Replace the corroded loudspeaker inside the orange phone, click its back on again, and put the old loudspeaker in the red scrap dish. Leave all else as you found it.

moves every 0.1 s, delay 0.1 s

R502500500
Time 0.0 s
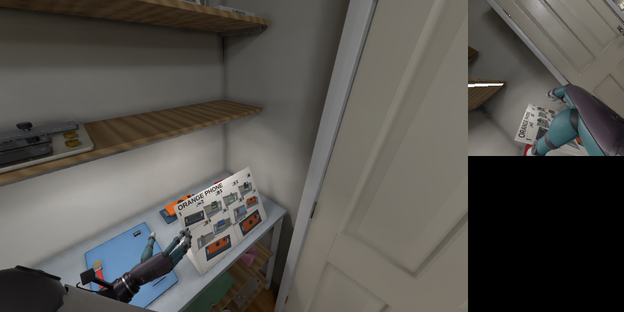C529 R447622343509502600597476492096t515488623i521606624m504606625r487607622l472604602e444553265 E443529

E510505
E535518
E569537
E602554
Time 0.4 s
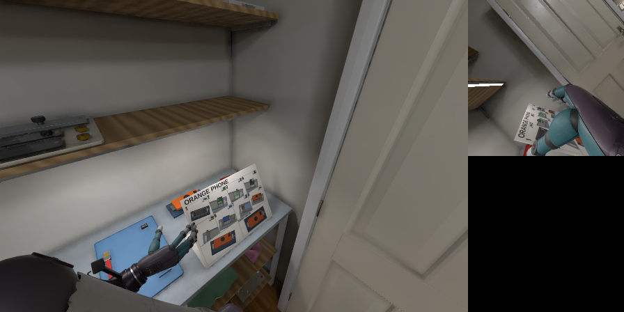C532 R459621348519502598595476482096t515488623i521606624m504606625r487607622l472604602e449552271 E449532

E622565
E625566
E609558
E577540
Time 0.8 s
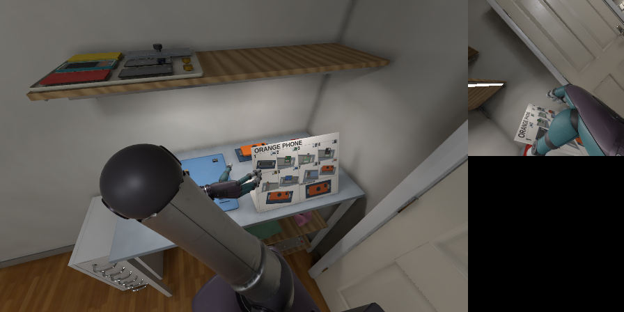C547 R521615354563502577575476439096t515488623i521606624m504606625r487607622l472604602e475547291 E477547

R502499500
hold
hold
hold
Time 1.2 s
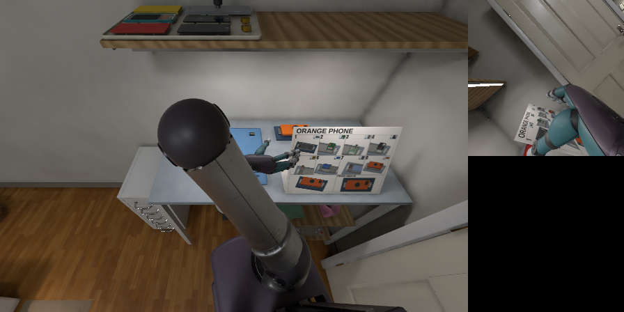C552 R539614350574502567566476428096t515488623i521606624m504606625r487607622l472604602e484545295 E486551

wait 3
R501498499
R501494499e500494500
R501487499e500487500
R502479499e500479500
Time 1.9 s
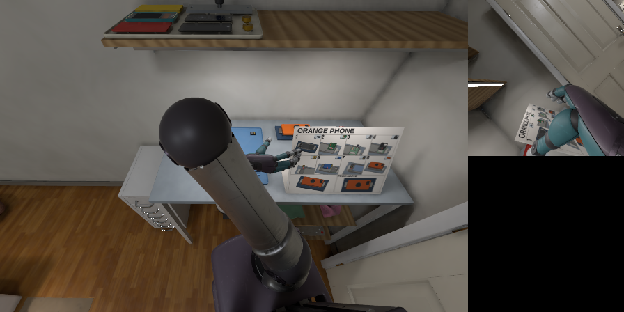C552 R539613350574502567565476428096t515488623i521606624m504606625r487607622l472604602e485544295 E486552

R502472499e502473499
R502467499e504469497
R501467499e503469497
R501469499e501470498
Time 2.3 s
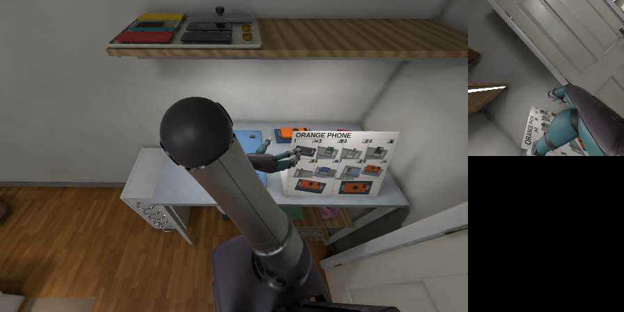C552 R539612350574502567566476428096t515488623i521606624m504606625r487607622l472604602e486543294 E486552

R501471500e500471500
R502471500e500472500
R502471500e501472500
R502472499e500473500
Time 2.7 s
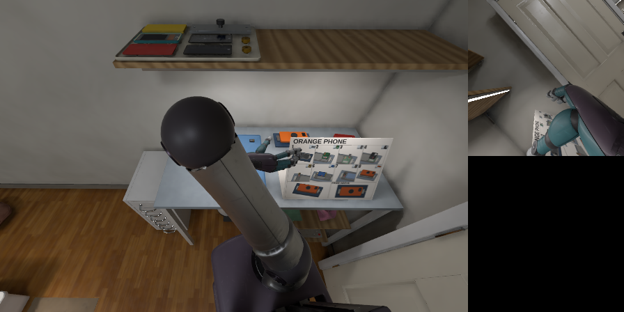C552 R539612350574502567566476428096t515488623i521606624m504606625r487607622l472604602e486543294 E486552

R502472499e500472500
R502473499e499472501
R502471499e500471500
R502472499e499472501
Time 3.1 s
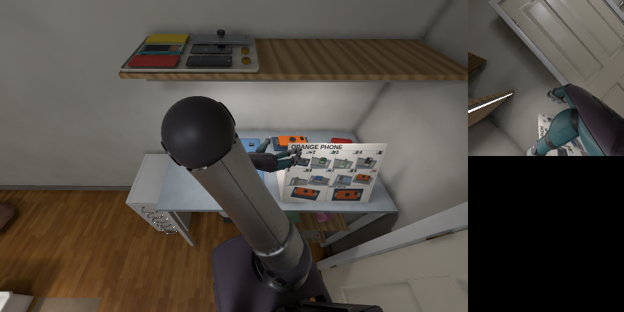C552 R539612350574502567566476428096t515488623i521606624m504606625r487607622l472604602e486543294 E486552

R501471499e499472500
R501472499e499472500
R501472499e499472500
R502476499e497474503
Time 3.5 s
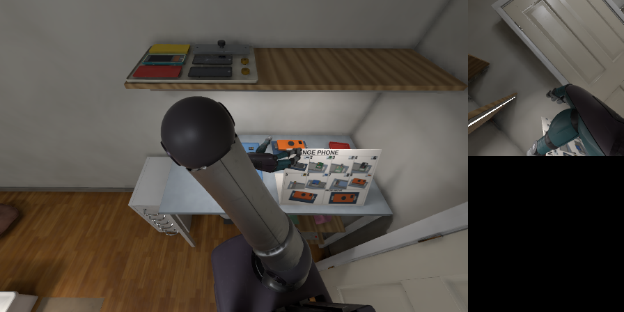C552 R539612350574502567566476428096t515488623i521606624m504606625r487607622l472604602e486543294 E486552

R502481499e495479504
hold
hold
hold
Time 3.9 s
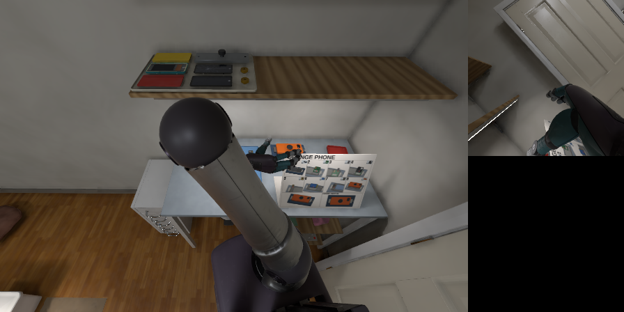C552 R539614350574502567566476428096t515488623i521606624m504606625r487607622l472604602e484545295 E486551

hold
hold
Ri499500500m500493500r500499500
Ri497500500m500467494r500480501l501492504
Ri495500500m501445473r501448487l503463506
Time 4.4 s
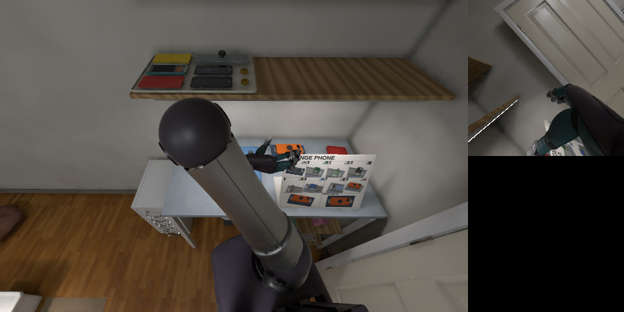C552 R539614350574502567566476428096t515488623i520606624m504592625r487600622l472602603e484545295 E486552

Rm502451457r502439457l507440486
Ri497500500m501475462r502461448l506449460
Rr502489463l507477456
Rm501498493r501499489l501496476
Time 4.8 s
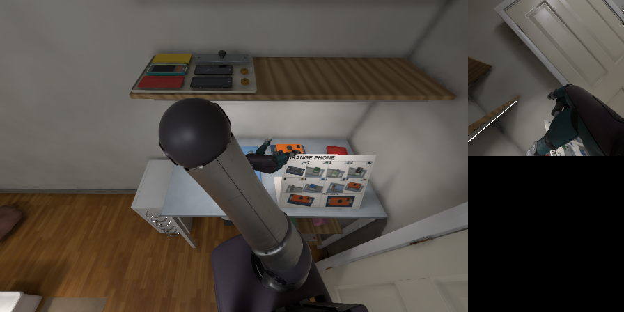C552 R539614350574502567566476428072t515488623i515605624m506544579r490540571l480538571e485545295 E486552

Ri500501500m501500495r500500498l500500492
Rm500500496r500500498l500500498 B500500499
Rr500501497l500500498 B500500490
Rr500500498l500500498 B500500473
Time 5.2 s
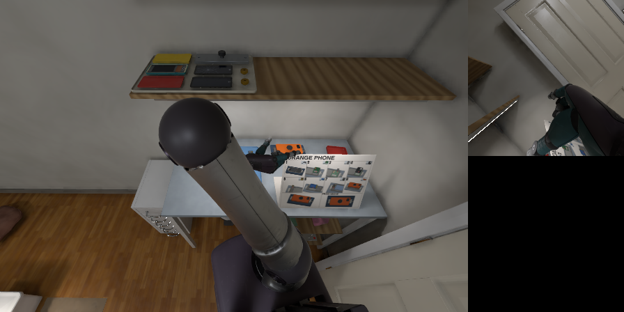C552 R539613350574502567566476428072t515488623i515604624m506543574r490540567l479538562e485545295 E486552

B500500454
Rl500500499 B500500441
B500500436
Rl500501499 B500500439
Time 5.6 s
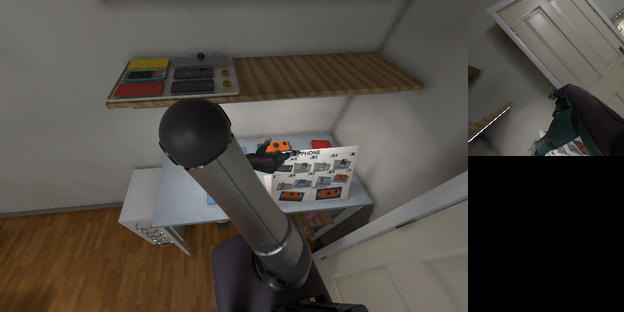C552 R539614350574502567566476428071t515488623i515604624m506543574r490540566l479538561e485545295 E486552

B500500449
B500500466
B500499485
B500491497
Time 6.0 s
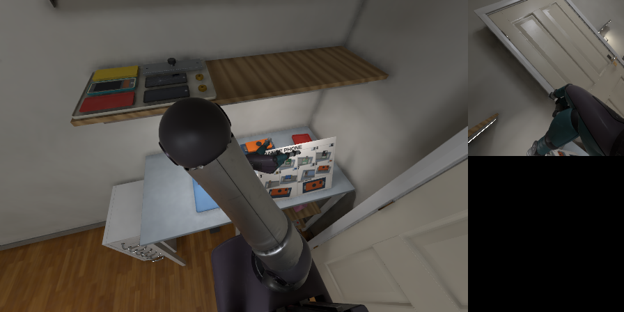C552 R539614350574502567566476428071t515488623i515604624m506543574r490540566l479539560e485545295 E486552

B501478501
B502463501
B503451501
B503442500
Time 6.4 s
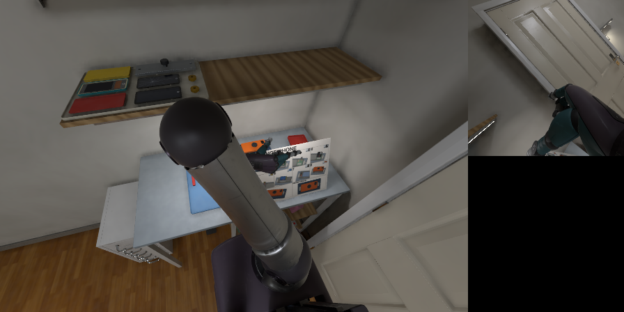C552 R540613351574502567565476428071t515488623i515604624m506543574r490540566l479539560e486545295 E486552

B503437500
B503437500
B503440500
B503448500
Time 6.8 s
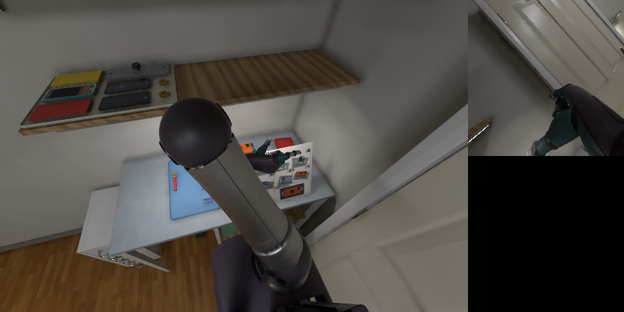C552 R539614350574502567566476428071t515488623i515604624m506543574r490540566l479539560e484545295 E486552

B503458500
B502471500
B501486500
hold
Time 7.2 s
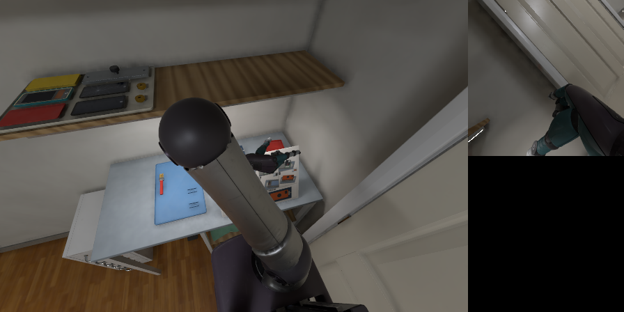C552 R538614350574502567566476428071t515488623i515604624m506543574r490540566l479539560e483545294 E486552

hold
hold
hold
hold
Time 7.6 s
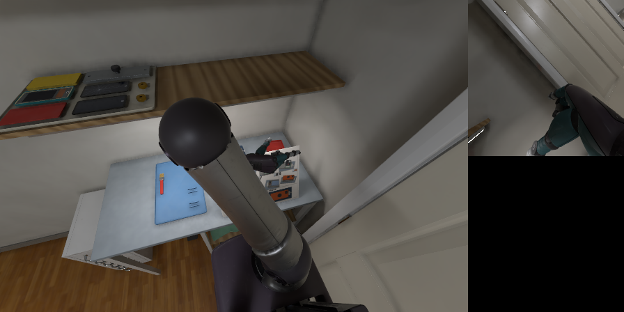C552 R539613350574502567566476428071t515488623i515604624m506543574r490540566l479539560e485545295 E486552

R498503504496500500500t500509501i500491501
R491507508492499499500t500512501i500488501
R483513515486498499500t500513500i500489500
R477517520482498498500t500510496i500494497
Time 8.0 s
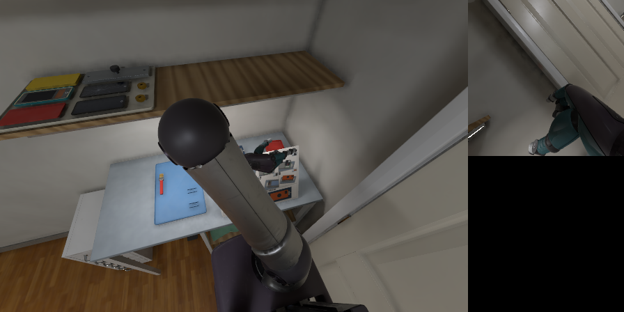C552 R536615352574506567566471431053t515500624i515591626m506543574r490540566l479539560e483546296 E486552

R474520524478497498500t500511490i500491488
R472521526476497498500t501512486i500489486
R472522527475497498500t501511497i500493498m500500499r500500499l500500499
R472522527475497498500t500500499i500500496m501500500r500500499
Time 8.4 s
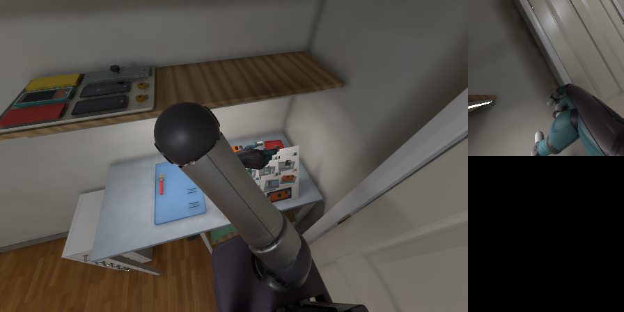C552 R527622360572521566567453442031t516516613i515579615m506543574r490540566l479539560e479551300 E486552

R472522526475497498500t500503493i500500497
R473521526475497498500t500511489i501490493m500500498r500500498l501500499
R473521526475497498500t499499496i500499495m499500500r500500501l501500500
R473520526475496498500t500501499i501496495r500501500
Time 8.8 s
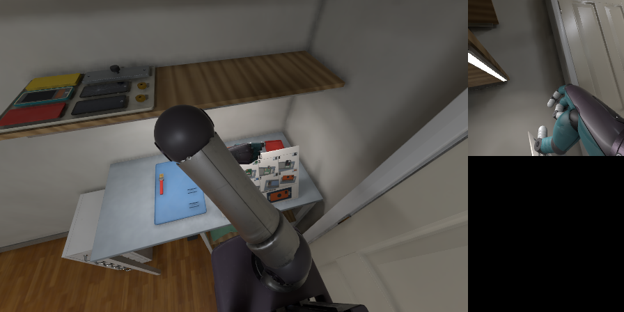C552 R518630369571536560566438459022t516522606i516573609m506543573r490540565l479539559e477555305 E486552

R473521526475496498500t500494500i500505498r500500501l500500501
R473521527475496498500t500497500
R473522527476496498500
R474522527476496498500
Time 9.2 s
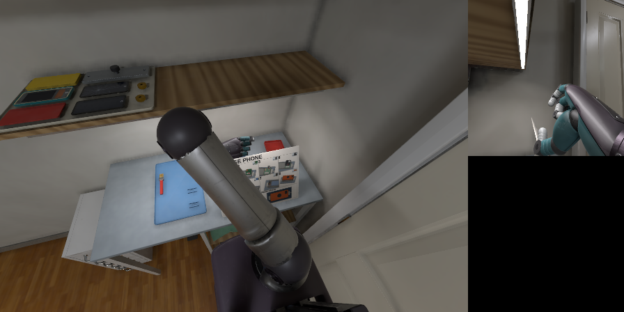C552 R509637377570550551566428480030t516516607i516578607m506543574r490540566l479539560e475560310 E486552

R476523527476495498500
R477524527475495498500
R479525528475494498500
R480526528476494498500
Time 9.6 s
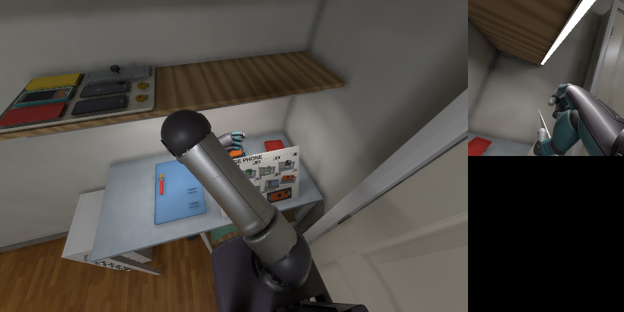C552 R501646385570560539564423503030t516516607i516578607m506543574r490540566l479539560e474566315 E486552

R482527528476493499500e497520516
R483528528476492499500
R485529527476492499500
R487529527477491499500
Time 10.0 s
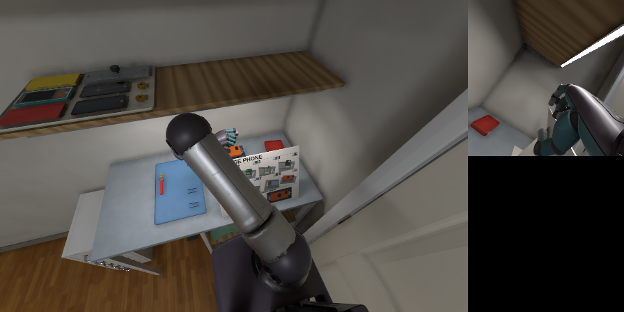C552 R495655394568568527562426528030t516516607i516578607m506543574r490540566l479539560e473572321 E486552

R489530527477491500500
R491530527477490500500
R492531526477490500500
R494531525477489500500
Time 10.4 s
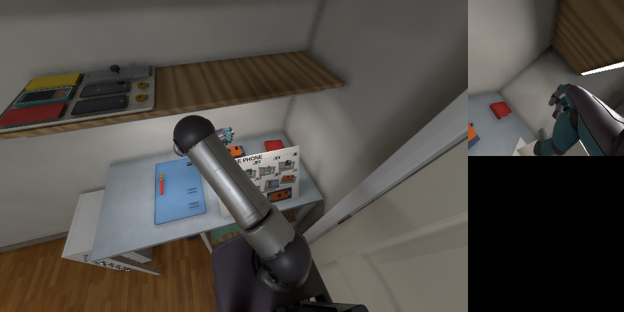C552 R491664402567572516557436552030t516516607i516578607m506543574r490540566l479539560e475579327 E486552

R496532525478489501500
R498531525478488502500
R499532524478488502500
R500532524478488502500
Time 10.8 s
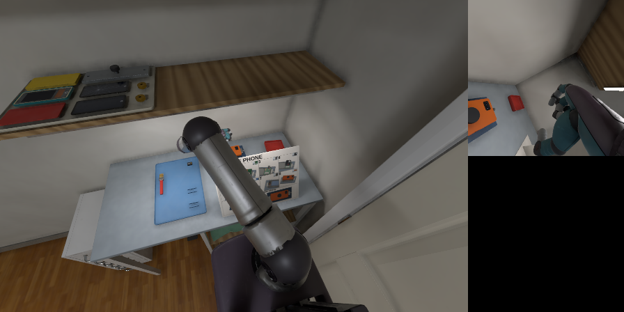C552 R490675410565576505550452572030t516516607i516578607m506543574r490540566l479539560e478584333 E486552

R501532524478488502500
R501532524478488502500
R501532524478488502500
R501533524479488502500
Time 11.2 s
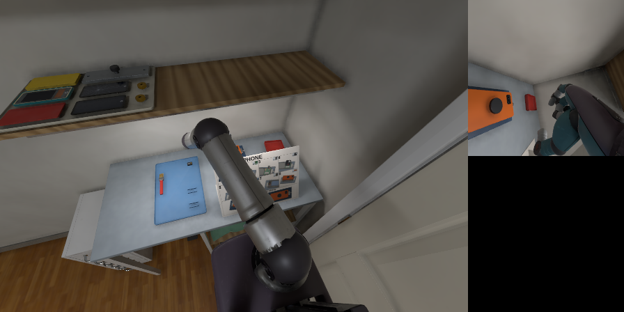C552 R489685417564576494540473587030t516516607i516578607m506543574r490540566l479539560e483591339 E486552

R500533524479488502500
R500531523480488502500
R501526519483490501500
R501520515488492501500
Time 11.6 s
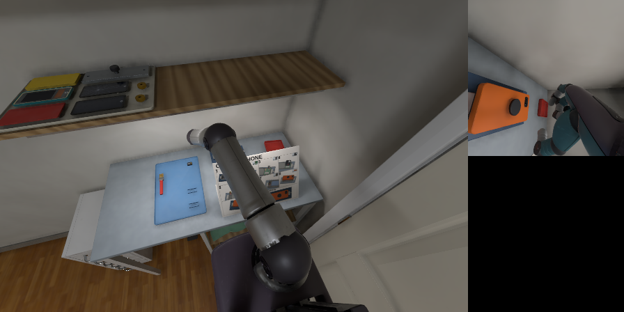C552 R489696424565575485529494595030t516516607i516578607m506543574r490540566l479539560e488602345 E486552

R502512509493496501500
hold
R501501501499499501500
hold
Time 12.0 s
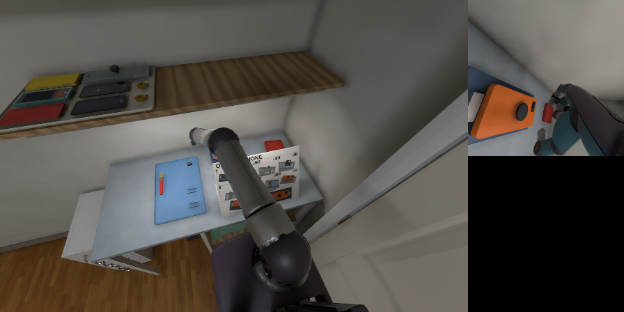C552 R489699426565574483526500597030t516516607i516578607m506543574r490540566l479539560e489606347 E486552

hold
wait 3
R502498498
hold
hold
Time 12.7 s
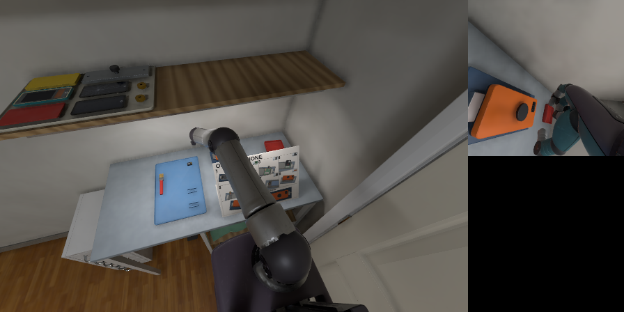C552 R489699426565574483525500597030t516516607i516578607m506543574r490540566l479539560e490606347 E486552

hold
hold
R502509499
R502519499e495520501
R502531500e494531500
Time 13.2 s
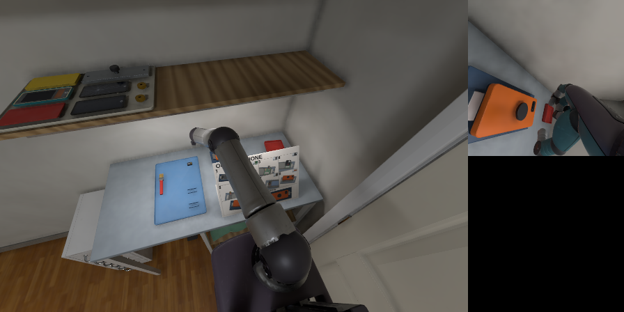C552 R489700426565575483525500597030t516516607i516578607m506543574r490540566l479539560e489607347 E486552

R502535500
R502533500
R501526499
R501516499
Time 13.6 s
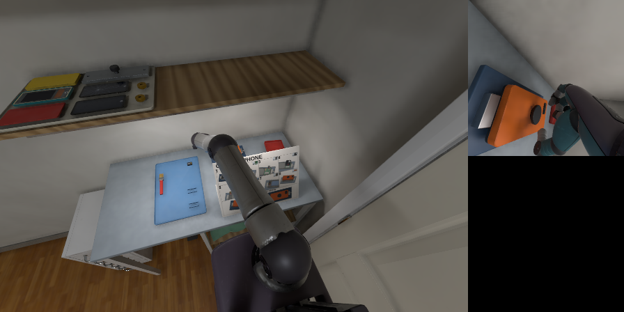C552 R489710426565574483525500597030t516516607i516578607m506543574r490540566l479539560e488617347 E486552

R501508499
hold
hold
hold
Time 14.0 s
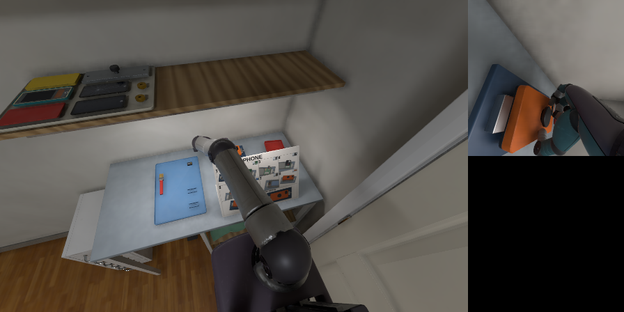C552 R489713426565574483525500597030t516516607i516578607m506543574r490540566l479539560e488619347 E486552

Rt501504499i500495500
hold
Rt501506499i500495500
Ri500495500
Ri500495500
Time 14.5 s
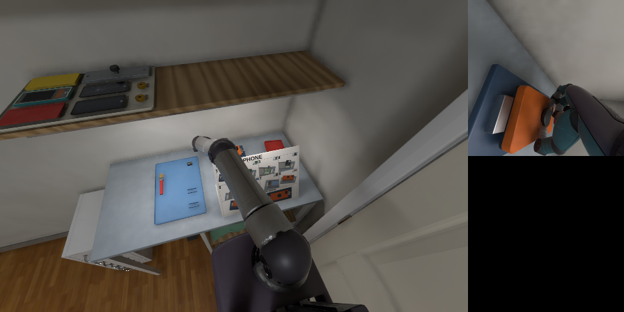C552 R489713426565574483525500597022t517521606i517573607m506543574r490540566l479539560e488619347 E486552

Rt499497500i500498500
Rt500504499i501494498m500500499r500500499l500500499
Rt501512497i502488495m501500497r500500497l500500497
Rt502518495i503483492
Rm500500497r500500497l501501497
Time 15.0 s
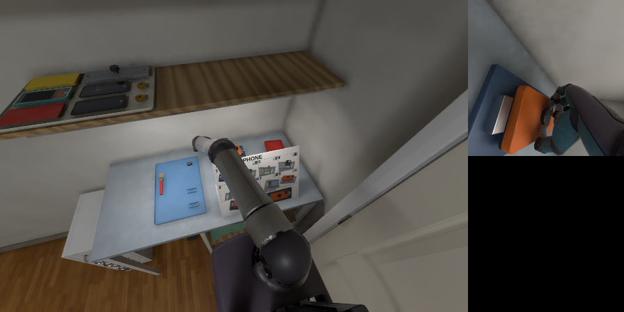C552 R489713426565574483525500597019t517522606i517570607m506543572r490540564l479539558e488619346 E486552

Rt502518494i504482492m500500497r500500497
Rm500500497r500500497l501501498
Rm500500497r500500497l500500498
Ri501481491m500500497l500500498
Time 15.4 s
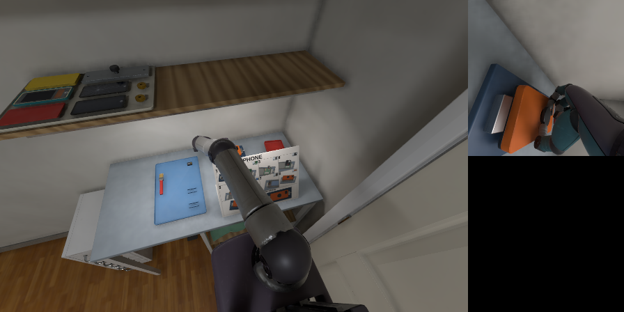C552 R489713427565574483525500597019t518523607i519569608m506543568r490540560l479540555e488619347 E486552

Rt500518493m500500497r500501497l500500498
hold
Rm500501498l500501498
Rm500501498r499501499
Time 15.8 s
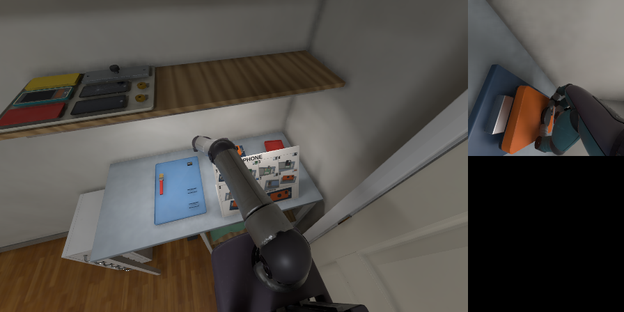C552 R489713426565575483525500597019t516523607i517570608m506544564r490541557l478541551e488619346 E486552

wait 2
R501498499r500502499
R501496499
R501495499
R501494499
R501493499
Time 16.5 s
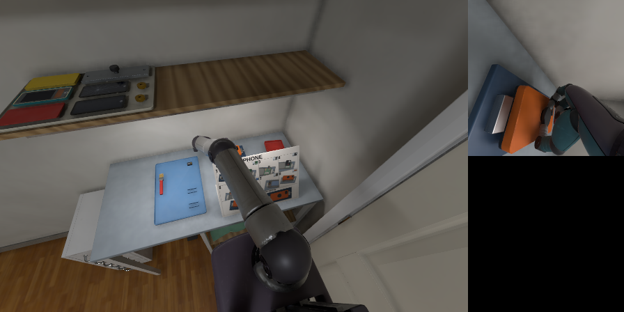C552 R489713426564574483525500597019t517523607i517569608m506544563r490543556l478541551e488619346 E486552

R501492499
R501493498
R501491499
R501487499
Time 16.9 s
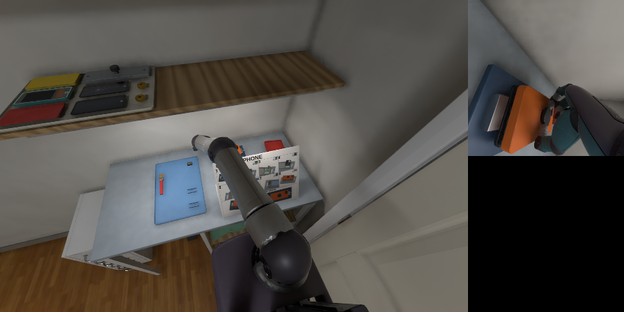C552 R489711426565574483525500597019t517523607i517569608m506544563r490543556l478541551e488617347 E486552

R501485499
R502488499
hold
hold
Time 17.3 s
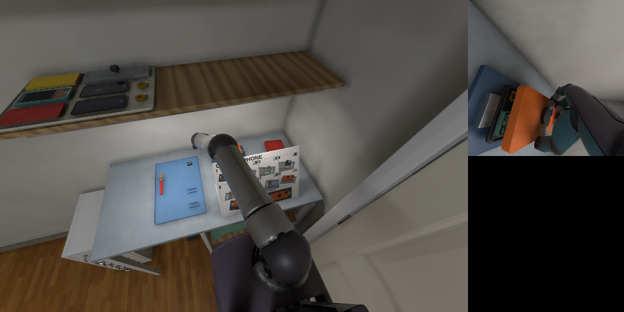C552 R489707427565575483525500597019t517523607i517569608m506544563r490543556l478541551e488613347 E486552

hold
R501499499
hold
R499498493t501516494i503484493m500501500
R495496483t501515494i503485493
R489493468t500513495i502486494
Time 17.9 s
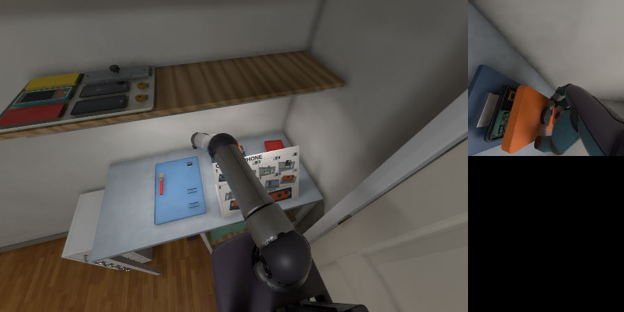C552 R489707425565575483525500597020t517523607i517569608m506545563r490543556l478541551e488611346 E486552

R483491453i502487494
R478493441500500499500t500512496i502487495
R476498434i502488495e477469480
R476507435t500511496e475481480
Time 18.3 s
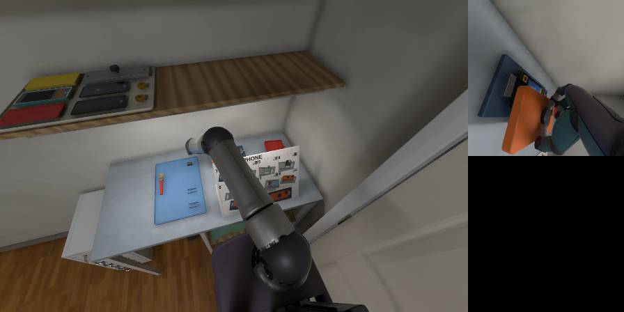C552 R482705409565574484525500597020t516523607i517569608m506545563r490543556l478541551e483600342 E486552

R479517441e475494482
R485527455
R492535472
R497535487
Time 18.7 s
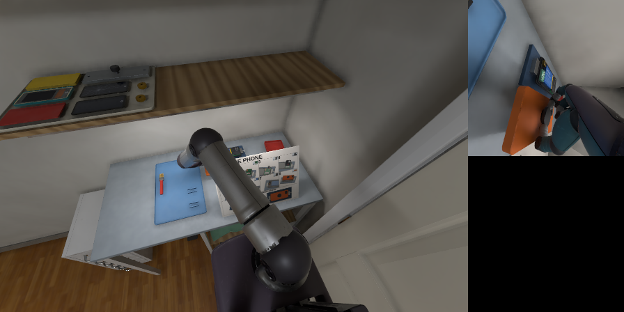C552 R477712394565574484525499597020t516523607i517569608m506545563r490543556l478541551e476600338 E486552

R500530495
R501520499
R501511499
hold
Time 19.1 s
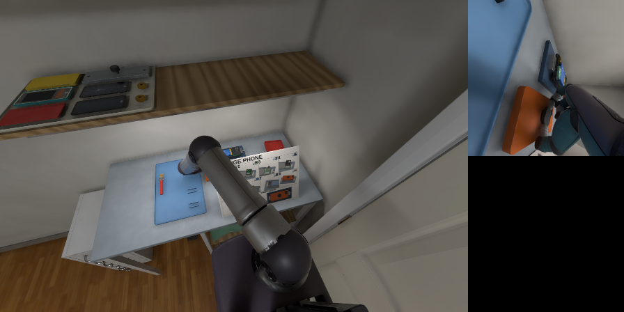C552 R476720392565574483525500597020t516523607i517569608m506545563r490543556l478541551e475607338 E486552

hold
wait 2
Rt500505498i501494498
Rt499500500i500499500
Rt500498500i500502500
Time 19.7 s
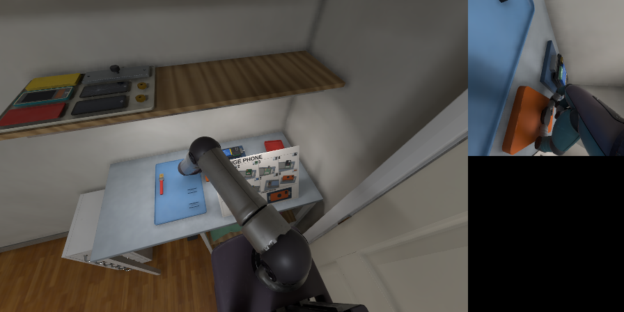C552 R476721393565574483525500597020t516523607i517570608m506545563r490543556l478541551e475608338 E486552

Rt499495501i499503500
Rt498492501i499508499m500499503r500499502l500499502
Rt499494500m500499506r500497503l501497503
Rt500498499m500500506r500498506l500498505
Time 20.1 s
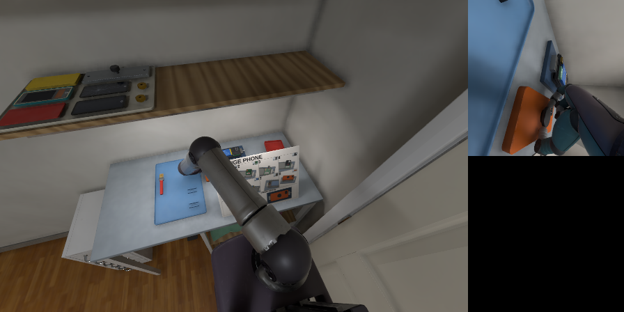C552 R476720393565574483525500597030t515516608i516577608m506545565r490542557l478541552e475608338 E486552

Rt501500499i500501500m500500506r500499504
Rm500499505l500500502
Ri500499500m500499504r500500502l501500502
R501494499
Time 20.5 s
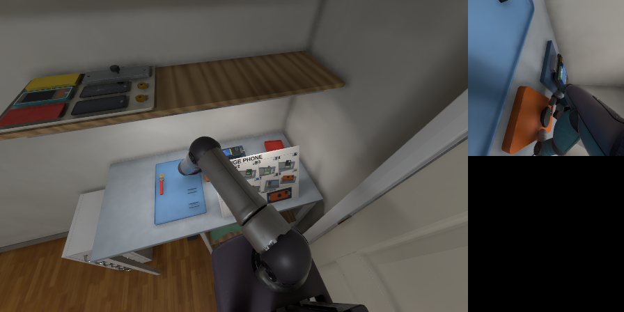C552 R476720393565574483525500597031t516515607i516579607m506544573r490540562l478539556e475608338 E486552

R501484499r500500502l501500502
R501472500500499501500r500500502l500500502
R501462502500498502500r500500502
R501462507501496506500r500500502
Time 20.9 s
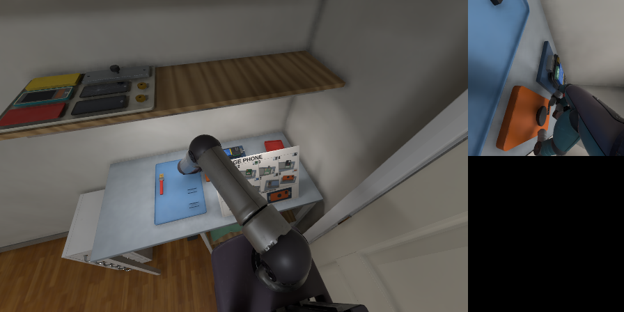C552 R476716393565574484525500597031t516515607i516578607m506544574r490540565l479539559e476601338 E486552

R501469514502493511500e515460499
R501480519502490516500e518463500
R500488523502487519500
R500493524502486521500
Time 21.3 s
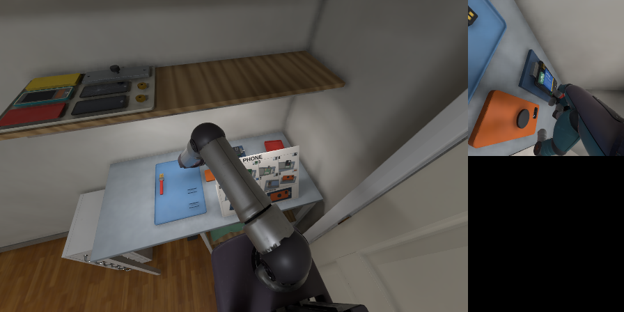C552 R476707397557581490517501599031t516515607i516578607m506544574r490540566l479539559e481589338 E486552

R500495524502486521500
R500497524501486521500
R500498525500486521500
R500500525500486522500
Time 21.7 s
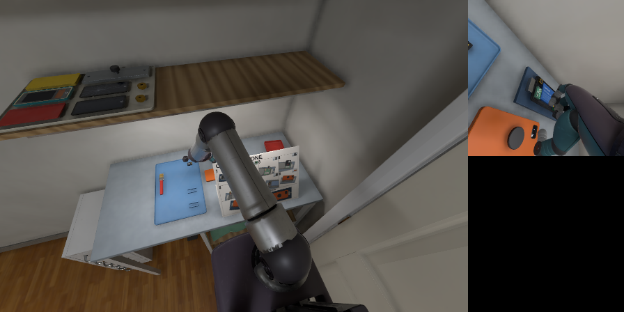C552 R474706406539592498501501600031t516515607i516578607m506544574r490540566l479539559e489583340 E486552

R501501525499486522500
R501502524498486521500
R501502524498486520500
R500504521498488518500
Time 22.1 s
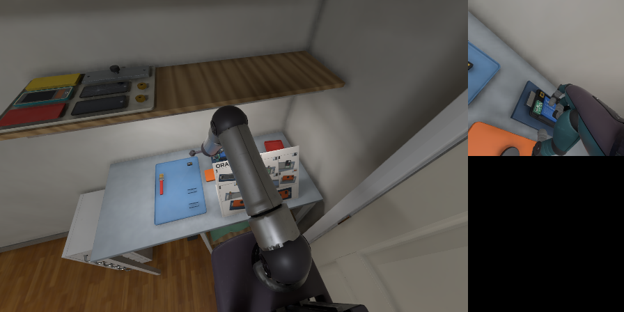C552 R473707414517599501486501599031t516515607i516578607m506544574r490540566l479539559e498582343 E486552

R501506516498491514500
R501506510499494510500
hold
hold
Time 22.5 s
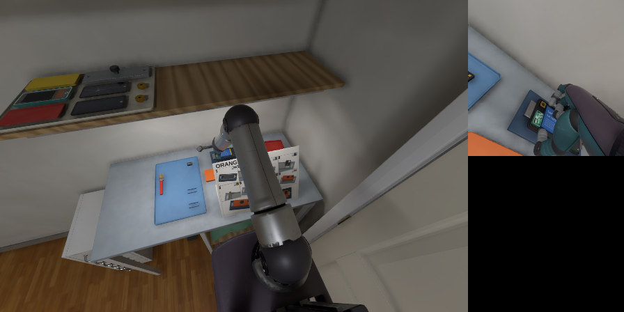C552 R472709419502600500476501597031t516515607i516578607m506544574r490540566l479539559e506585347 E486552

hold
hold
hold
R501509498501500501500t501504499i501495500
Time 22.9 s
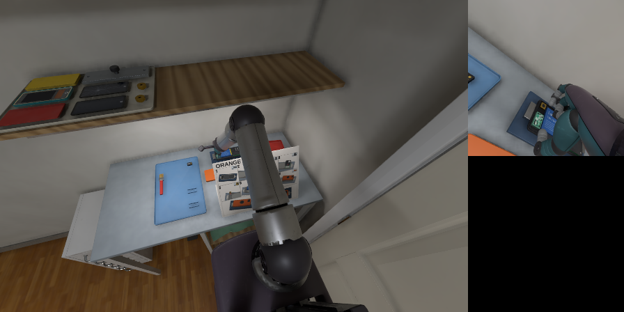C552 R472709419501600500475500597031t516515607i516578607m506544574r490540566l479539559e507586348 E486552

R502517498502499501500t501505499
R502523498t501505499i501495500
R502521500502500501500t500504500i500495500
R501514500i500496500
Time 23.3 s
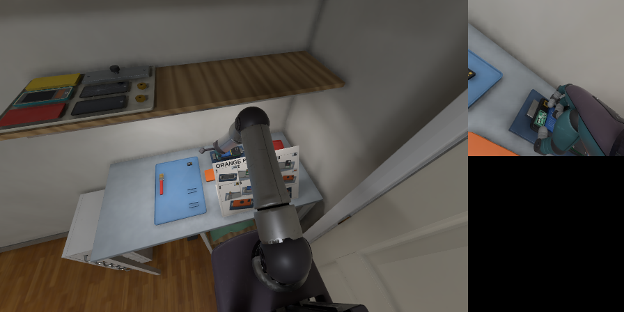C552 R472714419500600501474499597023t517520606i517572608m506544574r490540566l479539559e513591351 E486552

R500508499t500502500
hold
Rt500499500i500499500
Rt501503499i501496499m500500499r500500499l500500499
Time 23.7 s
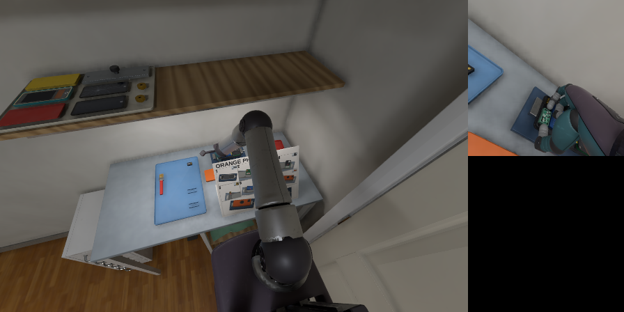C552 R472717419499600502475498597019t516523606i517569607m506544574r490540566l479539559e515594352 E486552

Rt501506499i501493498m500500497r500500497l501500497
Rt501506499i501493498
Rt500503500i500496499m500500497r500500497l501501497
Rt500504499i501494498m500500497r500500497
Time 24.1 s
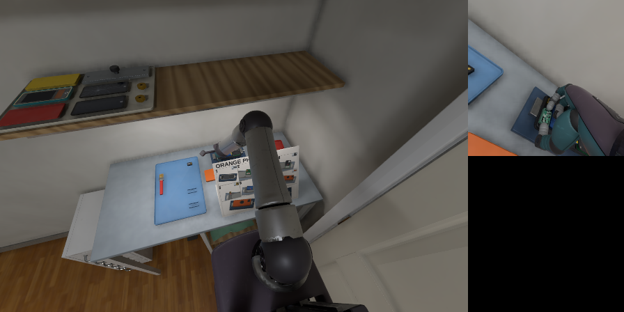C552 R472717419499600502475498597015t517525606i517567607m506544571r490540563l479539557e514594352 E486552

Rt500505499i501493498m500500497r500500497l500500498
Rt500506498i501492497m500500497r500500497l500500498
R501500499t501507498i502491497m500500497r500501498l500501498
hold
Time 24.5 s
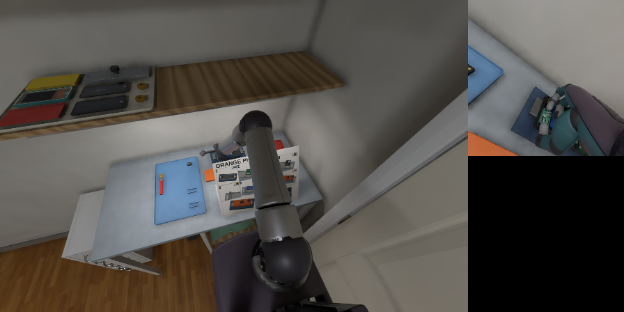C552 R472717419499600502475498597014t517526606i517567607m506544567r490540560l479540554e514594352 E486552

Rt501508497i502490496m500501498r500501498l500501499
hold
Ri501490496m500501498r499501498l500501498
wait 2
R501499499
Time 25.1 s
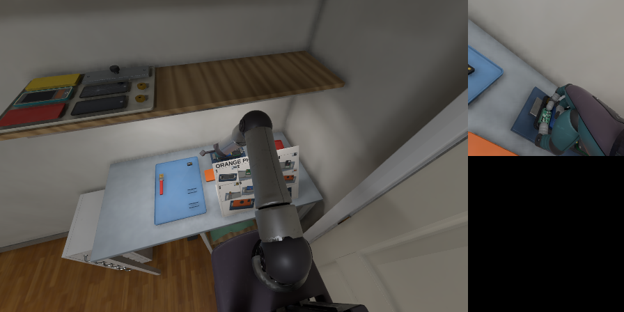C552 R472717419499600502475498597015t517526606i517567608m506545564r490542557l478542551e514594352 E486552

R501497499m500500499r500501499
R501495499
R501491499
R501486499
R501482499
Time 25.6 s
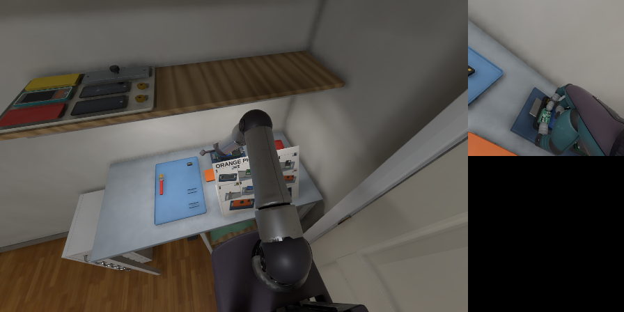C552 R472715419499600502475498597015t518526607i517566608m506545563r490543556l478542551e514592351 E486552

R501481499
R501481499
R501485499
hold
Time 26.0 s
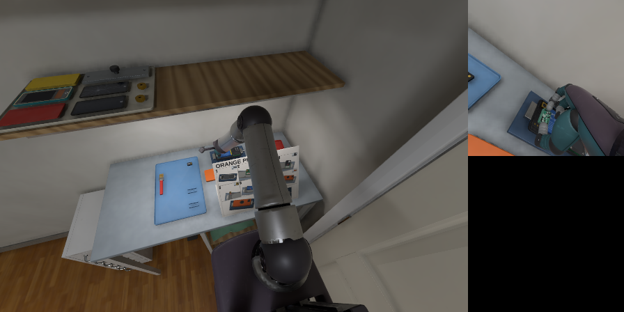C552 R472709419499600502475498597015t518526607i517566608m506545563r490543556l478542551e512587349 E486552

hold
hold
hold
R510498501500503500500
R521496504500506499500
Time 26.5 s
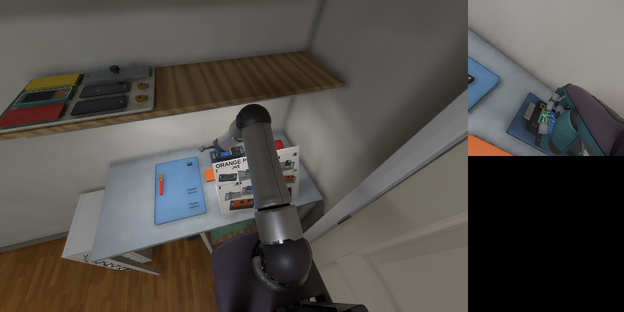C552 R473708419499600502475498597015t518526607i517566608m506545563r490543556l478542551e512586349 E486552

R538492509500511499500
R550490512499515498500e502490496
R559487515499518498500e501489495
R564487515499519498500e501490496
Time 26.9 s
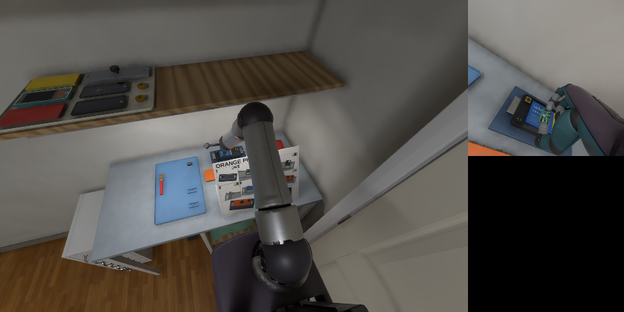C552 R486706423501600501489499599015t518526607i517566608m506545563r490543556l478542551e513583348 E486552

R565488516499520498500e509493498
R566489516499520498500e522497502
R567492516498520498500t499509496e535502505
R568495516497520498500e542507507
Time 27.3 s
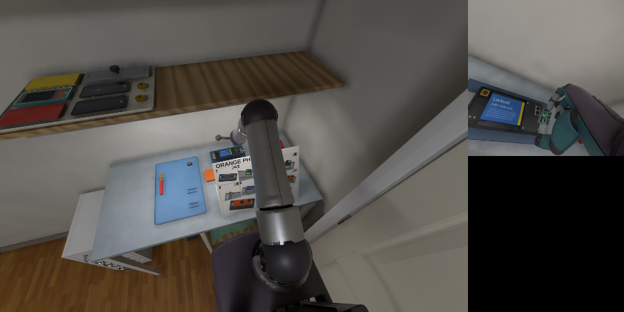C552 R506702429503600500511500599015t518526607i517566608m506545563r490543556l478542551e518581348 E486552

R568498516496521499500
R568501516496521499500
R568503516495521499500
R567506516495520500500
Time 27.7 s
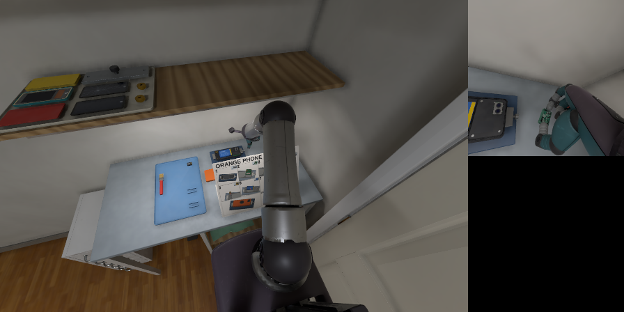C552 R527703434504600494533504594015t517526607i517567608m506545563r490543556l478542551e532585350 E486552

R567508517494520500500
R567510516494520501500
R565511516494520501500e528542506
R560511514495519501500
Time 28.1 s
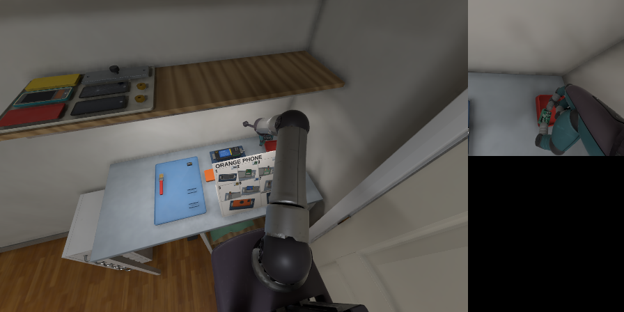C552 R548706439501599487553510584015t517526607i517567608m506545563r490543556l478542551e544596352 E486552

R547511511496515500500
R533510507497510500500
R519507503
hold
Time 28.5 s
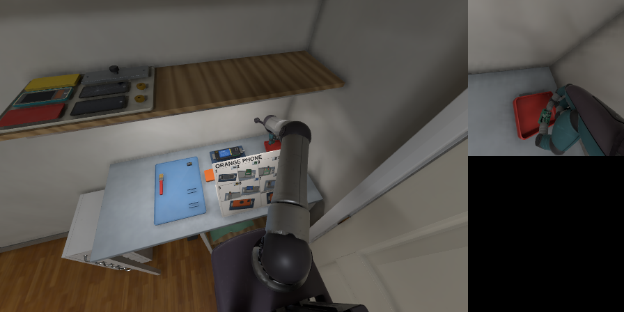C552 R560709442499598483563514576015t517526607i517567608m506545563r490543556l478542551e548606353 E486552

hold
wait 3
R499499499
R498499499
R498499499500501500500
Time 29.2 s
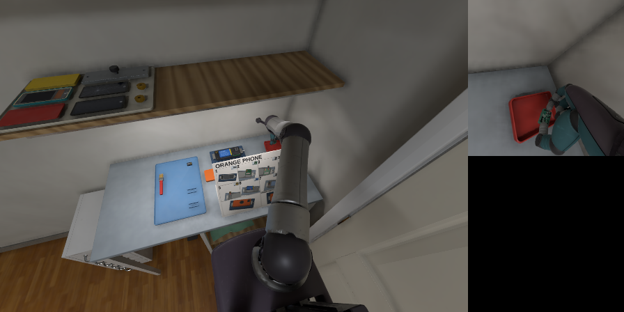C552 R561709443499598483564514576015t517526607i517567608m506545563r490543556l478542551e548607353 E486552

R498499499
hold
hold
hold
R502508500
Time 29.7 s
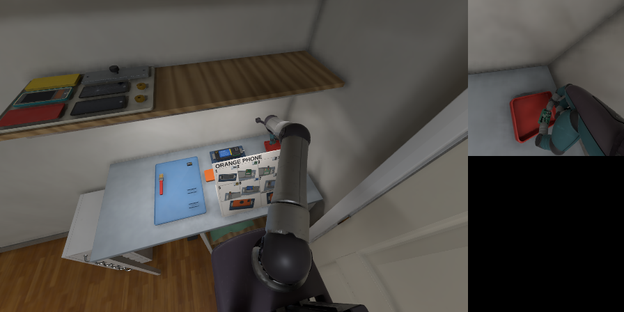C552 R561709443499598483564514575015t517526607i517567608m506545563r490543556l478542551e548607353 E486552

R505518502
R505526502500501500500
R504528502
R502525500
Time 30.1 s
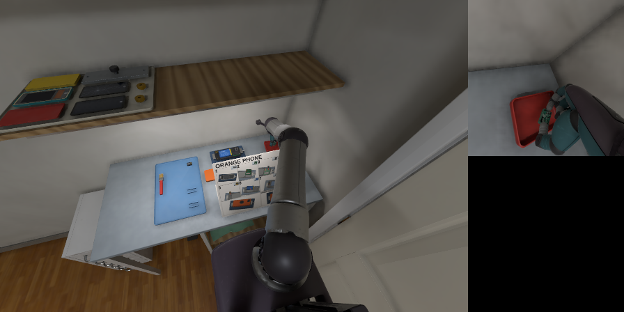C552 R562716443499598482565514575015t517526607i517567608m506545563r490543556l478542551e547615354 E486552

R501521499
R500514499
hold
R500502499
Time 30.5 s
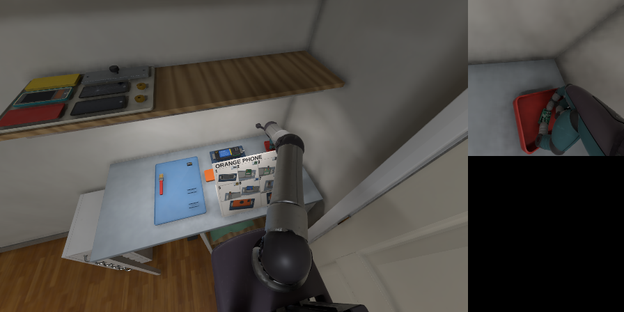C552 R562722444499598483565514575015t517526607i517567608m506545563r490543556l478542551e547621354 E486552

hold
hold
hold
hold
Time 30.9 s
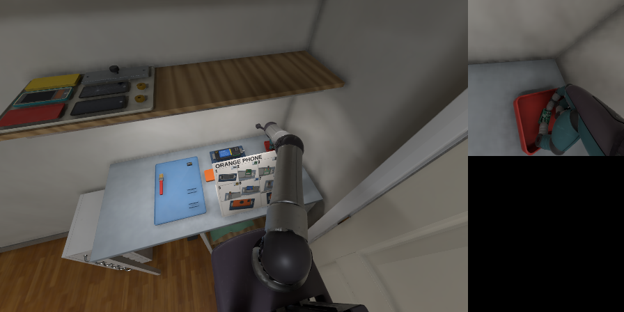C552 R563722444499598483565514575015t517526607i517567608m506545563r490543556l478542551e547621354 E486552

hold
R500500498
hold
hold
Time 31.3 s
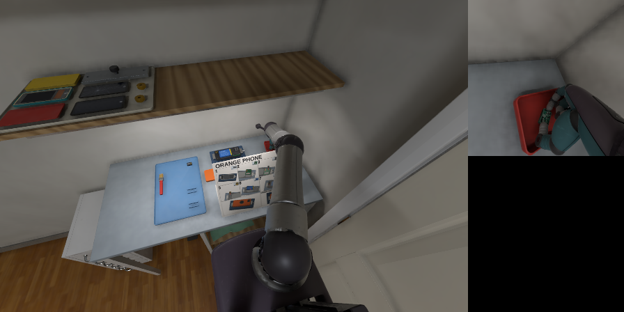C552 R563722444499598483565514575015t517526607i517567608m506545563r490543556l478542551e547621354 E486552

Rt500504498i501495498
Rt499500500i500499500
Rt500498500i500502500
Rt500496501i500504500
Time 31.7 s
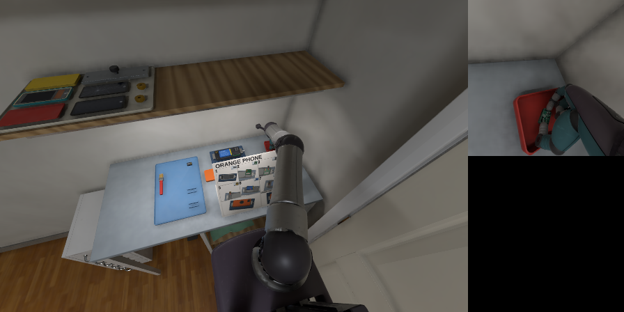C552 R563722443499598483565514575016t517526607i517567608m506545563r490543556l478542551e547621354 E486552

Rt500497500
Ri499502500m500499505r500500503l500499504
Rt500500499m500499506r500499504l500499503
Rm500500506r500498507l501498506
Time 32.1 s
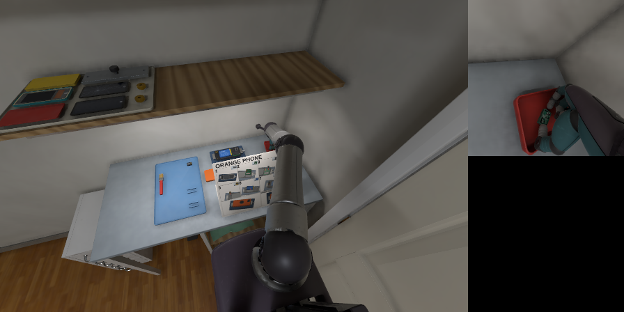C552 R563722443499598483565514575020t517523607i517570608m506544567r490542559l478541554e547621354 E486552

R500493499m500500506l501499504
R500483499m500500505r500501503l500500503
R499471498501499500500r500500502l500500502
R496460498501498500500m500500502
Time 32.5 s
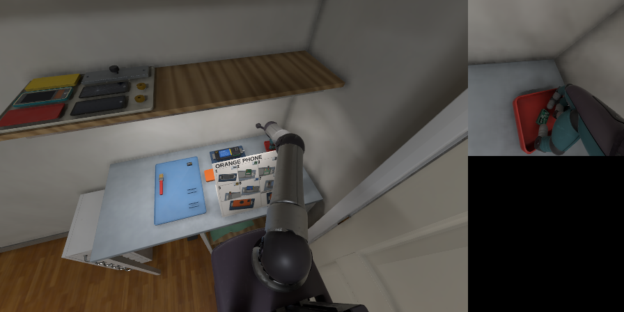C552 R562719443499598483565514575020t517523606i517570608m506544573r490542564l478540558e548617354 E486552

R487460495501493499500
R473466493501487498500r500499501e494455496
R461477489502481498500e489458497
R454485488502477498500e485463497
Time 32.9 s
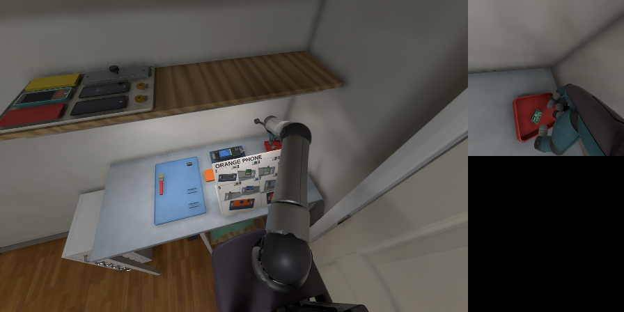C552 R556708442502599484556512582020t517523606i517570608m506544574r490540566l478539559e547603353 E486552

R453489487502475498500
R452491487502474498500
R453492487503474498500l500500501
R453493487503475498500
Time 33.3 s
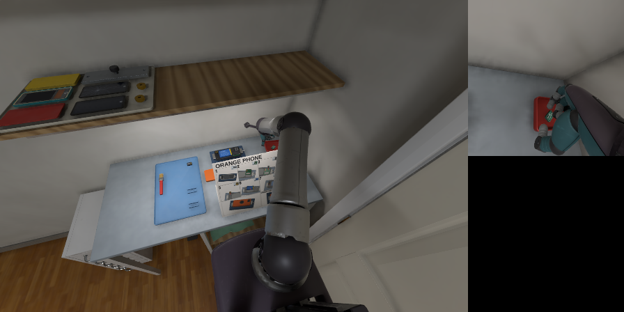C552 R542705439508599488532508594020t517523606i517570608m506544574r490540566l478539559e543593351 E486552

R453493487503475498500
R454493488503475498500
R454493488503474497500
R454493487503474497500e480485497
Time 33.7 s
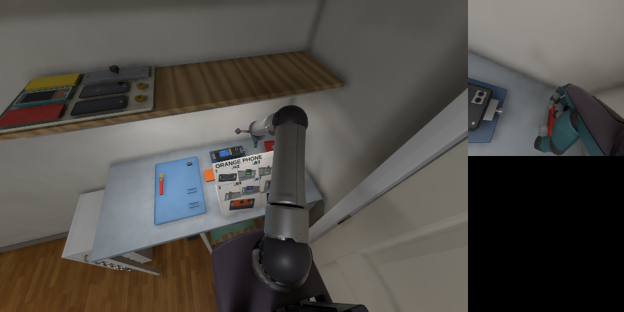C552 R528703435513599495505505600020t517523606i517570608m506544574r490540566l478539560e538587350 E486552

R453493487503474498500e479487497
R453494486502475498500e479489497
R453495487502475498500
R453496487502475498500
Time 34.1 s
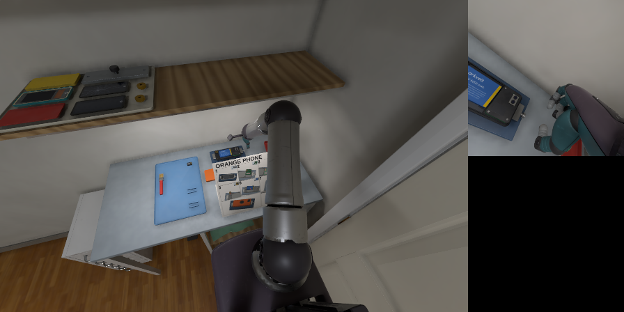C552 R513701432517599502477502597020t517523606i517570608m506544574r490540566l478539560e531582349 E486552

R452497487503474498500e475494498
R452498487503474499500e477496498
R452499485503474499500e487499500
R452500485502474499500e497503501
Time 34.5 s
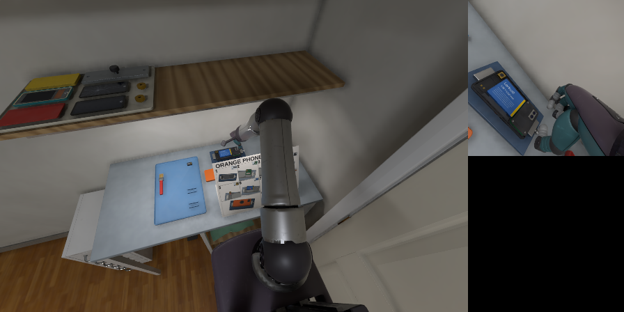C552 R498700429517598510451500587020t517523606i517570608m506544574r490540566l478539560e524580348 E486552

R453500485502475499500e498505502
R453501486502475499500e491506502
R452502487503474499500e484507502
R452503487503474499500e479507501
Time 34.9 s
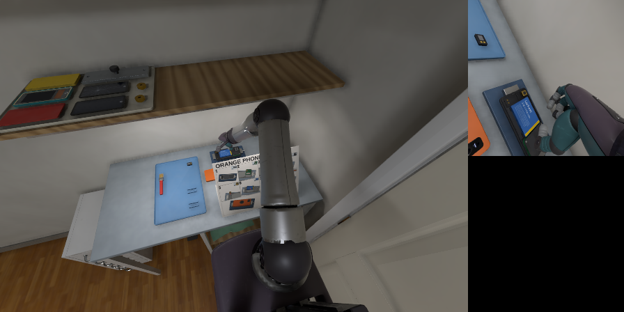C552 R482701425515597517429499571020t517523606i517570608m506544574r490540566l478539560e523582349 E486552

R453503487503474499500e476508501
R454504487502474499500e474509501
R454505487502474499500e473511501
R455506487502474499500e473513501
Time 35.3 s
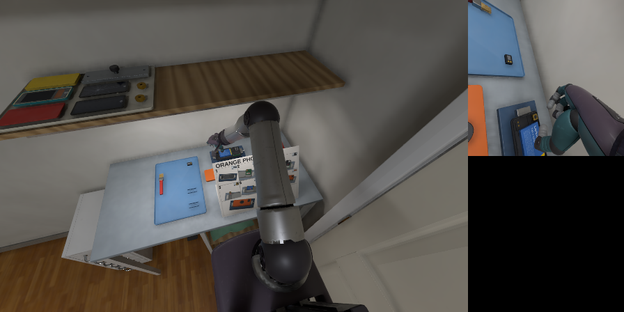C552 R467702421511597523412499548020t517523606i517570608m506544574r490540566l478539560e515584349 E486552

R455506487502475499500
R455506488502475500500
R455506488502475500500
R455506488502474500500
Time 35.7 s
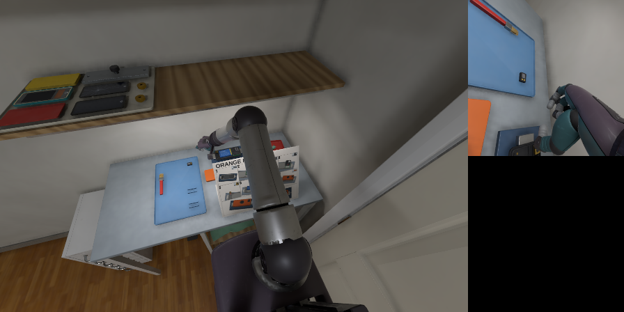C552 R453704418505596527402498522020t517523606i517570608m506544574r490540566l478539560e507589349 E486552

R455506488502474499500
R454506487502474499500
R453506487502475499500
R454507487502475500500e470530496
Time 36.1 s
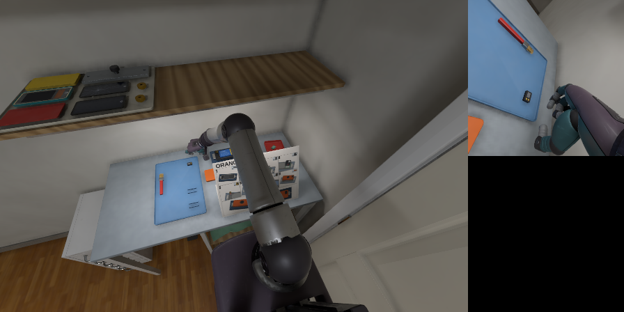C552 R438706414498596530400500493020t517523606i517570608m506544574r490540566l478539560e499596349 E486552

R462511490502479500500
R475517493501486500500
R487519496
R496513498500497500500
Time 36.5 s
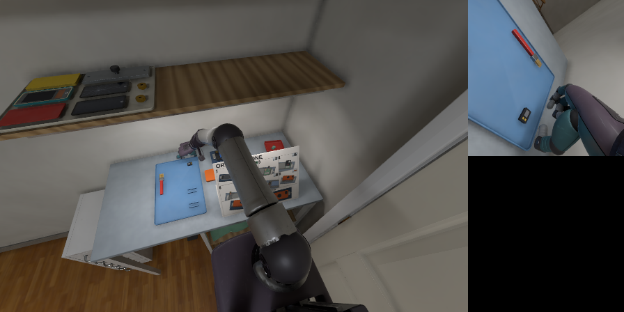C552 R427711412493595530403500475020t517523606i517570608m506544574r490540566l478539560e492605348 E486552

hold
hold
hold
hold
hold
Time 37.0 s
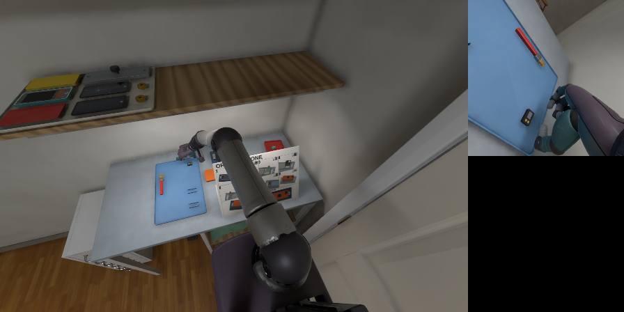C552 R427713412492595530403500474020t517523606i517570608m506544574r490540566l478539560e492607348 E486552

hold
R502499500
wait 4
R504505496500501502500
R506512494500501503500
R507519493
R506521495500501502500
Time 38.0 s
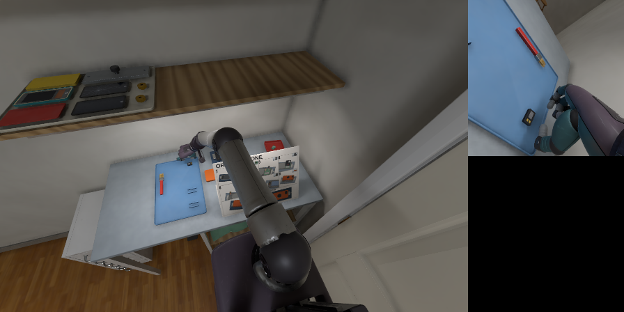C552 R428715411491595530403499475020t517523606i517570608m506544574r490540566l478539560e494608349 E486552

R503520496
R502518498
hold
hold
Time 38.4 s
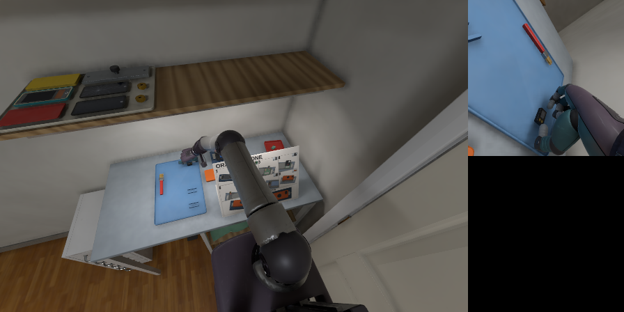C552 R429722410490595530403498475020t517523606i517570608m506544574r490540566l478539560e494613349 E486552

R502501499
hold
hold
R501499499t501505500i501495500
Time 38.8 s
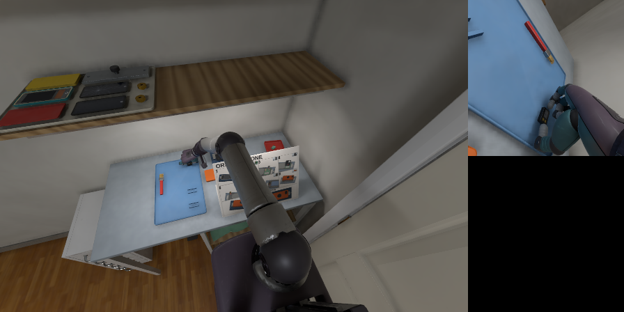C552 R429723410490595530403498475020t517523606i517570608m506544574r490540566l478539560e495614350 E486552

hold
Ri501495500
Rt499498500i500499500
Rt500502499i501496498m500500499r500500499l501500499
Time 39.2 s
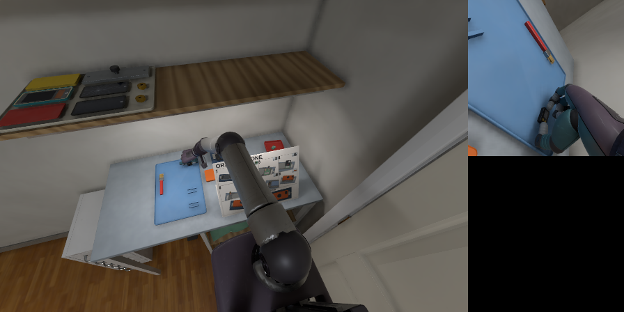C552 R429723410490595530403497475015t517526607i518567609m506544574r490540566l478539560e495614350 E486552

Rt500505498i501493497m500500497r500500497l501500497
Rt500504499i500495498
Rt501506498i501493497m500500497r500500497l500500497
Ri501492497m500500497r500500497
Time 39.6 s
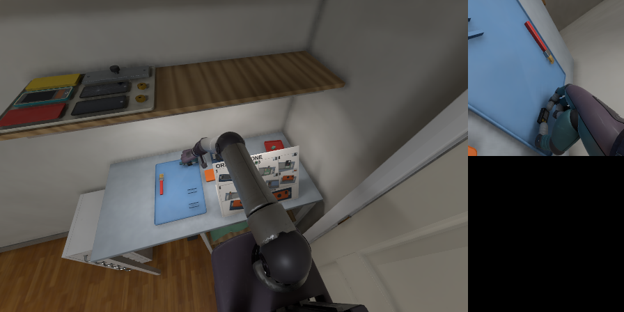C552 R429723410490595530403498475015t517526607i517566608m506544572r490540563l479539557e495614350 E486552

Rt500507497m500500497l500500498
Rt500508497i501491496m500500497r500501498l500501498
hold
Rt501509496i502490495m500500497r500501498l501501498
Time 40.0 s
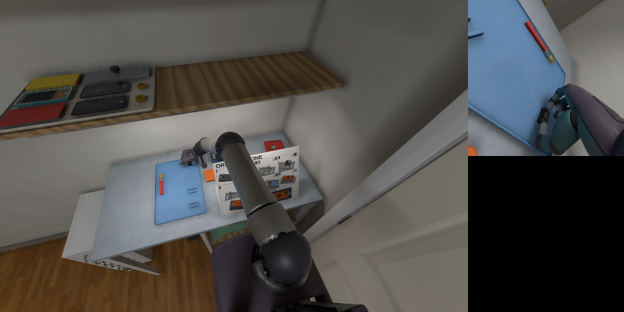C552 R429723410490595530403498475015t517526607i517566608m506544568r490540560l478540554e494614350 E486552

hold
R501499499i502489495m500500497r500501498l500501498
R501494499
R501487499
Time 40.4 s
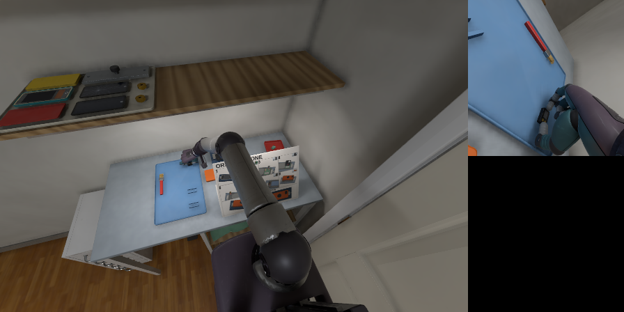C552 R429722410490595530403498475015t518526607i517566608m507544564r490541558l478542552e494614350 E486552

R501479499t500509496m500501499r499501499l500500499
R502476499
R502481499
hold
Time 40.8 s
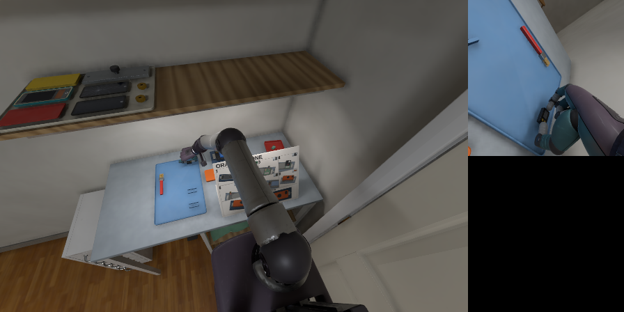C552 R429716410490595530403497476015t518526607i517566608m506545563r490542557l478542551e495608349 E486552

R501495500
hold
hold
hold
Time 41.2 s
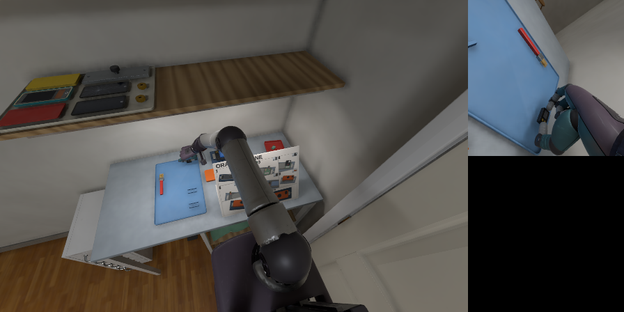C552 R429715410490595530403498475015t518526607i517566608m506545563r490542557l478542551e495607349 E486552

R501488499
R503478499500501500500
R508473501500507500500
R515476502500514500500
R521484503500521500500e509471497
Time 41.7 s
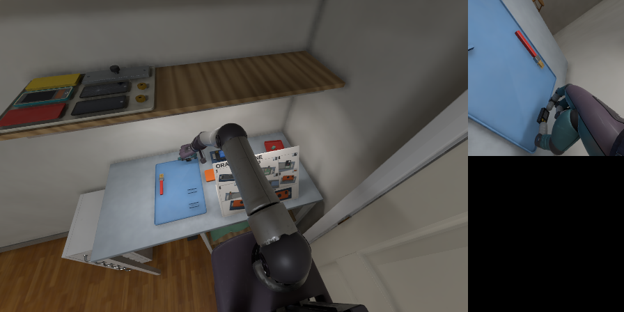C552 R430710411491595530402498479015t518526607i517566608m506545563r490542557l478542551e497600349 E486552

R525489504500524499500
R527493504500525499500
R527494505499526499500
R526495505499526499500
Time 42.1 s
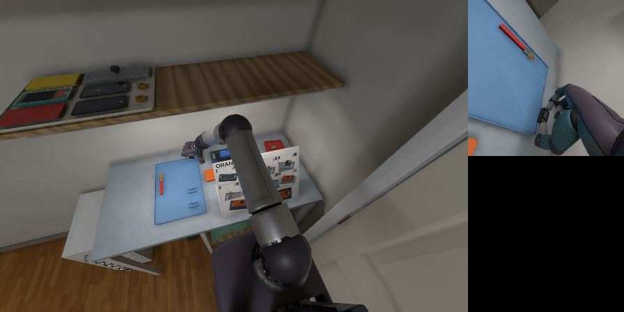C552 R437706412499595531400498504015t518526607i517566608m506545563r490542557l478542551e501592348 E486552

R526495505500526499500
R526496504500526499500
R526497504500525499500
R527498505500525500500
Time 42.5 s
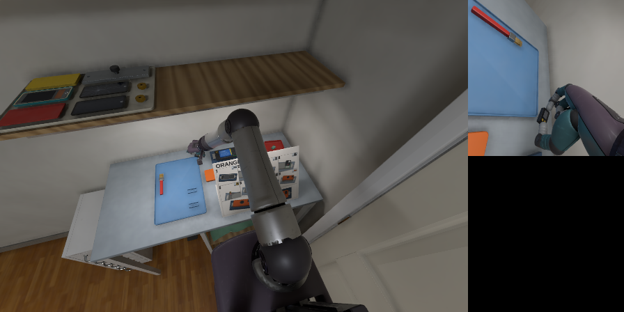C552 R445705414509595529405499532015t518526607i517566608m506545563r490542557l478542551e507588349 E486552

R527499505500526500500
R527500505500526500500e539513510
R526499505501526500500t498509496r500501499e528511507
R526500505501526500500e519509505
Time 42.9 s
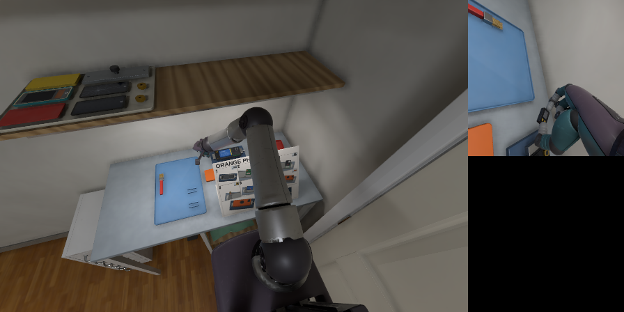C552 R453705416517595525418499557015t518526607i517566608m506545563r490542557l478542551e518591352 E486552

R525502504501525500500e511507503
R526503505501526500500
R525503505501526500500
R526503505501526500500
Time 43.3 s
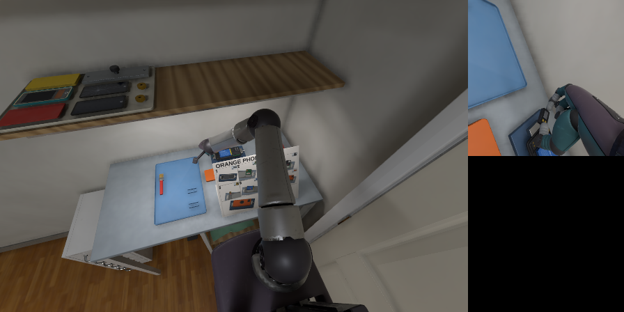C552 R461706417523595521437499578015t516526607i517566608m506545563r490543556l478542551e521593353 E486552

R526504504501525501500
R526504504501525501500
R524506504500523500500
R518513503500518500500
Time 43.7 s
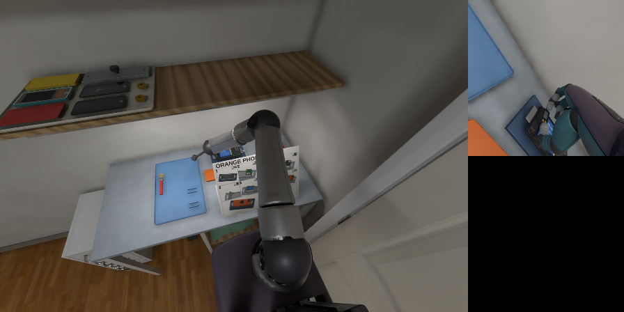C552 R470707419527595514461497592015t516526607i517566608m506545563r490543556l478542551e521594353 E486552

R511518502
R506517500
hold
hold
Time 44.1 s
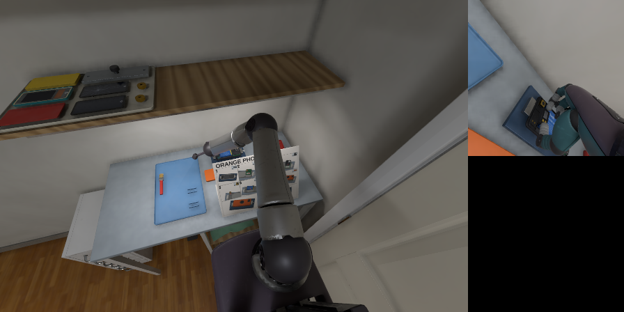C552 R473712419529595511472498596015t516526607i517566608m506545563r490543556l478542551e519598354 E486552

hold
R500499499500501500500
Rt501509496
hold
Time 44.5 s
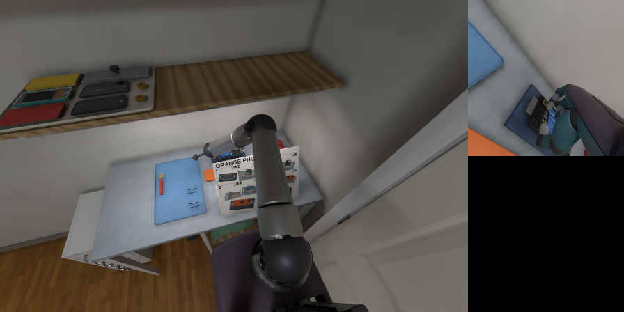C552 R473713420529595511473498596015t516526607i517566608m506545563r490543556l478542551e519599354 E486552

hold
R500501500500503500500e500506501
R500502500501506500500
R500504500501506500500
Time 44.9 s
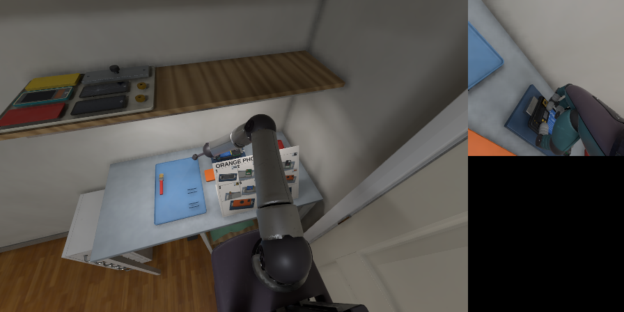C552 R473713420529595510474498597015t516526607i517566608m506545563r490543556l478542551e519600354 E486552

R500505499
R501506499500502500500
R501506499
R501506499
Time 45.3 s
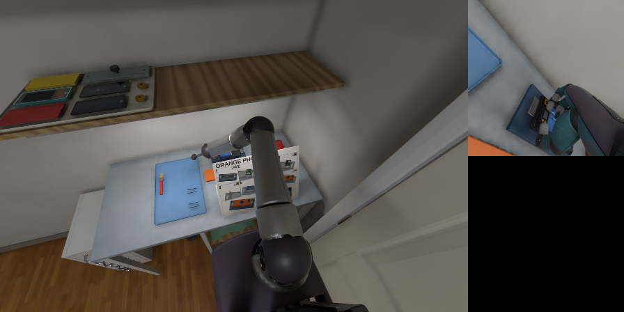C552 R473715420529595509479497598015t516526607i517566608m506545563r490543556l478542551e518602354 E486552

R501506499
hold
hold
R500501499
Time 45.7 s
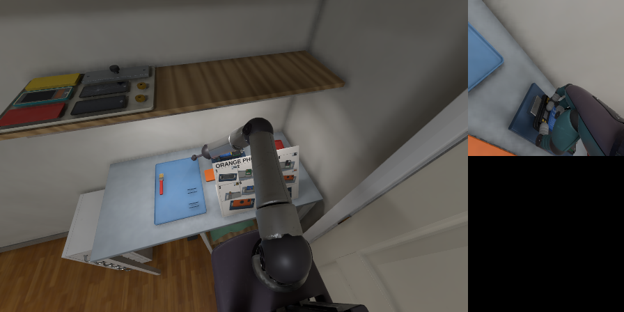C552 R473716420530595509479497598015t516526607i517566608m506545563r490543556l478542551e517603355 E486552

R500500499
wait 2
Rt501505498i501494498
Rt499500500i500499500
Rt500498500i500502500
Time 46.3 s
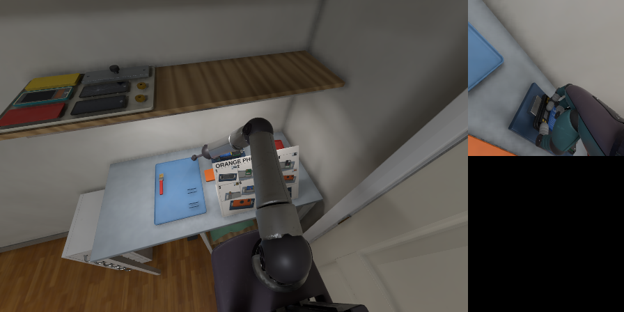C552 R473716420530595509479497598015t516526607i517566609m506545563r490543556l478542551e517602355 E486552

hold
Rt500498500i500502500
Rt501500500
R501495500t500501500
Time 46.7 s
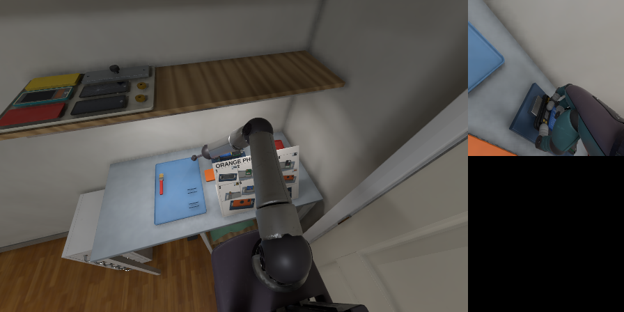C552 R473716420529595509479497598018t516524607i517568608m506545563r490543556l478542551e517602354 E486552

R501490500i500502500
R501482499m500500501r500499501l500500501
R501477499m500499505r500498503
R501478498t501500500m500500506r500498506l501498505
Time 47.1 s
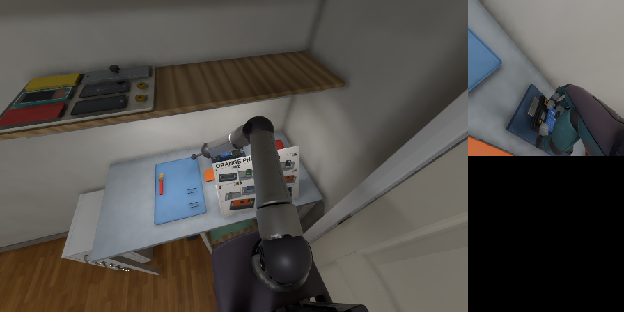C552 R473712419530595509479497598018t516525607i517570608m506545565r490542557l478542552e518599354 E486552

R501484499i500499500m500500506l501499503
Rm500500505l501498504
Rm500499505r500500502l501498503
Rr500500502
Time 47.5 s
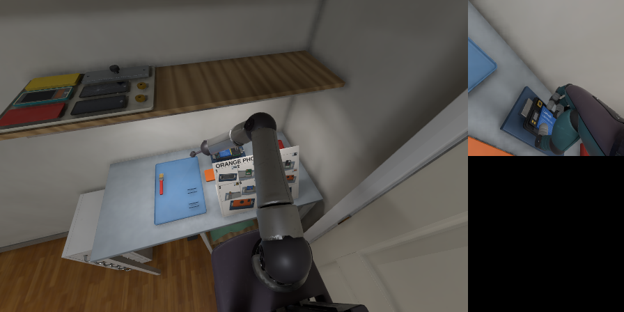C552 R473708420529595509479497598017t517525607i517569608m506544573r490541563l479539557e519596353 E486552

Ri500500499r500500502l500500502
Rr500500502
Rr500500502e491496498
R501500499l500501501e481490495
Re471486492
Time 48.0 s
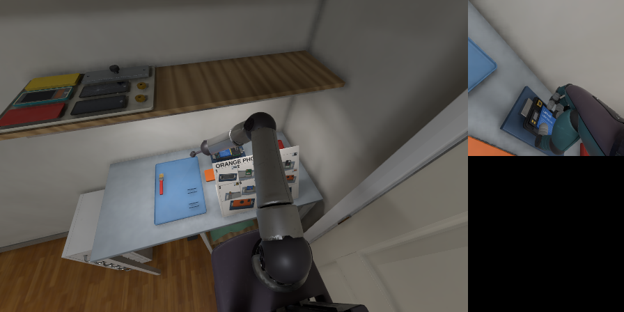C552 R473709419530595509479497598017t517525607i517569607m506544574r490541566l478539559e517595353 E486552

Re467485490
Re466486489
R501498500e472490491
hold
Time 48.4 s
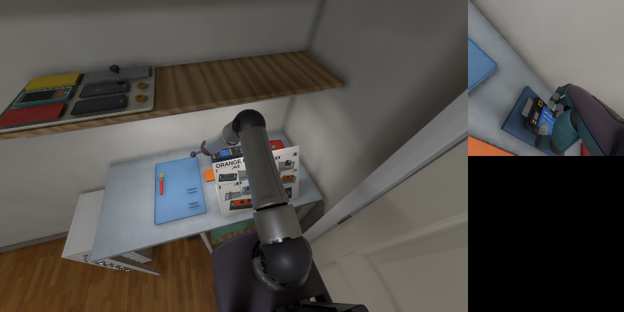C552 R473709419529595509479497598017t517525607i517569607m506544574r490541566l478539560e507590350 E486552

hold
hold
hold
R501499498t500499499i500501500
R502498493500503497500t498491501i499510500
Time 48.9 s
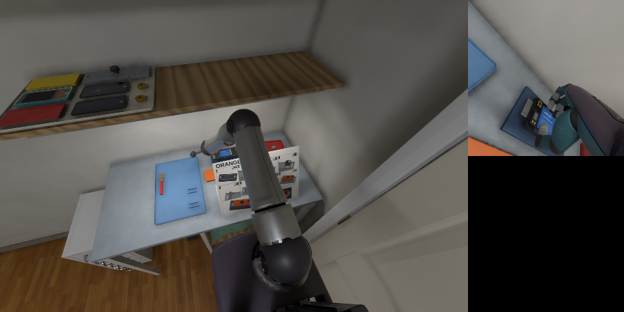C552 R473709420529595509479497598017t517525607i517569607m506544574r490541566l478539560e505590349 E486552

R502496487500506494500t498491501
R502494478500511490500
R503492471500515487500t500498500
R503493465499518485500
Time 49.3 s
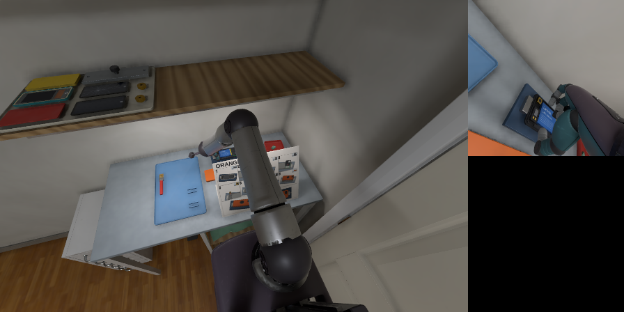C552 R473708416536593507486498599030t515516608i516578607m506544574r490541566l478539560e501589347 E486552

R504494462499519483500
R504498461498519483500
R504501461498519482500
R504504462497519483500
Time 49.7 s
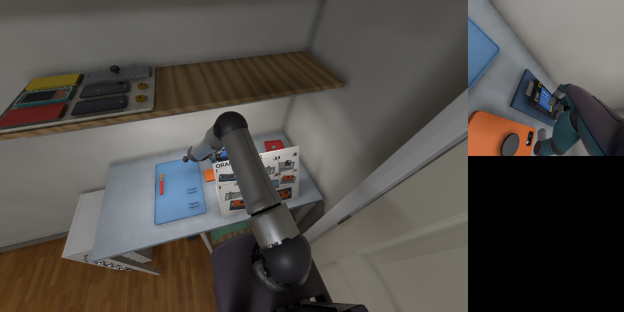C552 R475706404552585497506500600030t516516607i516579607m506544574r490541566l478539560e492591345 E486552

R503507464497518484500
R503514473498513488500
R502519483499508492500
R502517492499504496500
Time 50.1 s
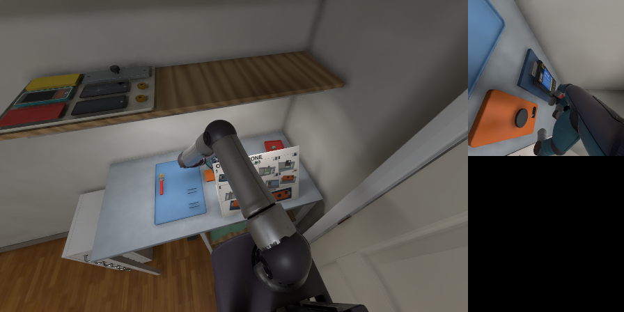C552 R476708393563576485523500597030t516516607i516579607m506544574r490541566l478539560e486599343 E486552

hold
hold
hold
R501500499
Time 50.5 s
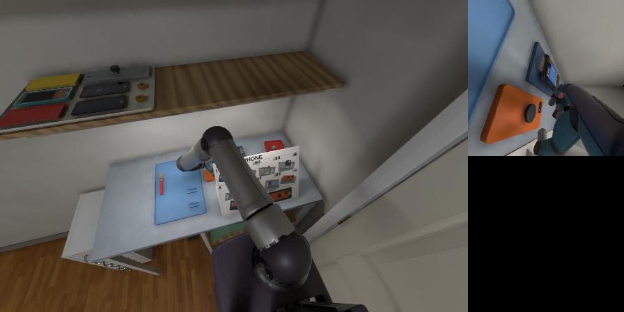C552 R477712392565574483526500597030t516516607i516579607m506544574r490541566l478539560e485602343 E486552

hold
hold
R501509500
R500519500
R500525500
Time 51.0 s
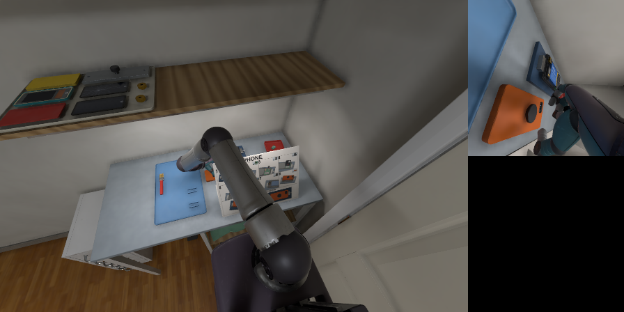C552 R476714392565574483526500597030t516516607i516579607m506544574r490541566l478539560e484604344 E486552

R500524500
R501516500
hold
hold
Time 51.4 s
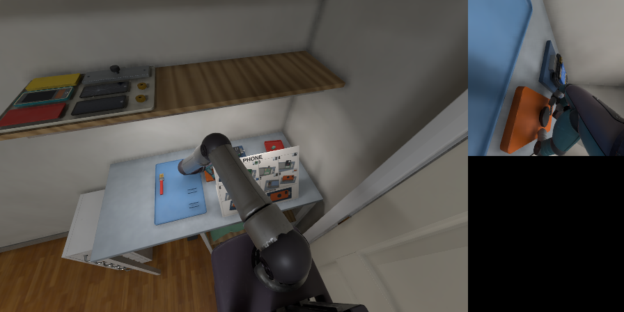C552 R476721393565574483526500597030t516516607i516579607m506544574r490541566l478539560e483610344 E486552

R501501499
hold
hold
Rt501503499i500495500
hold
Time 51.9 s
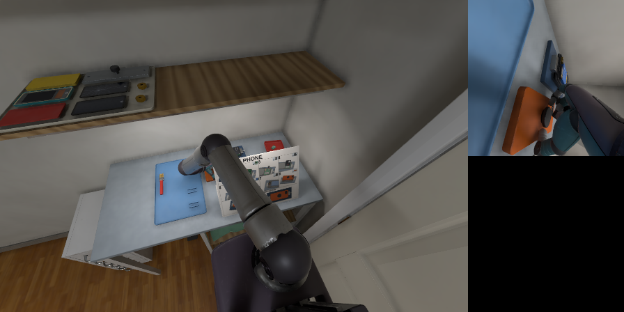C552 R476721393565574483526500597029t515517607i516577607m506544574r490541566l478539560e483610344 E486552

Rt501506499i500495500
Rt501505500i501495500
Ri501495500
Rt500497500i501495500
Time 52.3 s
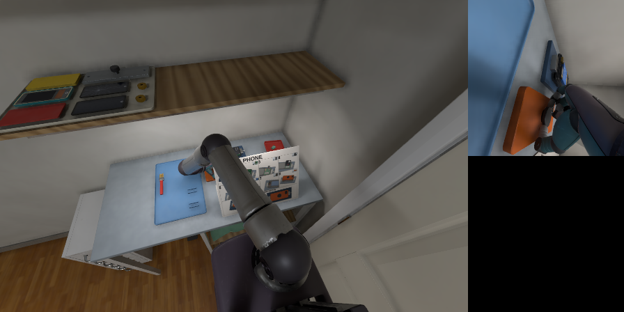C552 R476721393565574483526500597021t516521607i517571608m506544574r490541566l478539560e483610344 E486552

Rt500501499i500497499m500500499r500500499l501500499
Rt500506498i500495497m500500497r500500497l501500497
Rt501509498i501495498
Rt500503499i500498499m500500497r500500497l501500497
Rm500500497r500500497
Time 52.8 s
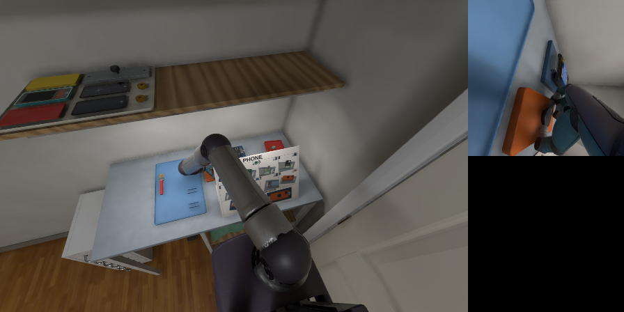C552 R476721392565574483526500597020t516522606i517570607m506544571r490540563l479539557e483610344 E486552

Rm500500497l500500498
Rt500501500m500500497r500500497l500500498
hold
Rt500503499i501494499m500500497r500501497l500501498
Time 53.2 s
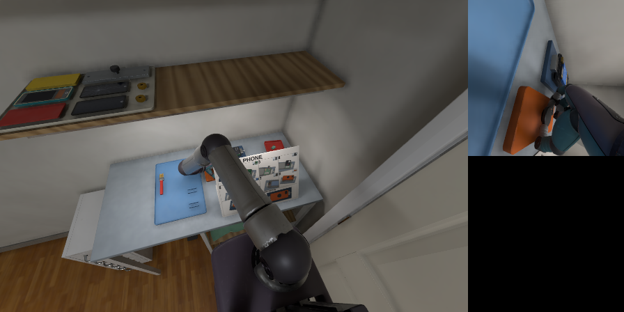C552 R476721392565574483526500597020t517523606i517571607m507544567r490540560l479540554e483610344 E486552

hold
R502498499m500500497r500501498l500501498
R502491499
R501484499
R501478499m500501499r500501499l500501499
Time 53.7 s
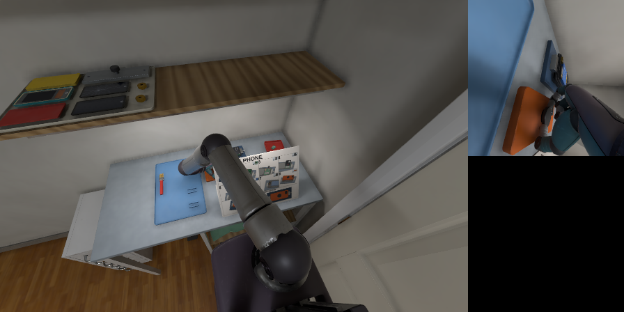C552 R476720392565574483526500597020t517523606i517570608m507544564r490541557l478541552e484608344 E486552

R501478499
R501483500
hold
hold
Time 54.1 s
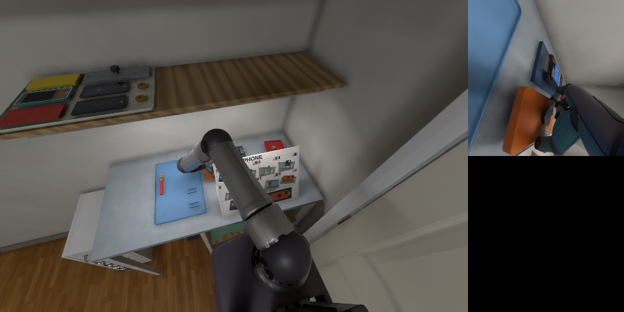C552 R476714393565574483526500597020t517523606i517570608m507545563r490542556l478542551e485604344 E486552

hold
hold
R502488500
R503478504
R509473520
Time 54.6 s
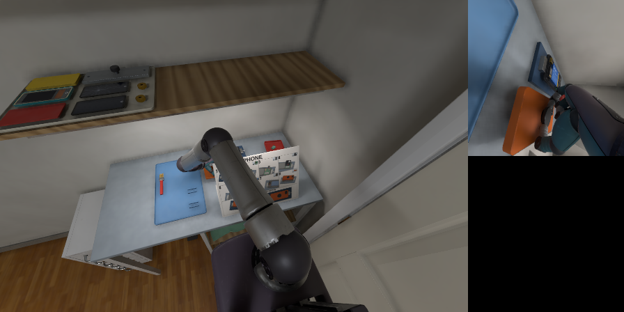C552 R476712393565574483526500597020t517523606i517570608m507545563r490542556l478542551e485602344 E486552

R517476538501500501500
R523483555
R526490563
R527498565501500501500
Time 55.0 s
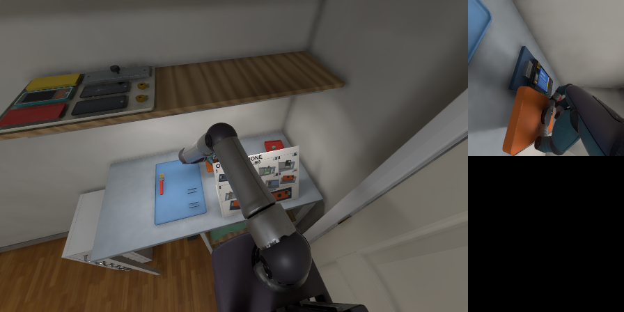C552 R481705405564575483526500597020t517523606i517570608m507545563r490542556l478542551e490602347 E486552

R526504562t501505499i501493498r499501499
R521509549501500501500t501506498i501492497
R515512534t500507498i501491497
R509510518t500509497i501490496
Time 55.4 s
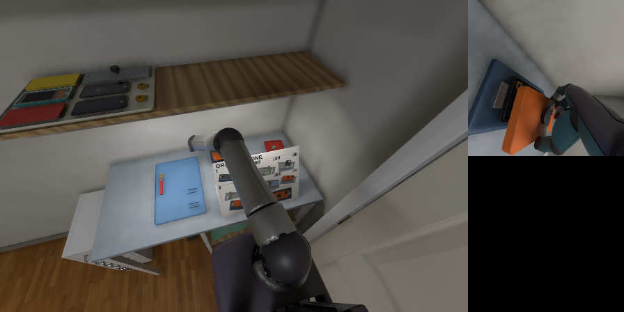C552 R488707423564575483526500596020t517523606i517570607m507545563r490543556l478542551e494613349 E486552

Rt500510497i502489496
Rt500506498i501493498
R501500500t500504499i501495499
hold
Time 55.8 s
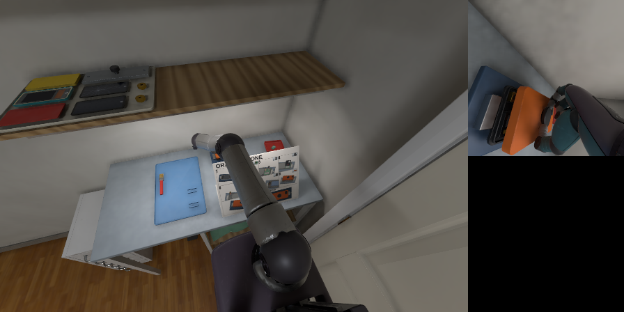C552 R489709426563575483526499597020t517523606i517570608m507545563r490543556l478542551e494616350 E486552

R501499500500500501500
R501499499
R501500499500500500500
R501503499499500499500
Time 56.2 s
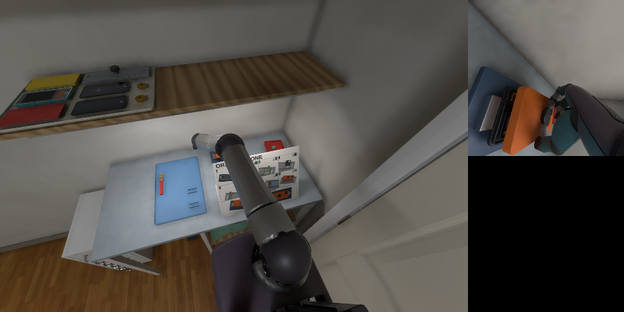C552 R489709427563576483526500597020t517523607i517570608m507545563r490543556l478542551e495616350 E486552

R500506499499500498500
R501509499
R501510499
R501510499
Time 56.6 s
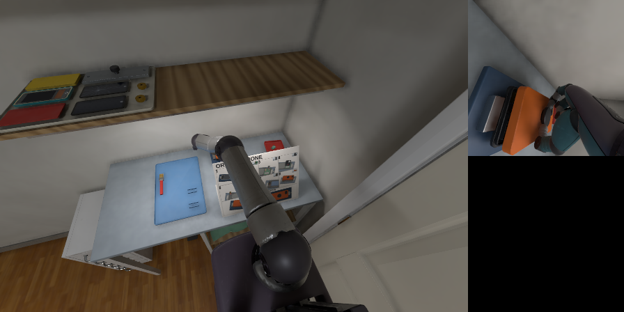C552 R489711427564575483526500597020t517523607i517570608m507545563r490543556l478542551e494619349 E486552

R501509499
R501507499
R501506499
Ri501494498
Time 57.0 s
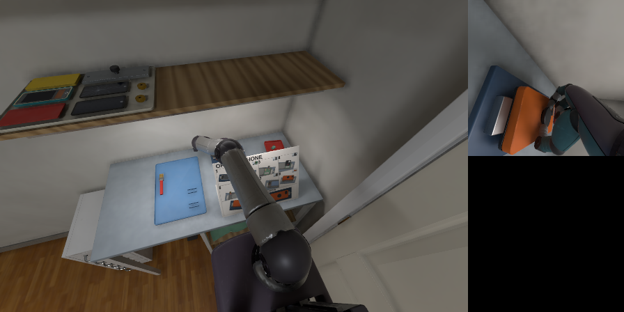C552 R489714427565574483526500597020t516523607i517570608m507545563r490543556l478542551e493622349 E486552

R501501499t500506498i501493497
R501498499t501507498i501492497
R501496499t501508498i501491497
Rt501509497i502490496
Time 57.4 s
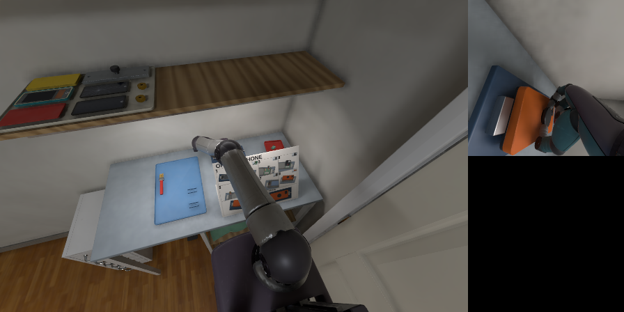C552 R489714427564574483526500597020t516523606i517570607m507545563r490543556l478542551e493622349 E486552

Rt501508498i502491497
Rt500507498i501492497
Rt500508497i501491496
Rt500510497i501490496
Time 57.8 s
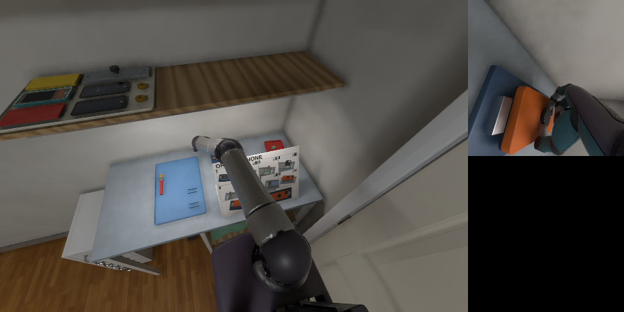C552 R489713426565574483526500597020t517522607i517570608m507545563r490543556l478542551e493621349 E486552

Rt500508497i501492497
Rt500503499i500497499
Rt500499500i500501500
Rt500496500i500503500
Rt499494500i500505499
Rt498493501i499508500m500499505r500498504l500498504
Rt499497500i499505500m500498507r500499503l500499503
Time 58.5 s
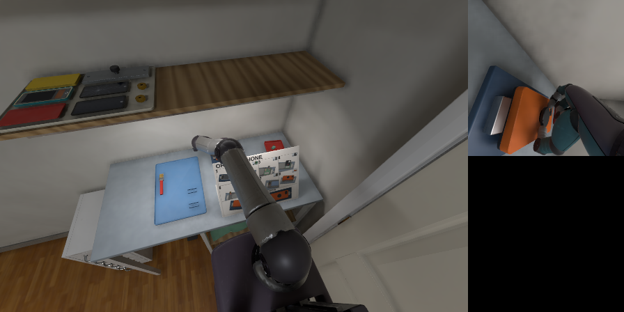C552 R489713427565574483526500597028t517517607i517574607m507545563r490543556l478542551e493621349 E486552

Rm500499507r500498506l501498506
Rm500500506r500499504l501500503
Rl500500503
R501498499m500501503r500500502l500500502
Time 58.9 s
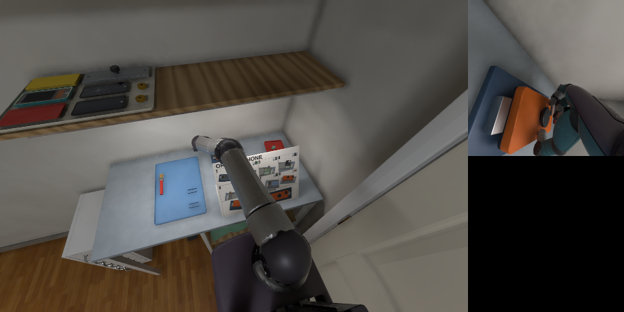C552 R489713427564574483526500597031t516515607i516578608m507543572r490540562l478540557e493621349 E486552

R501489499r500500502
R501478498r500500502
R499466494r500500502l501500501e500466500
R496459487
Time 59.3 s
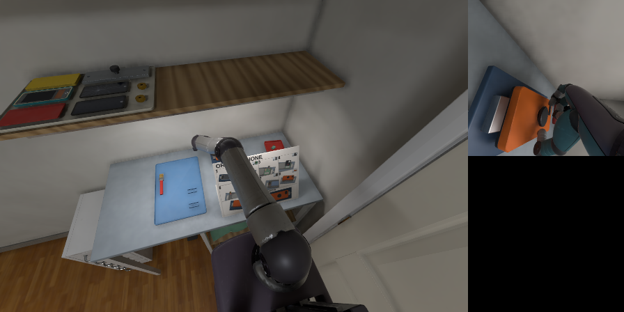C552 R489710426565574483526500597031t516515607i516578608m507544574r490540565l478540558e494616349 E486552

R489459472
R483461458
R479465449
R478468447
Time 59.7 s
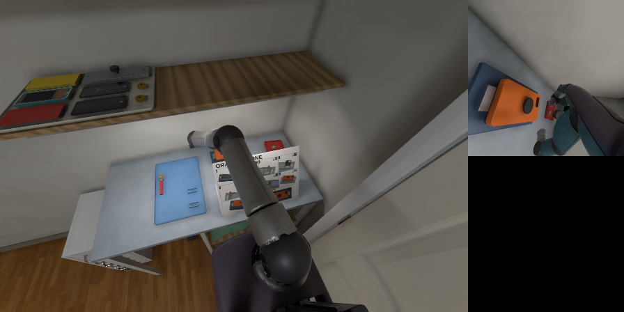C552 R485697418564575483526500597031t516515607i516578608m507544574r490540566l479540559e493599347 E486552

R481474454
R486480464
R492488478
hold
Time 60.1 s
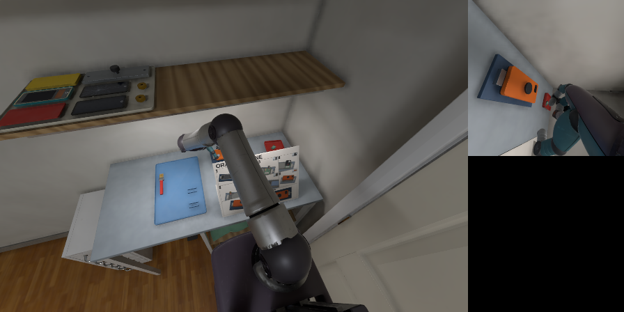C552 R479689404564575483526500597031t516515607i516578608m507544574r490540566l479540559e491588343 E486552

hold
hold
hold
R501499499
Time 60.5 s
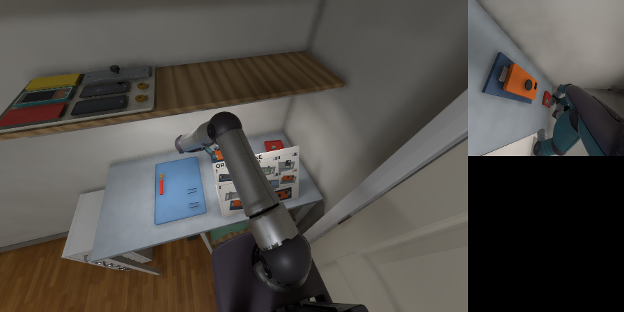C552 R478688403564574483526500597031t516515607i516578608m507544574r490540566l479540559e491588343 E486552

hold
hold
hold
hold
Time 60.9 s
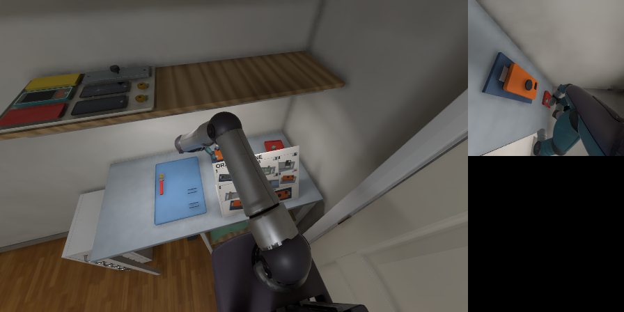C552 R478688403564574483526500597031t516515607i516578608m507544574r490540566l479540559e491588343 E486552

hold
hold
hold
hold
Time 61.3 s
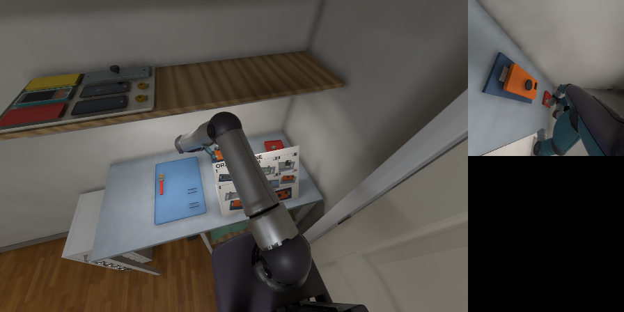C552 R478688403564574483526500597031t516515607i516578608m507544574r490540566l479540559e491588343 E486552

done
